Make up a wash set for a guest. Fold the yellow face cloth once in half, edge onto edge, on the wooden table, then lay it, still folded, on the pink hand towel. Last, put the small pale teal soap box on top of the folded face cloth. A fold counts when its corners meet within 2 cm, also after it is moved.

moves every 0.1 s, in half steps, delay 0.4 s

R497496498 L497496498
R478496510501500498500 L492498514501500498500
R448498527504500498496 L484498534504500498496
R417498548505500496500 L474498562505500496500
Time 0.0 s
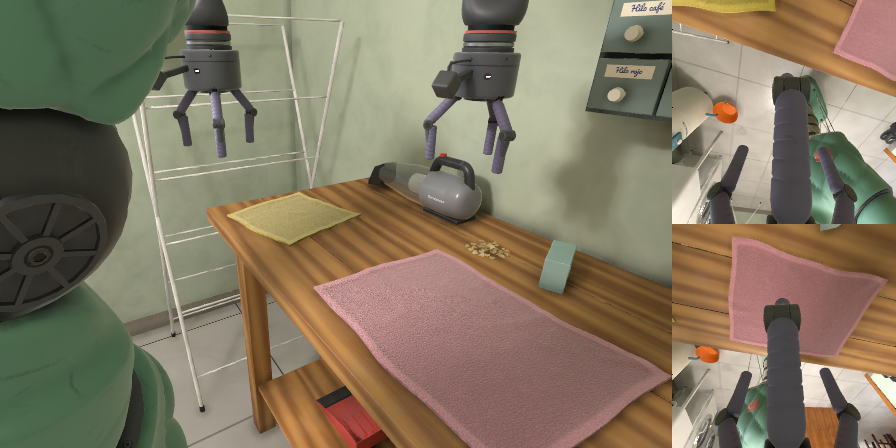C524 R554538393500600500597500477102e518441321 L459538412500600500597500477102e396438364

R395500560506500494496 L469500577506500494493
R384500567506500494500 L467502588506500494500
R380504570506500494496 L466506590506500494489
R380508570508500495500 L468508591509500494500
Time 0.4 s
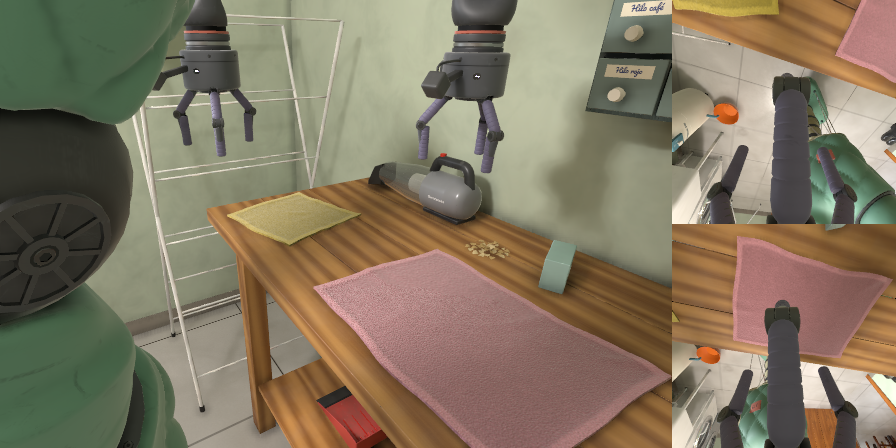C524 R549538396500600501597500477098e517440322 L458538415501600501597500477102e396438365

R380510570508500495495 L470510592509500494494
R380512570508500495500 L470512592509500494500
R381516572509500494493 L469516593509500494494
R382520573509500494500 L470520594509500494500
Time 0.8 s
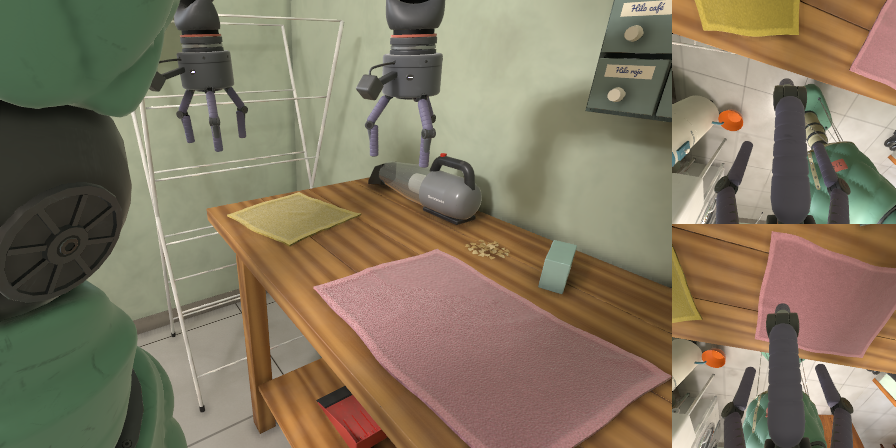C524 R531539407504600504597497477091e511440327 L453539430504600504597497477091e394442370

R385526573508500495491 L471526593508500495491
R387532574508500495500 L473532594506500494500
R391538574508500495488 L476538593507500493487
R396550574506498494500 L479548595509500494500
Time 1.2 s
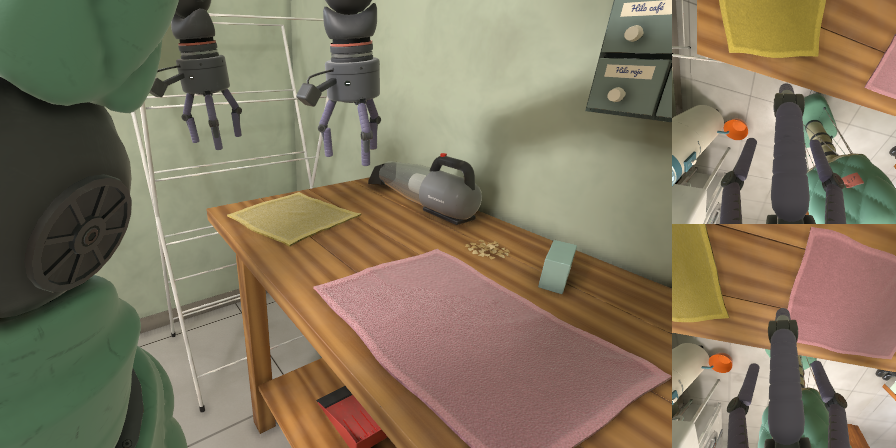C524 R511542420508599508597494477079e504441335 L448542446508599508597494477080e392447377

R403558574506498494482 L482558595508500495482
R416572573508500495500 L487572590508500495500
R433586571507500497482 L493586585505498496483
R457598558 L499598570505498496500
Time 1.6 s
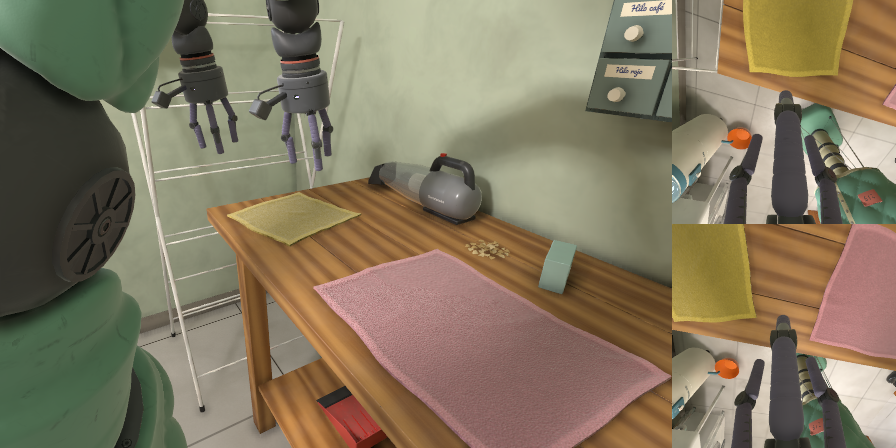C524 R491549435512599512597491476061e493448350 L444549464512599511597491476060e392459387

R482602545503500499491 L505602553504500498491
R501598529503500499500 L511598532
R509588515 L513586517
R510564506 L510562506
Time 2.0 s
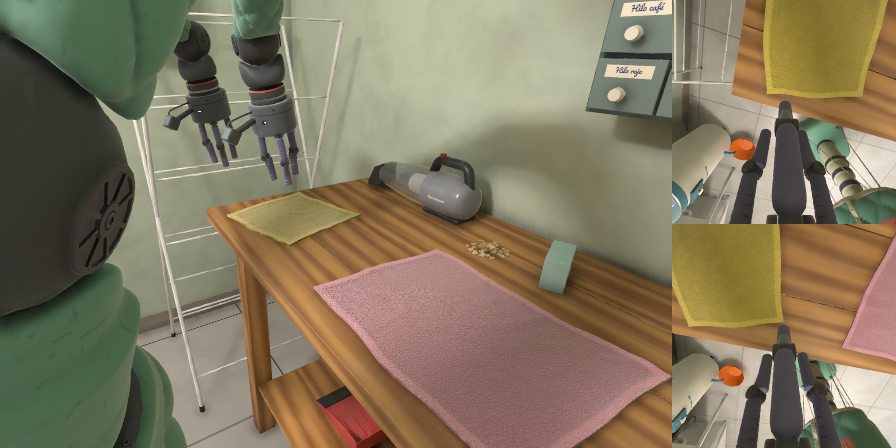C524 R479561446514598514597490476036e487456360 L442561478514598514597490477036e395470394

R509534501 L504534500
R503510499
hold
hold
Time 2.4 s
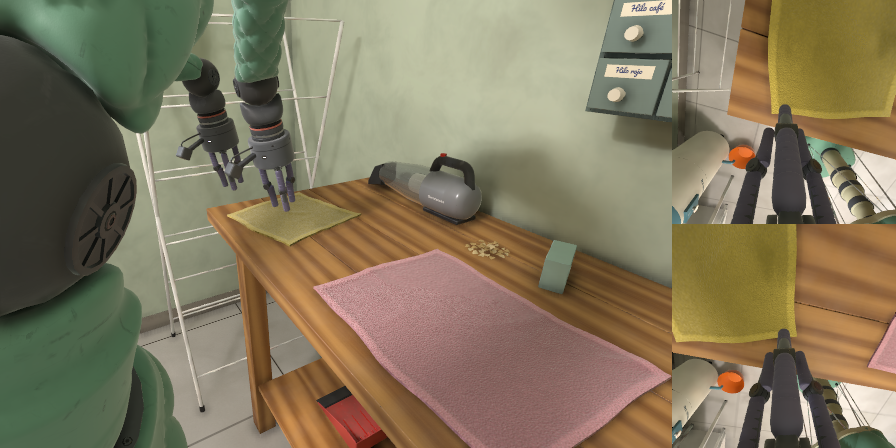C524 R478577451514598515597489476030e484468369 L444577484515598514597489476030e398486400

hold
hold
hold
L500494496
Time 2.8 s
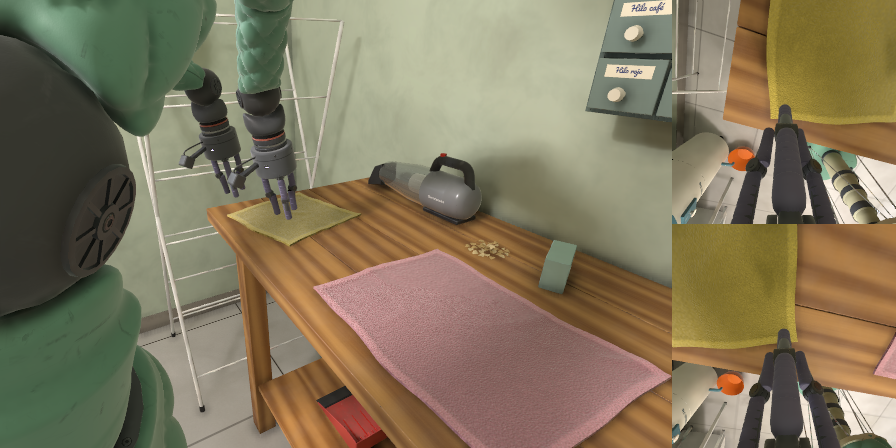C524 R479580451514598515597490476030e485471370 L444580484515598515597489476030e399490400

R500494496
L499494494
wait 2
L499496497
hold
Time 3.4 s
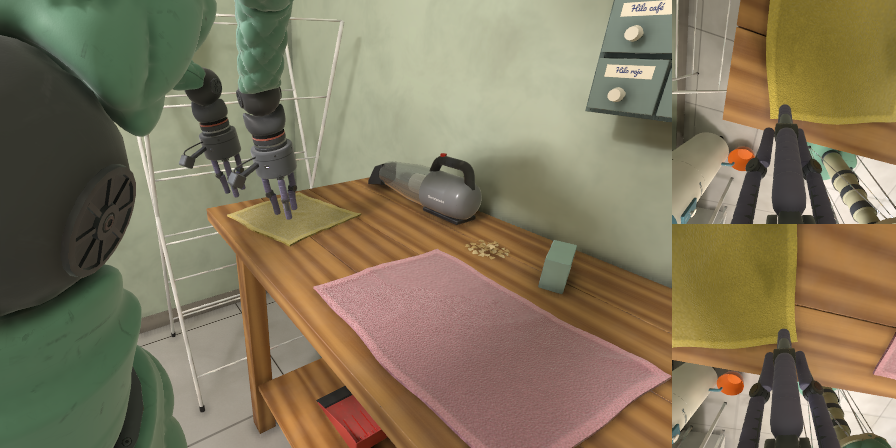C524 R479580451514598515597490476030e485471370 L444580484515598515597489476030e399490400

R501498498 L501498498
R503520502 L503520499
R507546504500498500500 L507546504502498501500
R507566504 L506566506
R505568503 L504568505
R502556501 L499554502500500500500
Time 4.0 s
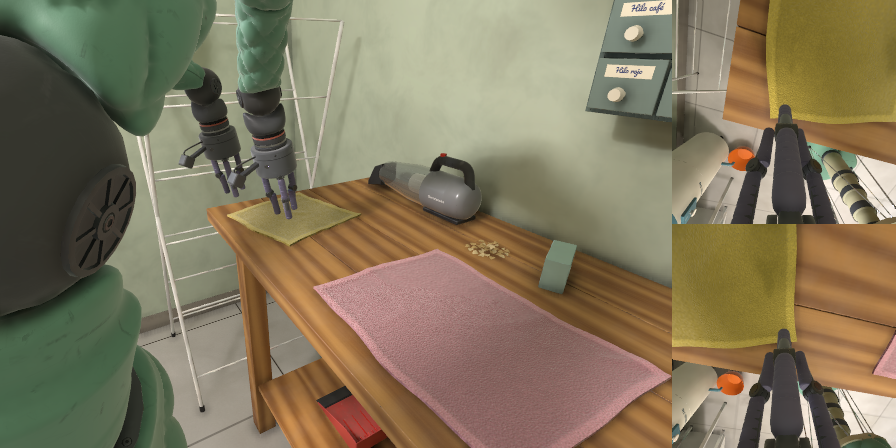C524 R479580451514598515597490476030e485471370 L444580484515598515597489476030e399489400

R501542498 L499542497
R499526497 L498526496
R499512497500500500494 L499512497500500500494
R497502498 L499502494
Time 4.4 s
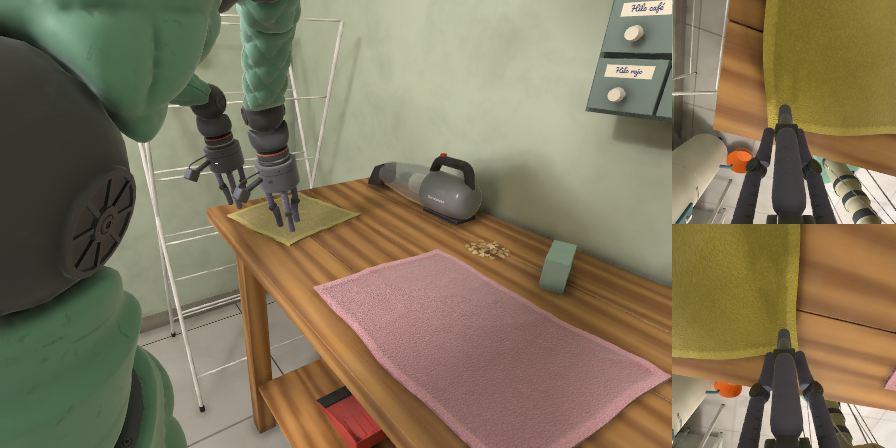C524 R480591452514598515597490477030e485479374 L445591485514598515597490477030e402499402

R494500499500500500490 L501502491500500500490
R491502499500500500490 L502502489500500500490
R491502499500500500490 L503500488500500500490
R491502499 L503500488
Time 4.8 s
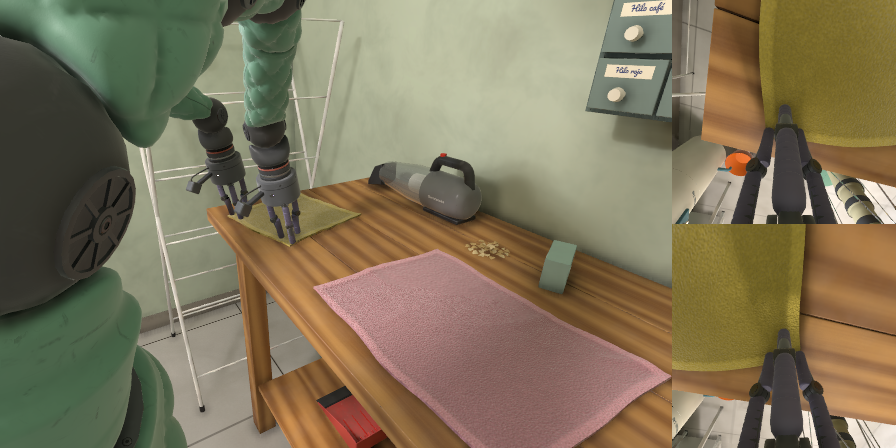C524 R480595452514598515597490477030e485482374 L445595485514598515597490477030e402502402

R489502498500500500490 L503500488500500500494
R491502499500500500490 L503502488500500500495
R491502499500500500491 L503502488
R494502499500500500494
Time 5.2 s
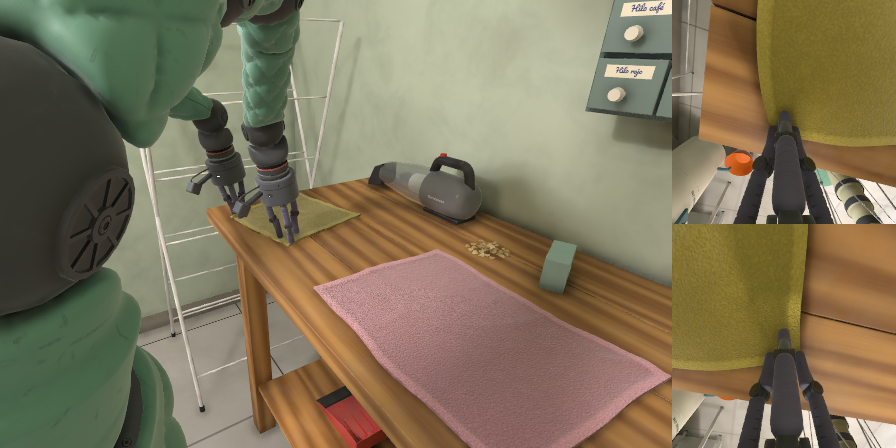C524 R479595453514598515597490477028e484482375 L445596484514598515597490477011e402501402

hold
R497500498 L500500493500500500490
hold
hold
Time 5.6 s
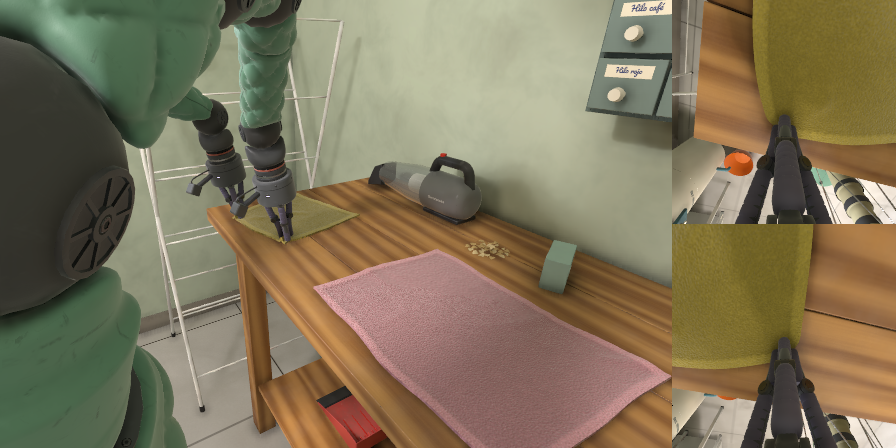C524 R478596453514598515597490477008e483483375 L446596483514598515597490477005e402500402

R498500496500500500490
hold
hold
R500466500 L501466498
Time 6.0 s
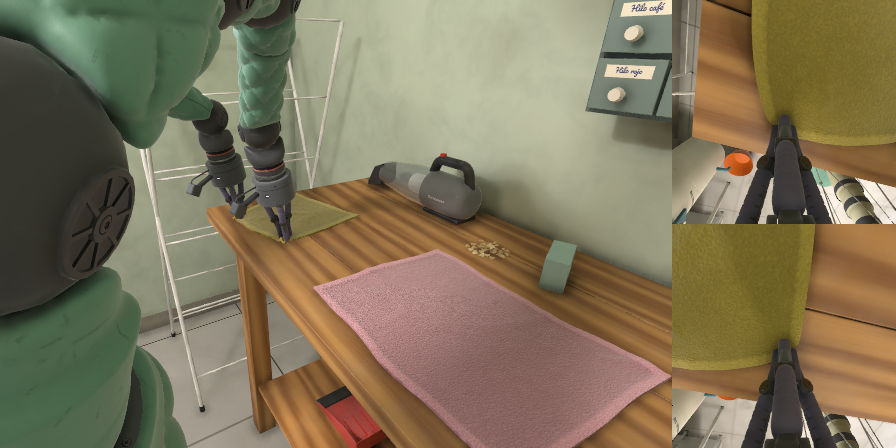C524 R478596453514598515597490477006e483483375 L446596483514598516597490477005e402499401

R503430499 L504432498
R509394485 L509394485
R516380463 L515378464
R521382438 L521380438
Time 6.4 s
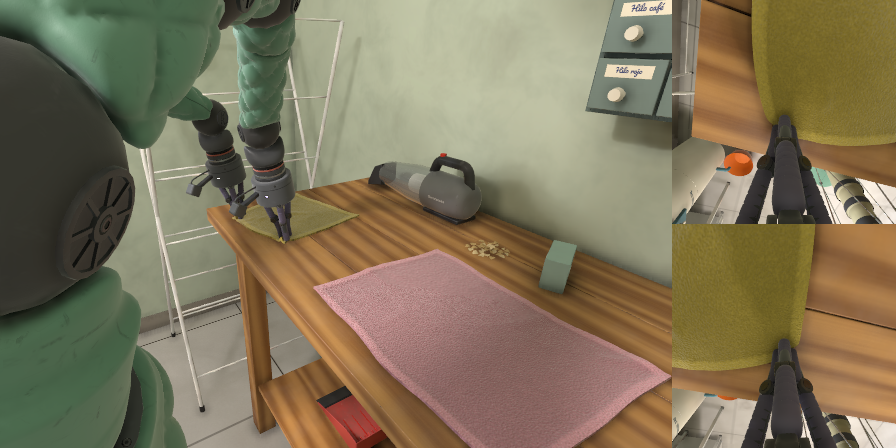C524 R478596453514598515597490477005e483483375 L446596482514598516597490477005e401499401

R526388422 L525388421
R527394413 L527394413
R528394412 L526396412
R525394417 L523392420
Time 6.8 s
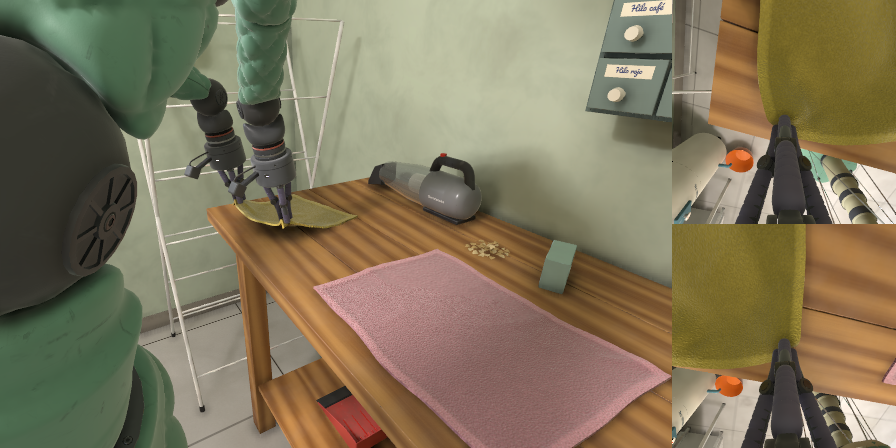C524 R479583451514598515597490477005e485472370 L447583481514598516597490477005e400488399

R522390426 L521390428
R517390438 L517390438
R514394443 L514396443
R517402449 L517402449
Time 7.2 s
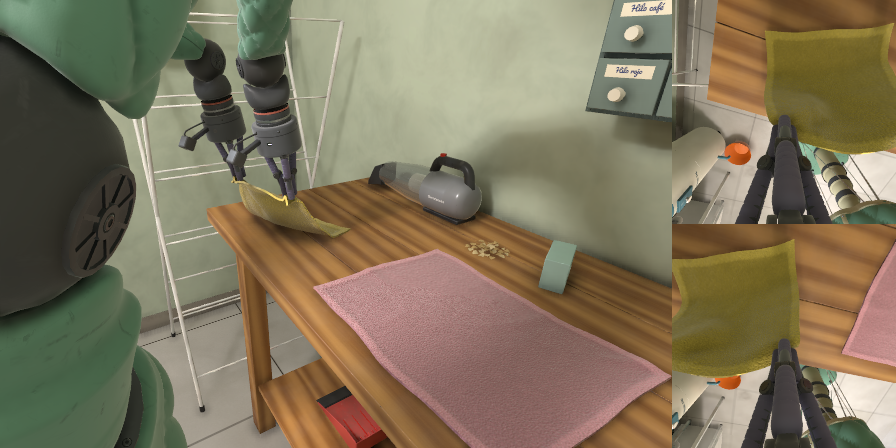C524 R483565438514598516597490477005e489455357 L452565468514598516597490477005e398468391

R522416457 L522418457
R531458484 L531458484
R539504512 L539506512
R546544540 L546546540
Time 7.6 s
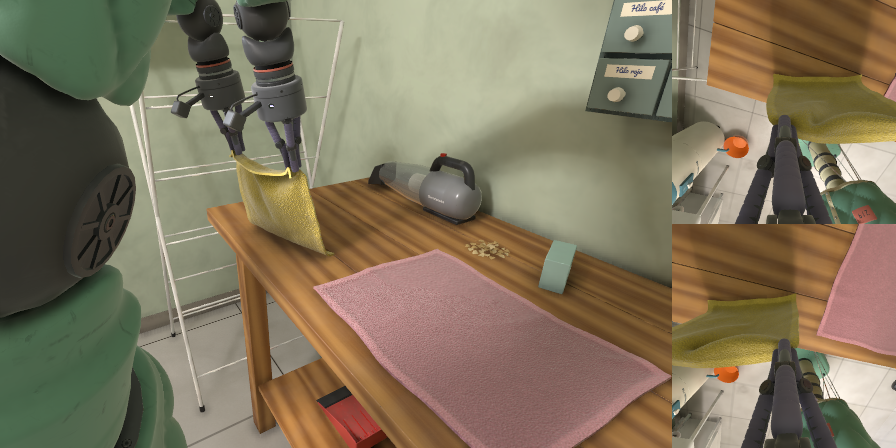C524 R487545426514598516597490477005e493441339 L455545455514598516597490477005e396452380

R551564555 L549566554
R555572560 L554570561
R560574563 L559572564
R564576567 L564576567504500498500
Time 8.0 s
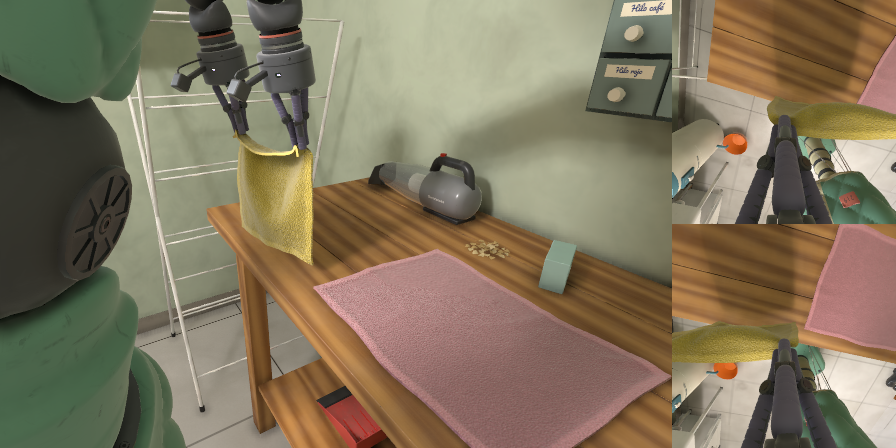C524 R492539424514598515597490477005e495440339 L461539453514598515597490477005e400454381

R569578575 L567578571508500495500
R569580575 L566582573511500490500
R560580567 L557582563516500486500
R528580531 L528582531506500494500
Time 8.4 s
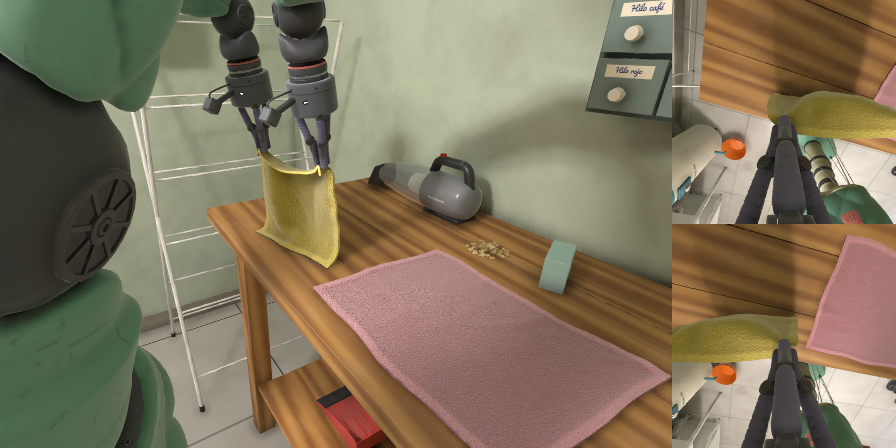C524 R502552434514598514597490477005e498451350 L470551464514598515597490477005e411471389

R493578493 L493578493497500505500
R459568456 L460568459492500509500
R441554436 L440554437493500507500
R435538430 L434538431
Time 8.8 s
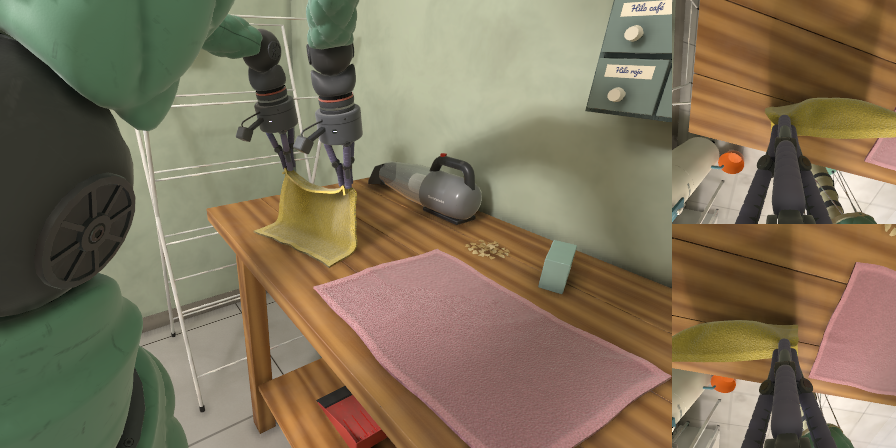C524 R512564445513598514597490477005e501462359 L480564474517597518596487476005e419488393

R441524436 L439526435
R459512456 L458514453
hold
hold
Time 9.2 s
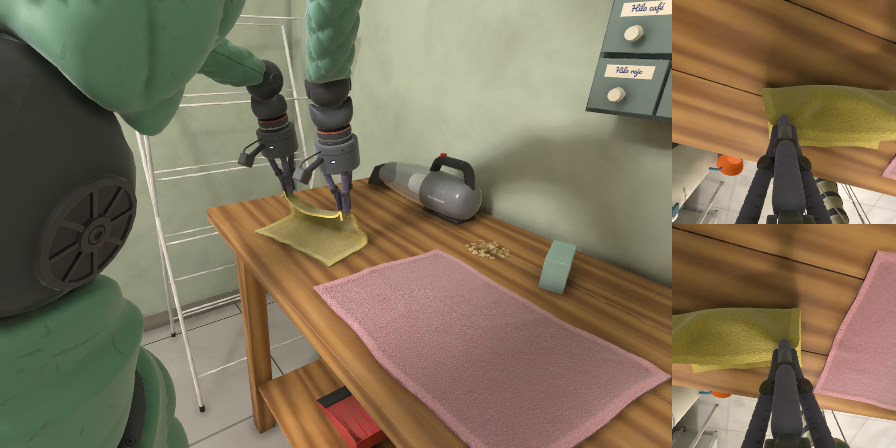C524 R509577442514598515597490477005e501465360 L477577471515598517597490477005e418490393

L498498496
hold
hold
hold
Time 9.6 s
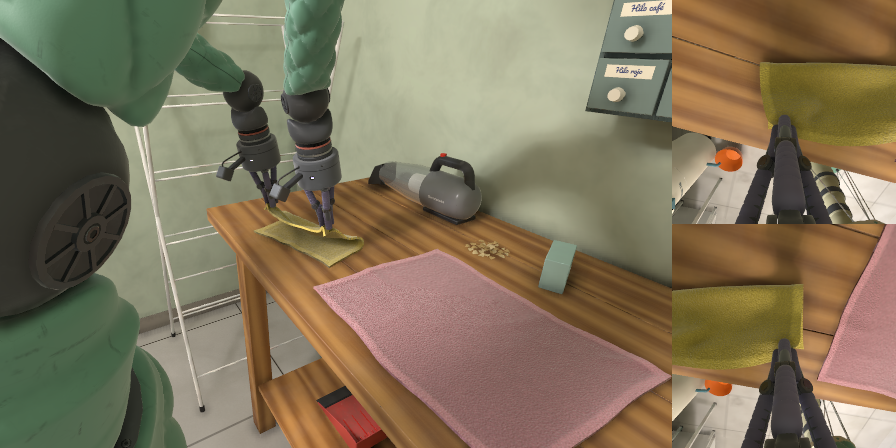C524 R501580433514598515597490477005e499463358 L469580463514598516597490477005e411481392

hold
R497496498 L497496498
L496496500
hold
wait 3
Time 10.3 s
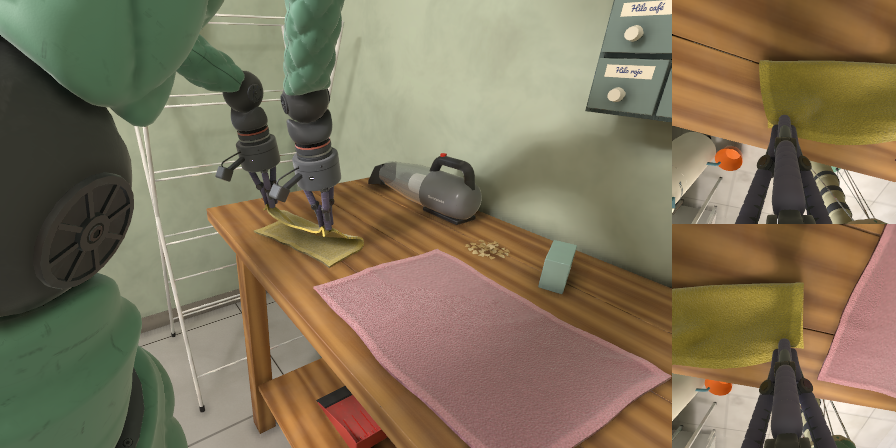C524 R501580433514598515597490477005e499463358 L469580463514598516597490477005e411481392

R494516494 L496514491
R493532489 L493532481498498499500
R491544485501498498500e503522518 L490544478
R492542486503498499530 L491540480500496500531
R493528489 L492524486
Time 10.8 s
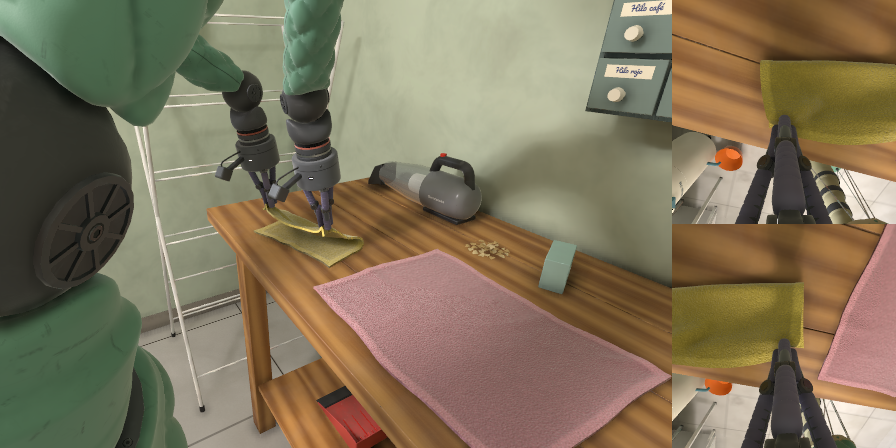C524 R501580433514598515597490477005e499463358 L469581463514598516597490477005e411481392

L496512491500498500500
hold
hold
hold
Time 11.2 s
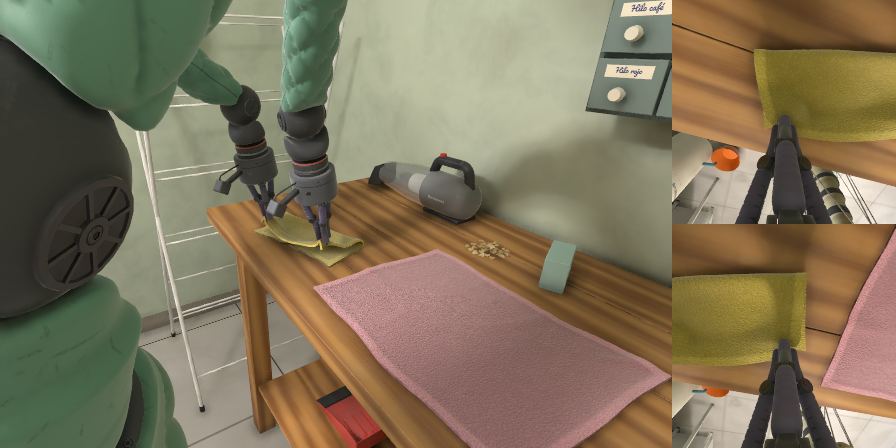C524 R499588431514598516597490478005e500466360 L468588460514598515597490478005e411483393

hold
hold
hold
hold
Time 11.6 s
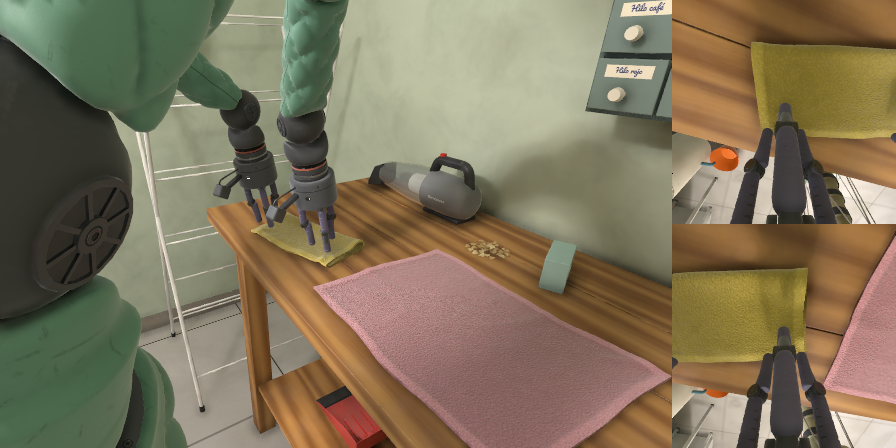C524 R499588431514598516597490478035e500466360 L468588460514598515597490479036e411483393

R506512499498498499500 L495512504
R510528499 L494526510
R510538499 L492536509
R506534499 L497534505
R499520497 L497520501e504518509
R498508496500500500493 L498510496502502501492
R495504497 L500502493
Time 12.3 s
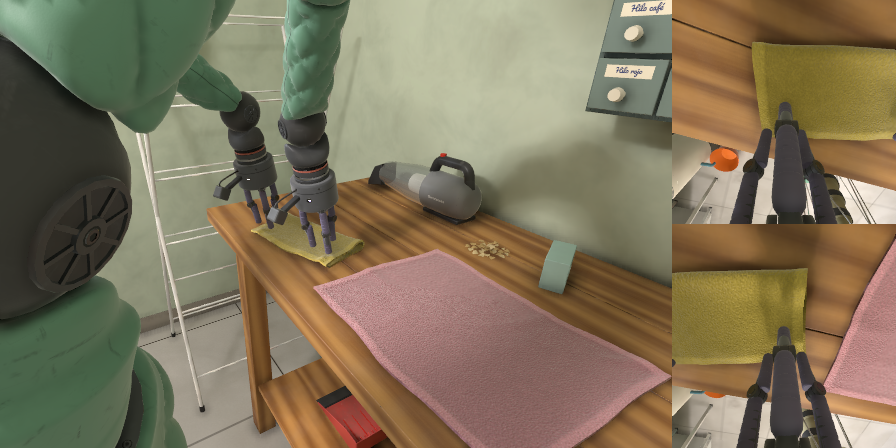C524 R500590431514598515597489479035e500468361 L467590460514598515597490479036e411485393

R492504498500500500490 L501504491500500500490
R489504498500500500490 L501504487
R487504499500500500490 L502504485
R486504501 L502504485500500500490
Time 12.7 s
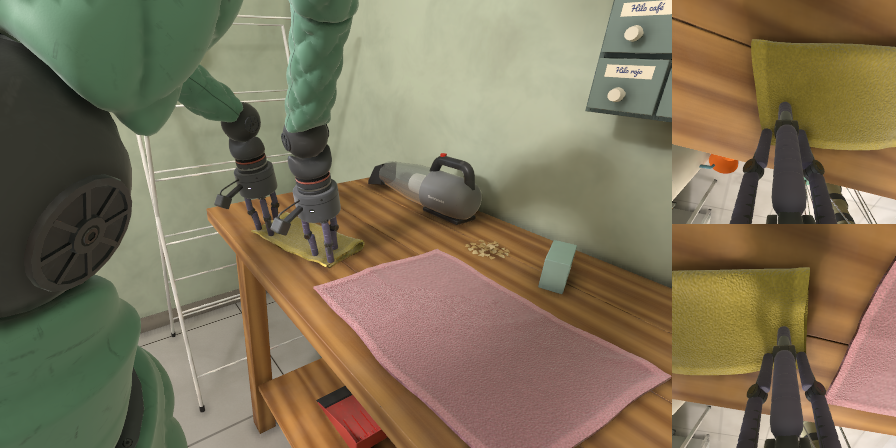C524 R501595431514598515597489479035e501471362 L467594461514598515597490479036e411488395

R486506501500500500490 L502506485500500500490
R487506499500500500490 L501506487500502500490
R487506499500500500490 L501506487500500500492
R488506497500500500490 L502504489500500500494
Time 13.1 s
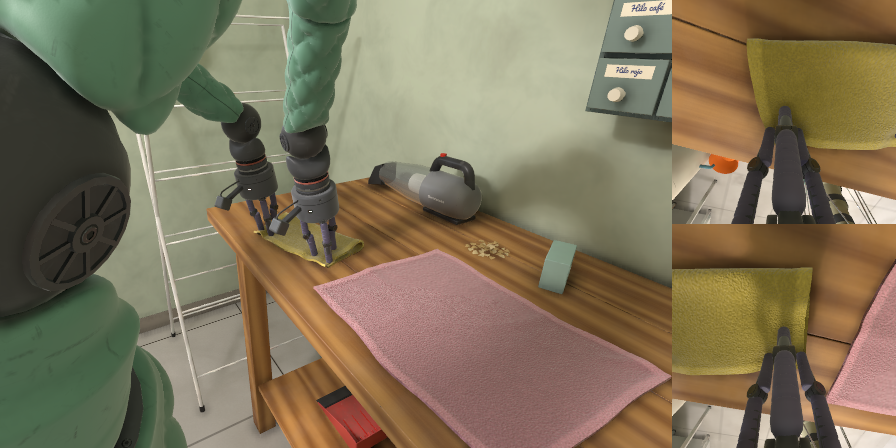C524 R500595431514598515597489479032e500471362 L468595460514598516597490479026e411487394

R492506498500500500492 L501504491500500500495
R495504497500500500492 L500504493498500499495
R495504497500500500495 L500504493498500499495
R498504496500500500495 L499504494497500501495
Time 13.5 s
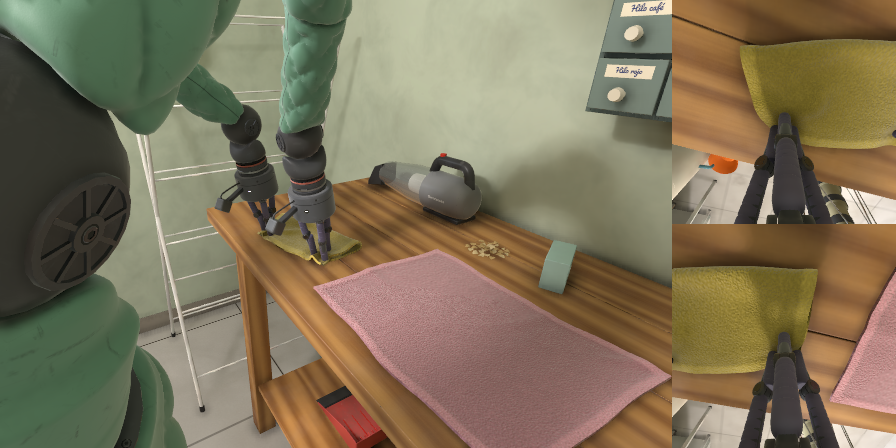C524 R498595432514598515597489478017e499471363 L468595459514598516597490478010e412487394

R498504496499498502495
hold
L500504493500500500500
R498504496498500499500
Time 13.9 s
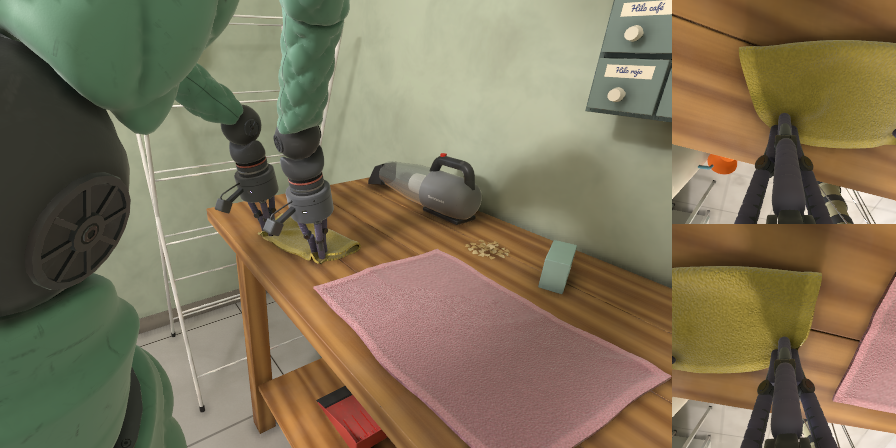C524 R498595432514598516597489478010e499471363 L468595458514598516597489479009e411486394

hold
hold
L499504494
hold
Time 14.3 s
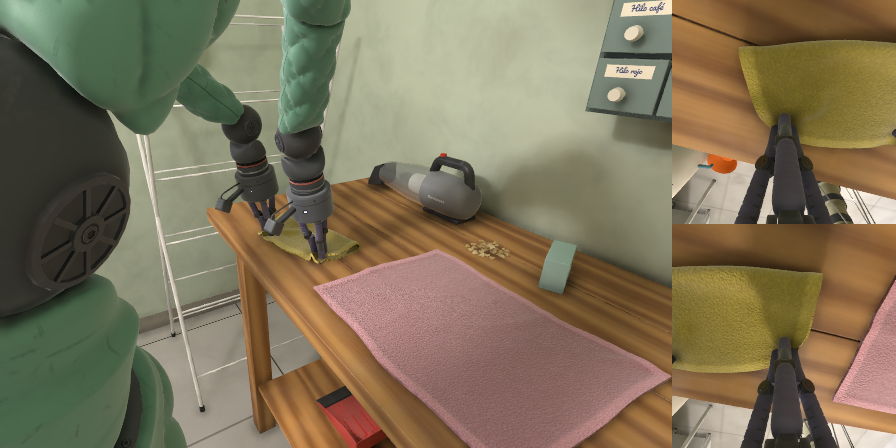C524 R498595432513598516597490479009e499471363 L468595458514598515597490479009e412486394

hold
R498468496 L500470496
R503434495 L502434497
R520398491 L519398493500502500500
R542382486500502500500 L538380488
R565388479 L566388480500504500500
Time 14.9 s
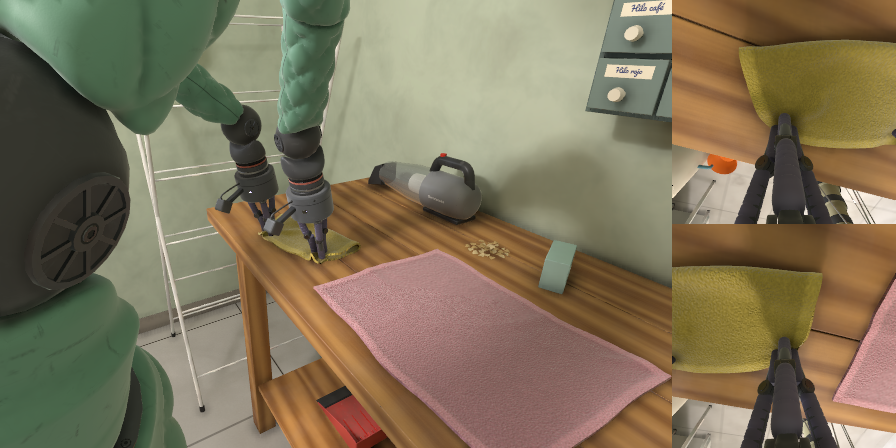C524 R498595432514598515597490479009e499472363 L468595458514598516597489479009e412486394

R585404472500504500500 L588404474
R599426465500506500500 L606428469500506500500
R608446454500508500500 L616446461500508500500
R608460442498510499500 L620462449500510500500
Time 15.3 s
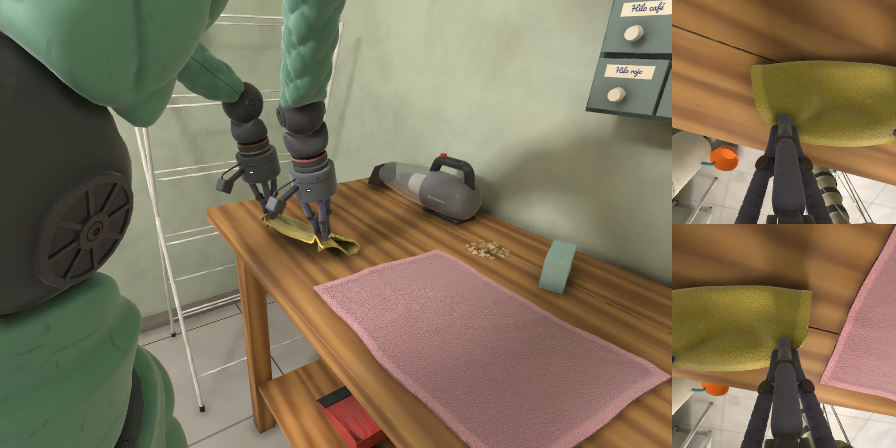C524 R502580431514598515597489478009e501460355 L472580457514598516597489478009e413476390

R607470429498512499500 L618470441501512498500
R601474419498514499500 L617476431501514498500
R598478412500516500500 L613478426501516498500
R594482408501516498500 L610484420501516498500
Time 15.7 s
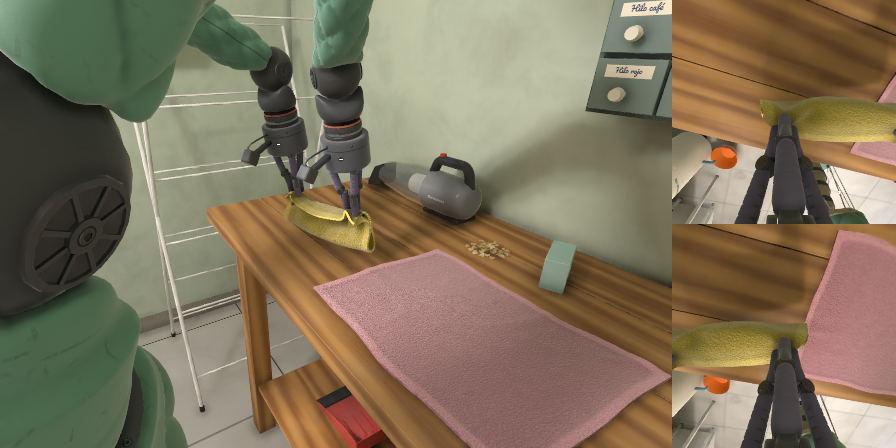C524 R516569426514598515597490476009e506454348 L487569453514598515596490475009e421476386

R594486408499518497500 L608486419502516497500
R593488405498516499500 L608488416502516497500
R593490405498516499500 L608490416502516497500
R595492403498514499500 L608494416502514497500
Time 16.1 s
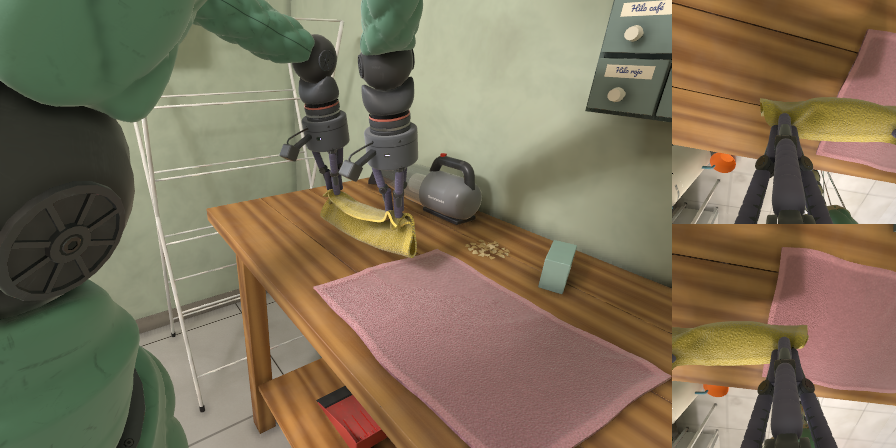C524 R534565413515598514595490469009e513450337 L508565442515598514594490468009e433479380

R595496406498514499500 L608496416504514493500
R594500408500512500500 L603502416506512490500
R589502412500512500500 L598504417508512486500
R581504418 L588506422510510483500
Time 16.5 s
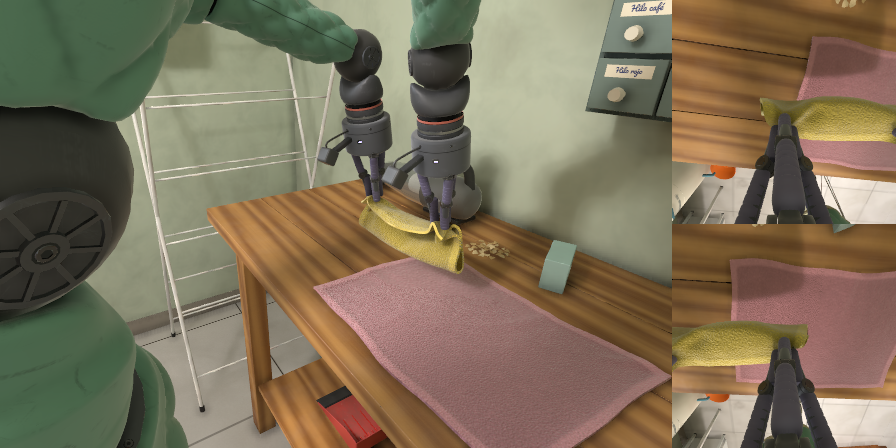C524 R552563396516598512591490459009e519446324 L529563427518597513590489459008e447486370

R571506426499508497500 L576506429510508483500
R559506438499506497500 L563506440509506482500
R546506448499506497500 L549506450507506485500
R530502467 L530502467505504489500
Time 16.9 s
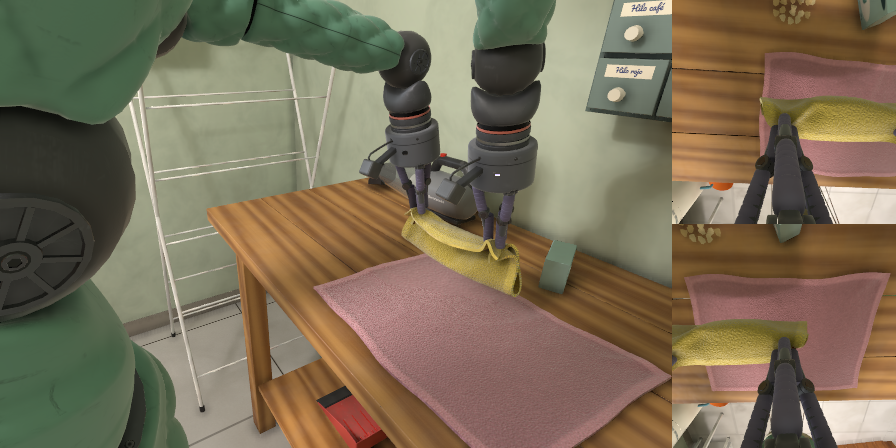C524 R566564382517598511588490454009e523446318 L544564414523596515587487453008e454491363

R513500482
hold
hold
hold
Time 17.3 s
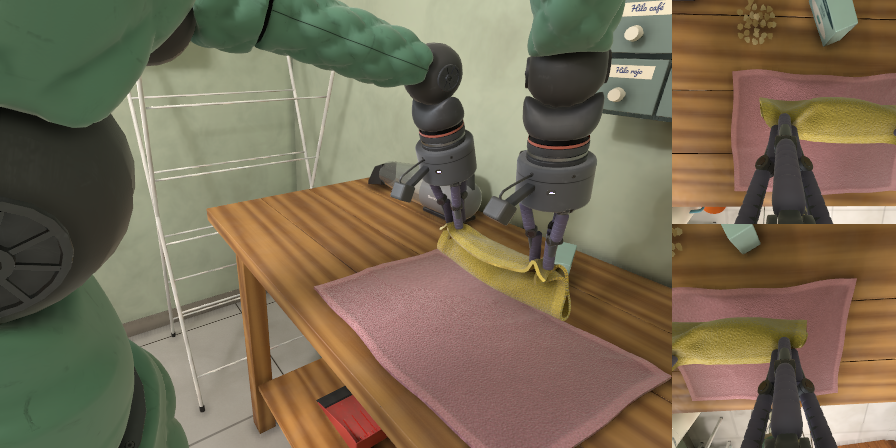C524 R577565371518598510586489451009e526446313 L557565404532593519584482449008e458492357

hold
hold
hold
L494496499
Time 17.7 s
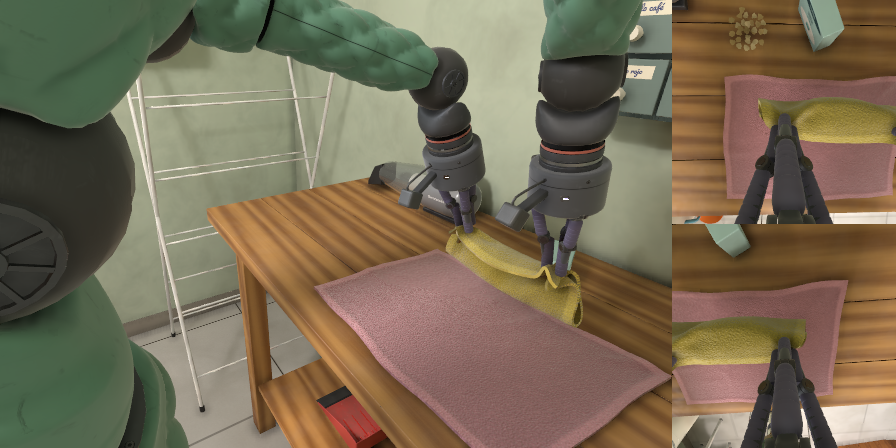C524 R579566369518598510586489450009e526446312 L559566402535592520583480448008e458491356

hold
hold
hold
hold
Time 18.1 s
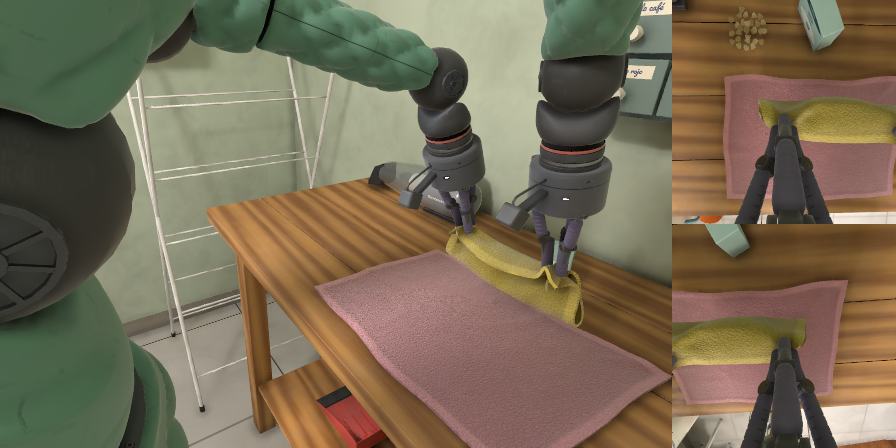C524 R579566369518598510586489450009e526447312 L559566402535592520583480448008e458491356

R486524489502502501500 L485524493498500508500
R473554479 L472552488493500515500
R453578466 L454578476489500522500
R439580462 L442578469485500524500
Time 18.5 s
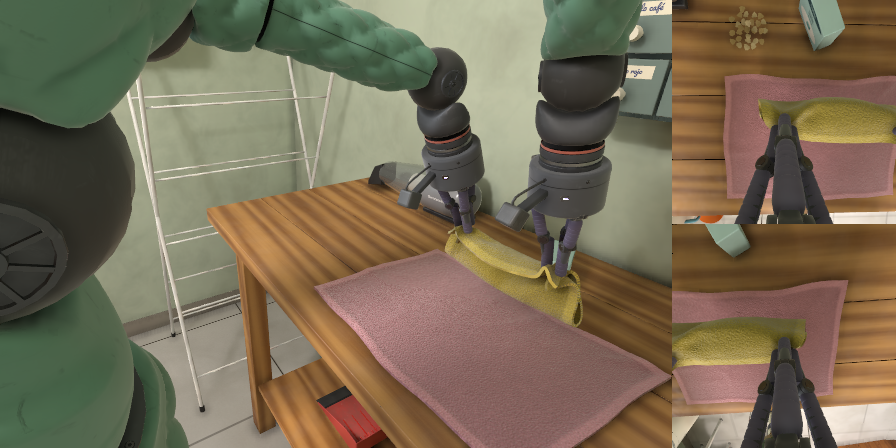C524 R579566369518598510586489450009e526447312 L558566402535592520583480448008e458491356

R429566459 L432568461486500522500
R427552458 L429554459491500515500
R434540462 L434540462
R443530467500500500527 L443528467498500503527
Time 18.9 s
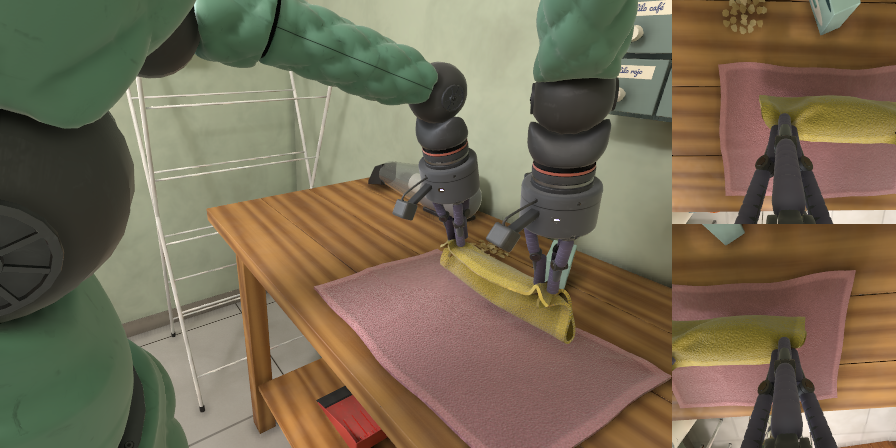C524 R576573366518598510586490449009e527449313 L555573400528594517584484449008e459495356

R461516479 L460516478
hold
hold
hold
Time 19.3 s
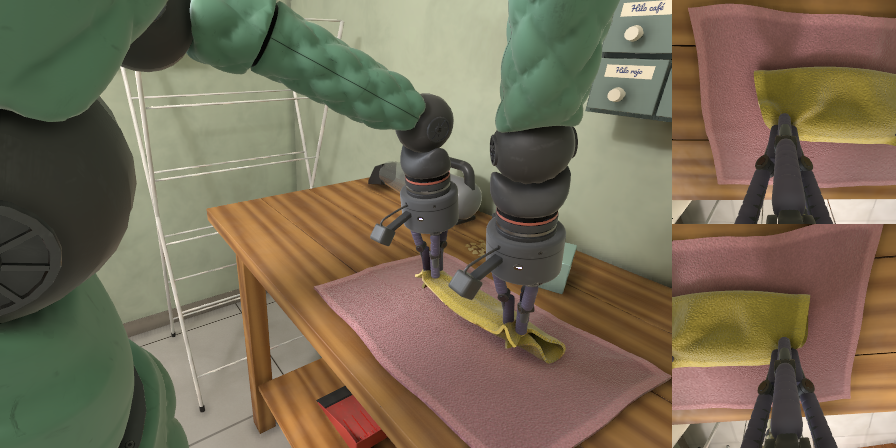C524 R564584360518598511586490449009e526451312 L544584394519598511586489450008e457492357

hold
hold
hold
hold
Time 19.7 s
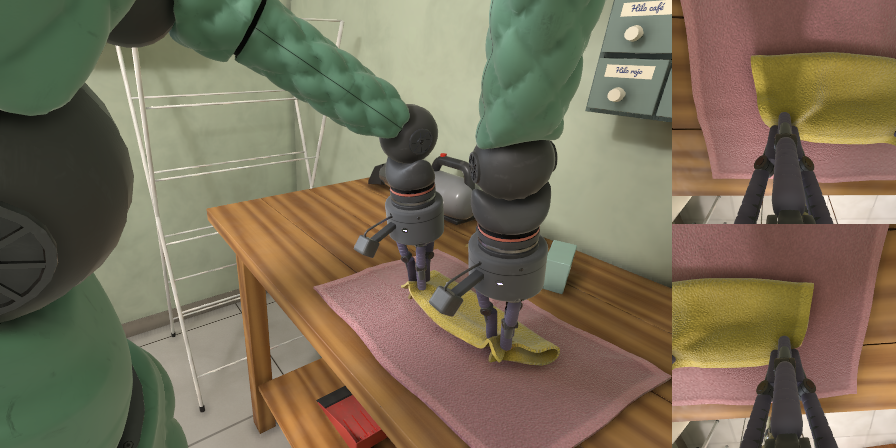C524 R560586357518598511586490450016e524452311 L540586392518598511586490450016e455488357

hold
hold
hold
L499496497
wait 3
R500464500 L491462504
R507432507500496500508 L481426512
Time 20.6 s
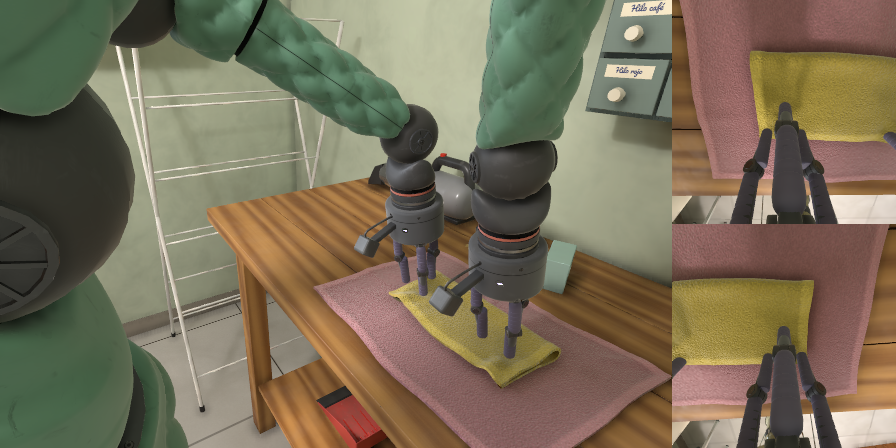C524 R560586357518598511586490449036e524452311 L540586392518598511586490450035e455488357

R525422532499482497500 L464392527
R544438558499468494517 L445384539500498500500
R560464579497458493500 L430394553500492500500
R568476584497454493525 L419410563499488502500
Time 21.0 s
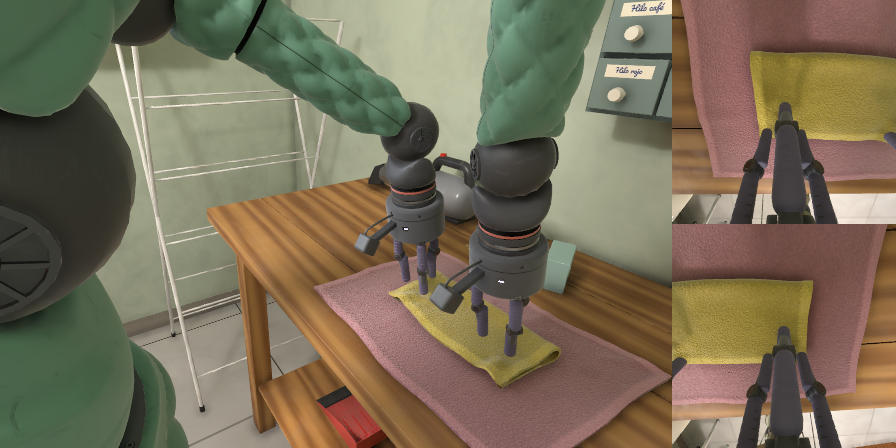C524 R560584358518598510586490449036e524451311 L540584392518598511586490450035e455488357

R566484583497452493500 L414428567499486502500
R562484578500452493510 L415444565499486502500
R561486577500452493500 L422460558500486500500
R562488575500452493512 L435472549500488500500
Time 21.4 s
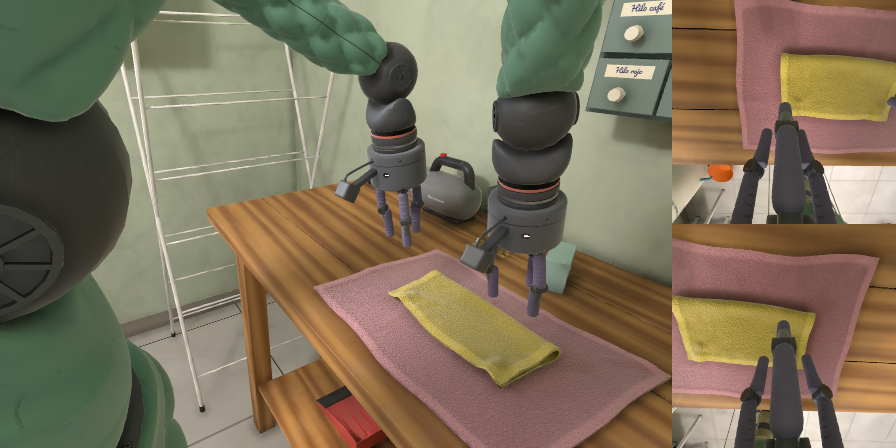C524 R568575367518597513593487465057e525447312 L531566399518598511587489452035e447474360

R562490575498452492500 L457484532
R563490576498452492510
R566490580498452492500 L491496504
R566490583500454493503
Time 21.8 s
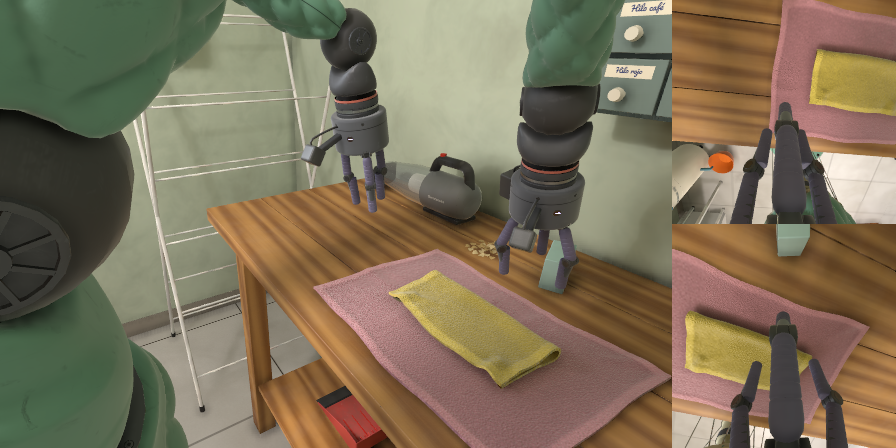C524 R579573381518597516598483492074e530452318 L518557410517598512590489459035e436464365

R567494586500456493500
R565502582500460493500 L497496498
R553518570500470493500
R540532553500480496500
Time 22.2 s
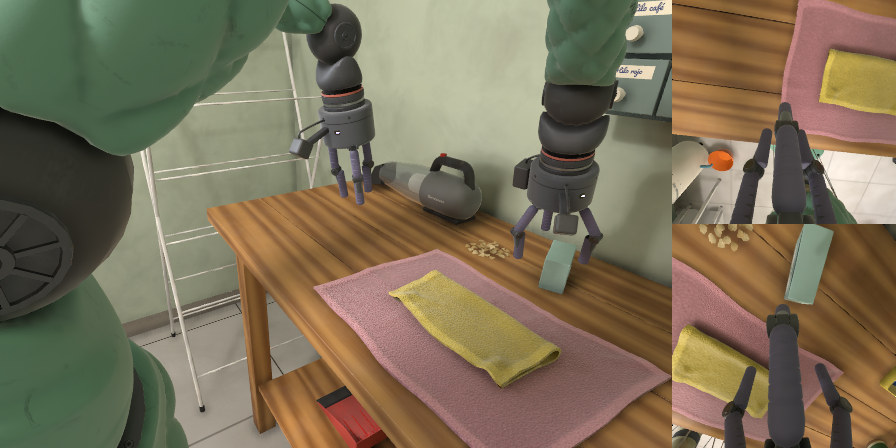C524 R591572394516597520596480520090e535459326 L514556413517598513591489461035e433463366

R523528531
R511514513501494498500
hold
hold
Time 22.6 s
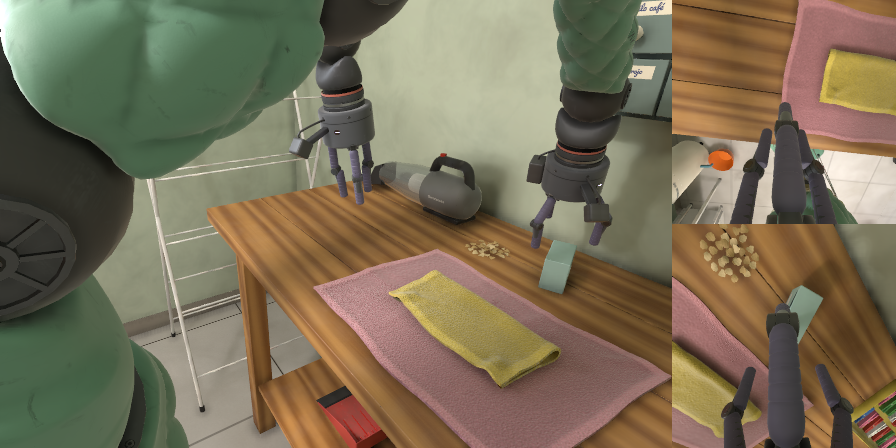C524 R601574407515596522589477540091e539472335 L514556414517598513591490461035e433462366

hold
hold
R502518501501506498500
R506540506501510498500
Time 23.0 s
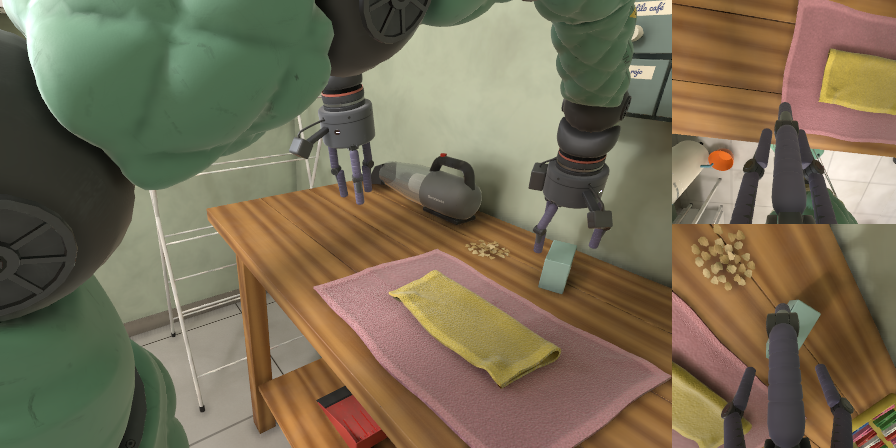C524 R604577410514596523587477543091e541479338 L514556413517598513591490461035e433462366

R507560511
R508564514
R508558514
R505548510
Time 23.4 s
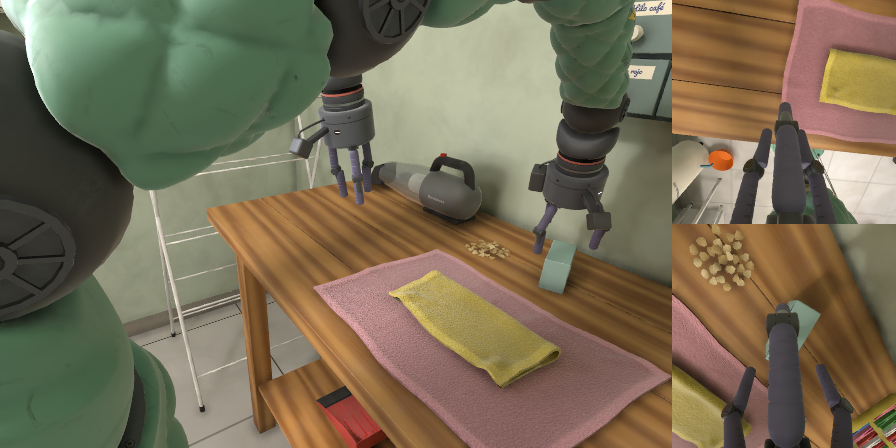C524 R604579411515596523588476541091e541481339 L514556413517598513591490461035e433462366

R503530507
hold
hold
hold
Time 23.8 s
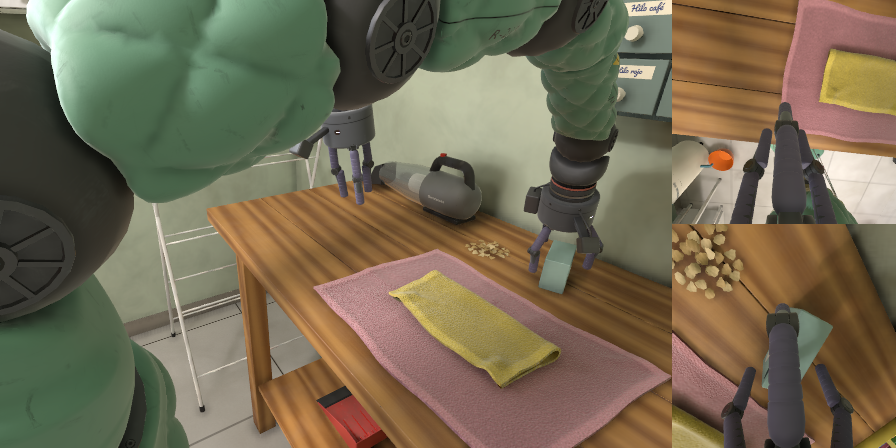C524 R606589413516596523589476540091e542488342 L514556414517598513591490461035e433462366

hold
R497496498500500500462
hold
hold
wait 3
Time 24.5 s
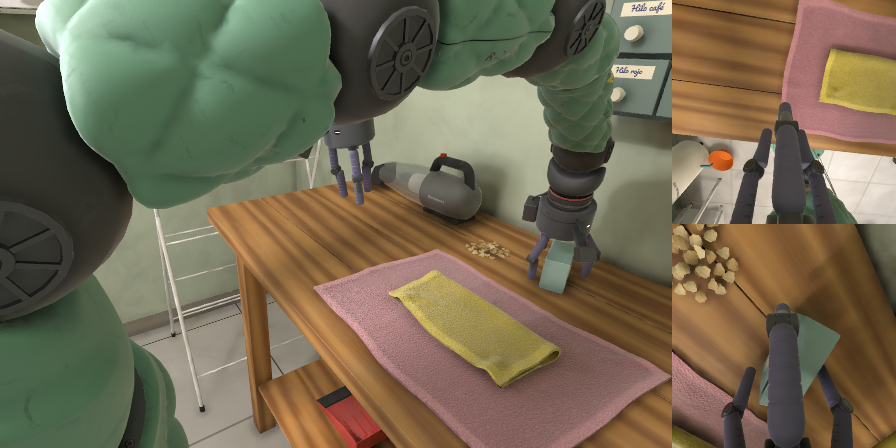C524 R606593414516596523589476540091e542493343 L514556413517598513591490461035e433462366

hold
hold
R497482498
R497456498
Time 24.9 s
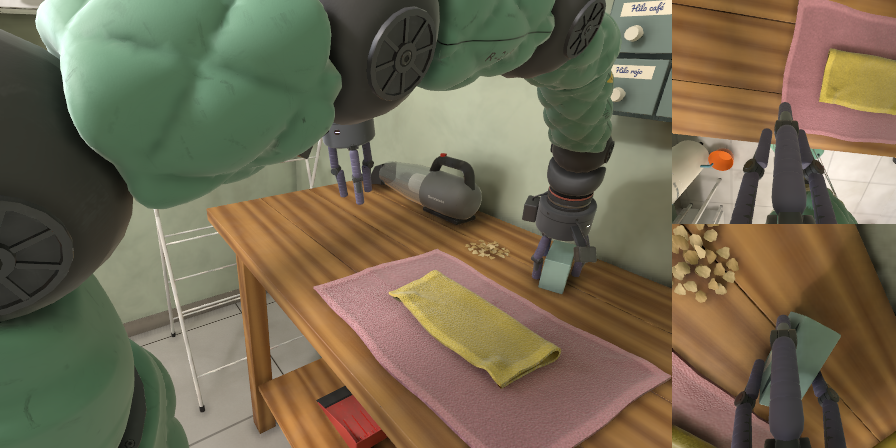C524 R606593414516596523589476540058e542493343 L514556413517598513591490461035e433462366

R486430489501492498500
R466416475501480498500
R443424458500468500500
R430442450500458500500
R423464446499454502500
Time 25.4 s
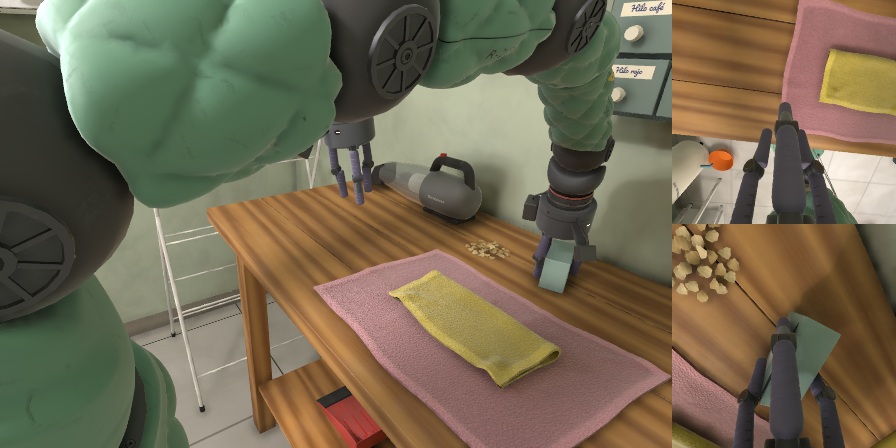C524 R606591414516596523589476540057e542492343 L514556414517598513591490461035e433462366

R421482445499452502500
R420492444500452500500
R420494444500452500500
R418496443500452500500
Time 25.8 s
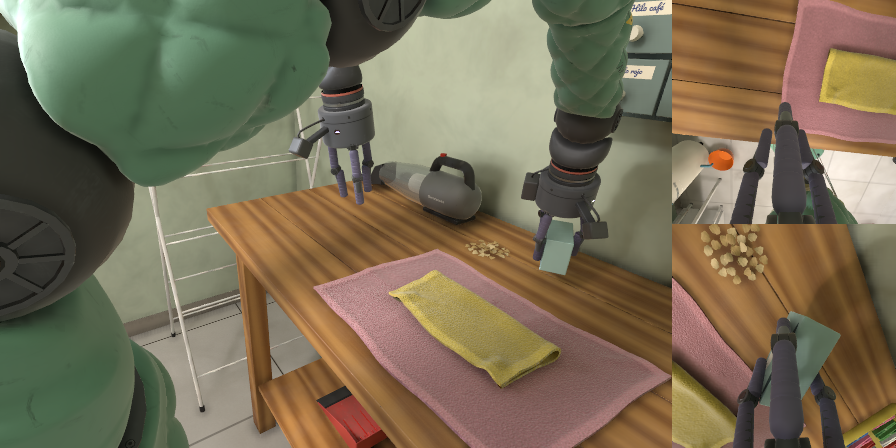C524 R599579409513596525581475552057e540476336 L514556413517598513591490461035e433462366

R420494444498452499500
R420496444498452499500
R420496444497452501500
R420496444499452502500
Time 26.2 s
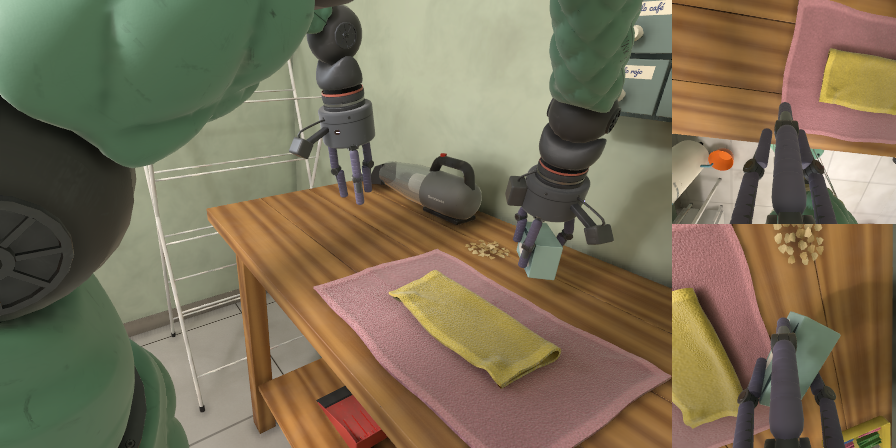C524 R586578400506596528564475573057e538465329 L514556413516598513591490461035e433462366

R421496445499454502500
R425498447500456500500
R430506450500460500500
R440514456500464500500
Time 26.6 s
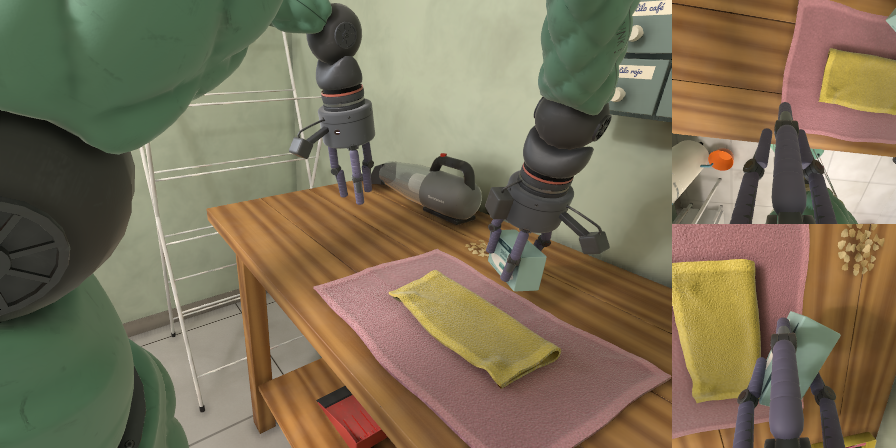C524 R573578391498596528541475588057e535458323 L514556413517598513591490461035e433462366

R449522464500468500500
R462520474500476500500
R477510484
hold
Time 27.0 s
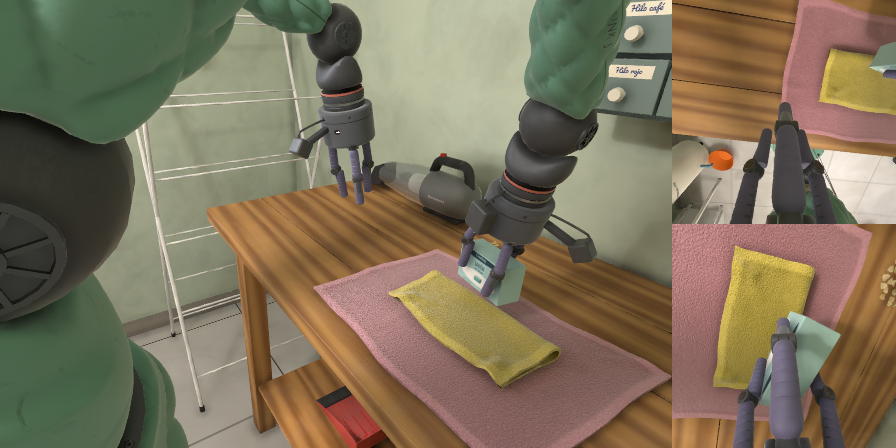C524 R559579381490596526515476596057e532453318 L514556413517598513591490461035e433462366

hold
hold
hold
R498514499
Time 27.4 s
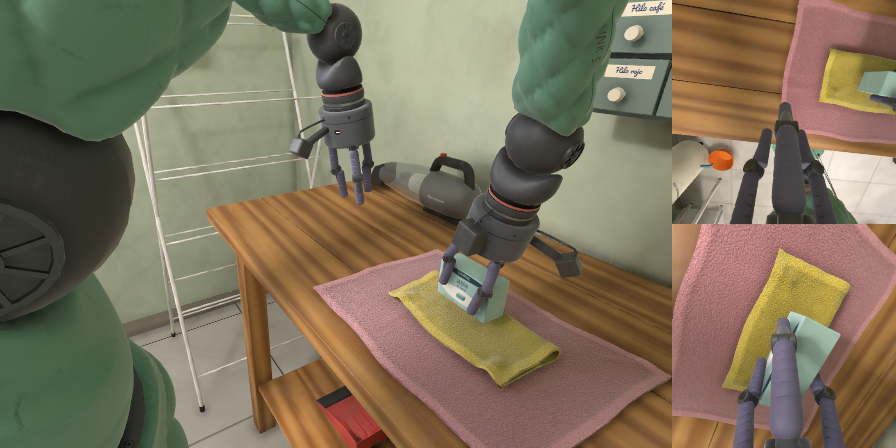C524 R554582377487596524502476597057e532453318 L514556413517598513591490461035e433463366

R498532499
R497540498
R498532499
R498518499
hold
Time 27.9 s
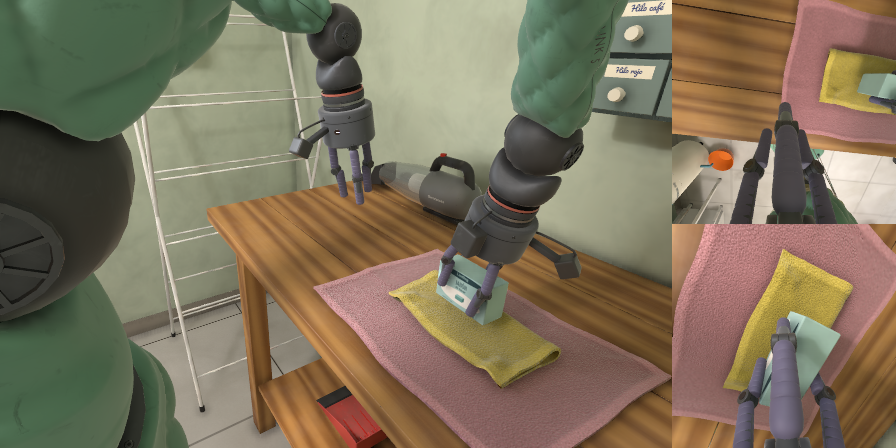C524 R553583377487596524502476597057e532454318 L514556413517598513591490461035e433462366

hold
hold
hold
R498498499500500500526
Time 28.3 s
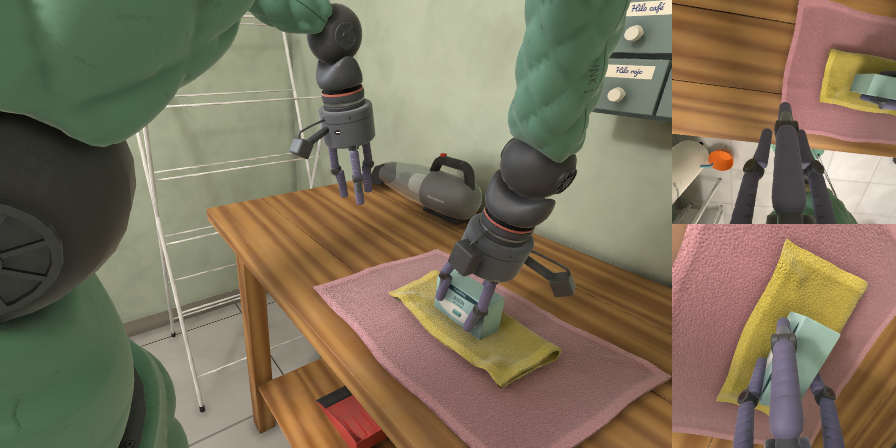C524 R553589377487596524502476597057e534458320 L514556414517598513591490461035e433462366

hold
hold
hold
hold
hold
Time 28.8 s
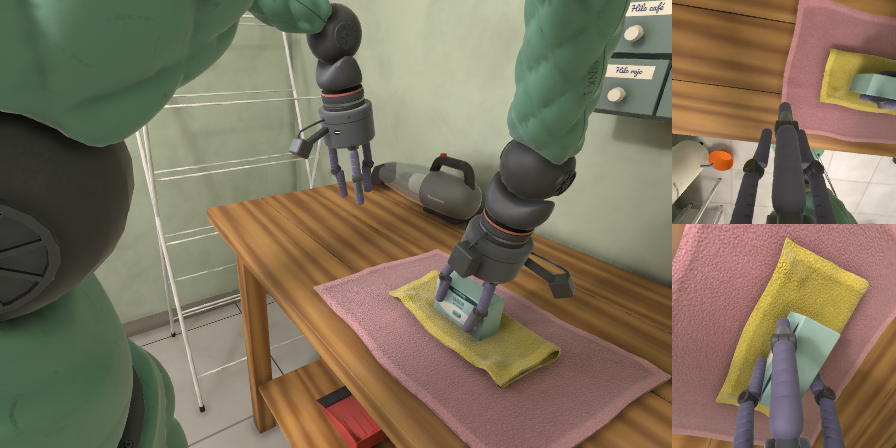C524 R553589377487596524502476597057e534458320 L514556413517598513591490461035e433463366

R500482496
R506458490
R509428482
R508400472
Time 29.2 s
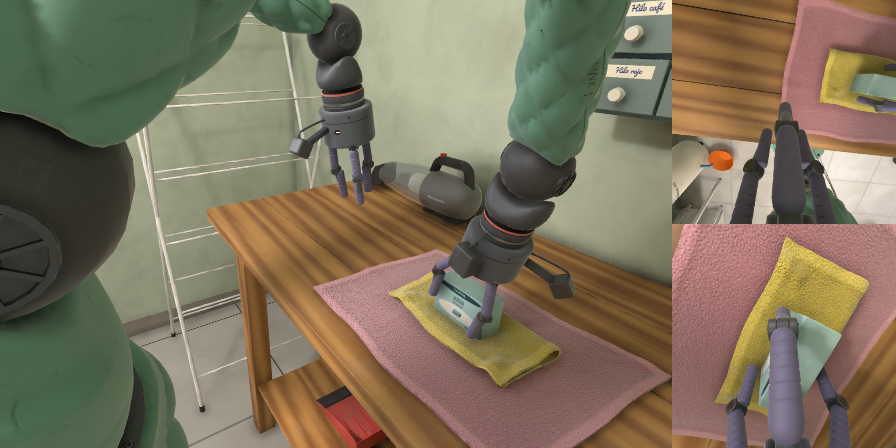C524 R553590377487596524502476597083e535458320 L514556413517598513591490461035e433463366

R499386464
R485382456
R473394453
R464408452
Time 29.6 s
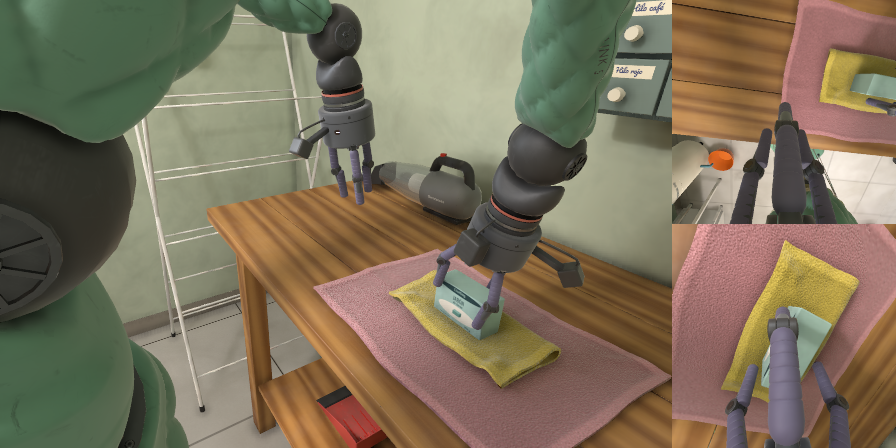C524 R555580375487596525502476597083e531452316 L514556413517598513591490461035e433462366

R467434461
R477460476
hold
hold
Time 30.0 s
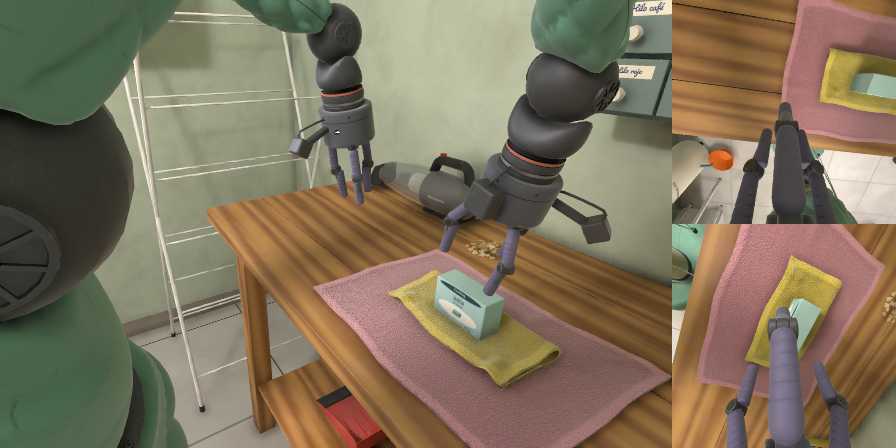C524 R552563368487596525502475597083e522440305 L514556413517598513591490461035e433463367

hold
hold
hold
hold
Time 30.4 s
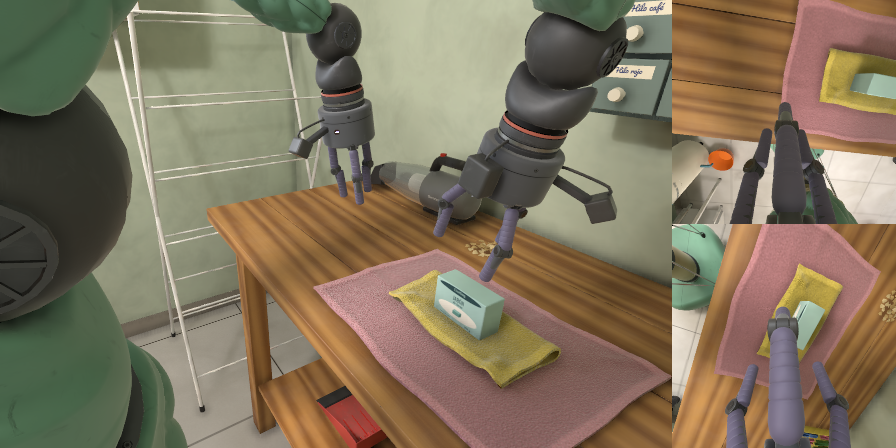C524 R549558365487596525502476597083e518436302 L514556413517598513591490461035e433463367

hold
hold
hold
hold
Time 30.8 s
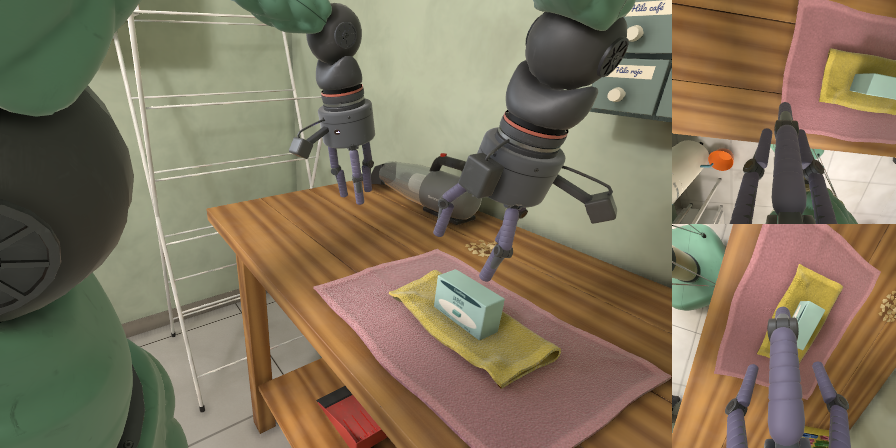C524 R549558365487596524502476597083e518436302 L514556413517598513591490461035e433463367

hold
hold
hold
hold
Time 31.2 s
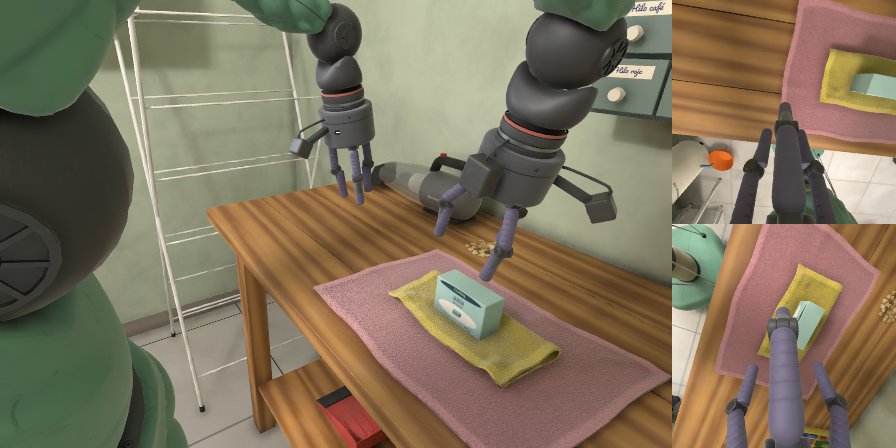C524 R549558365487596524502476597083e518436302 L514556413517598513591490461035e433463367

done
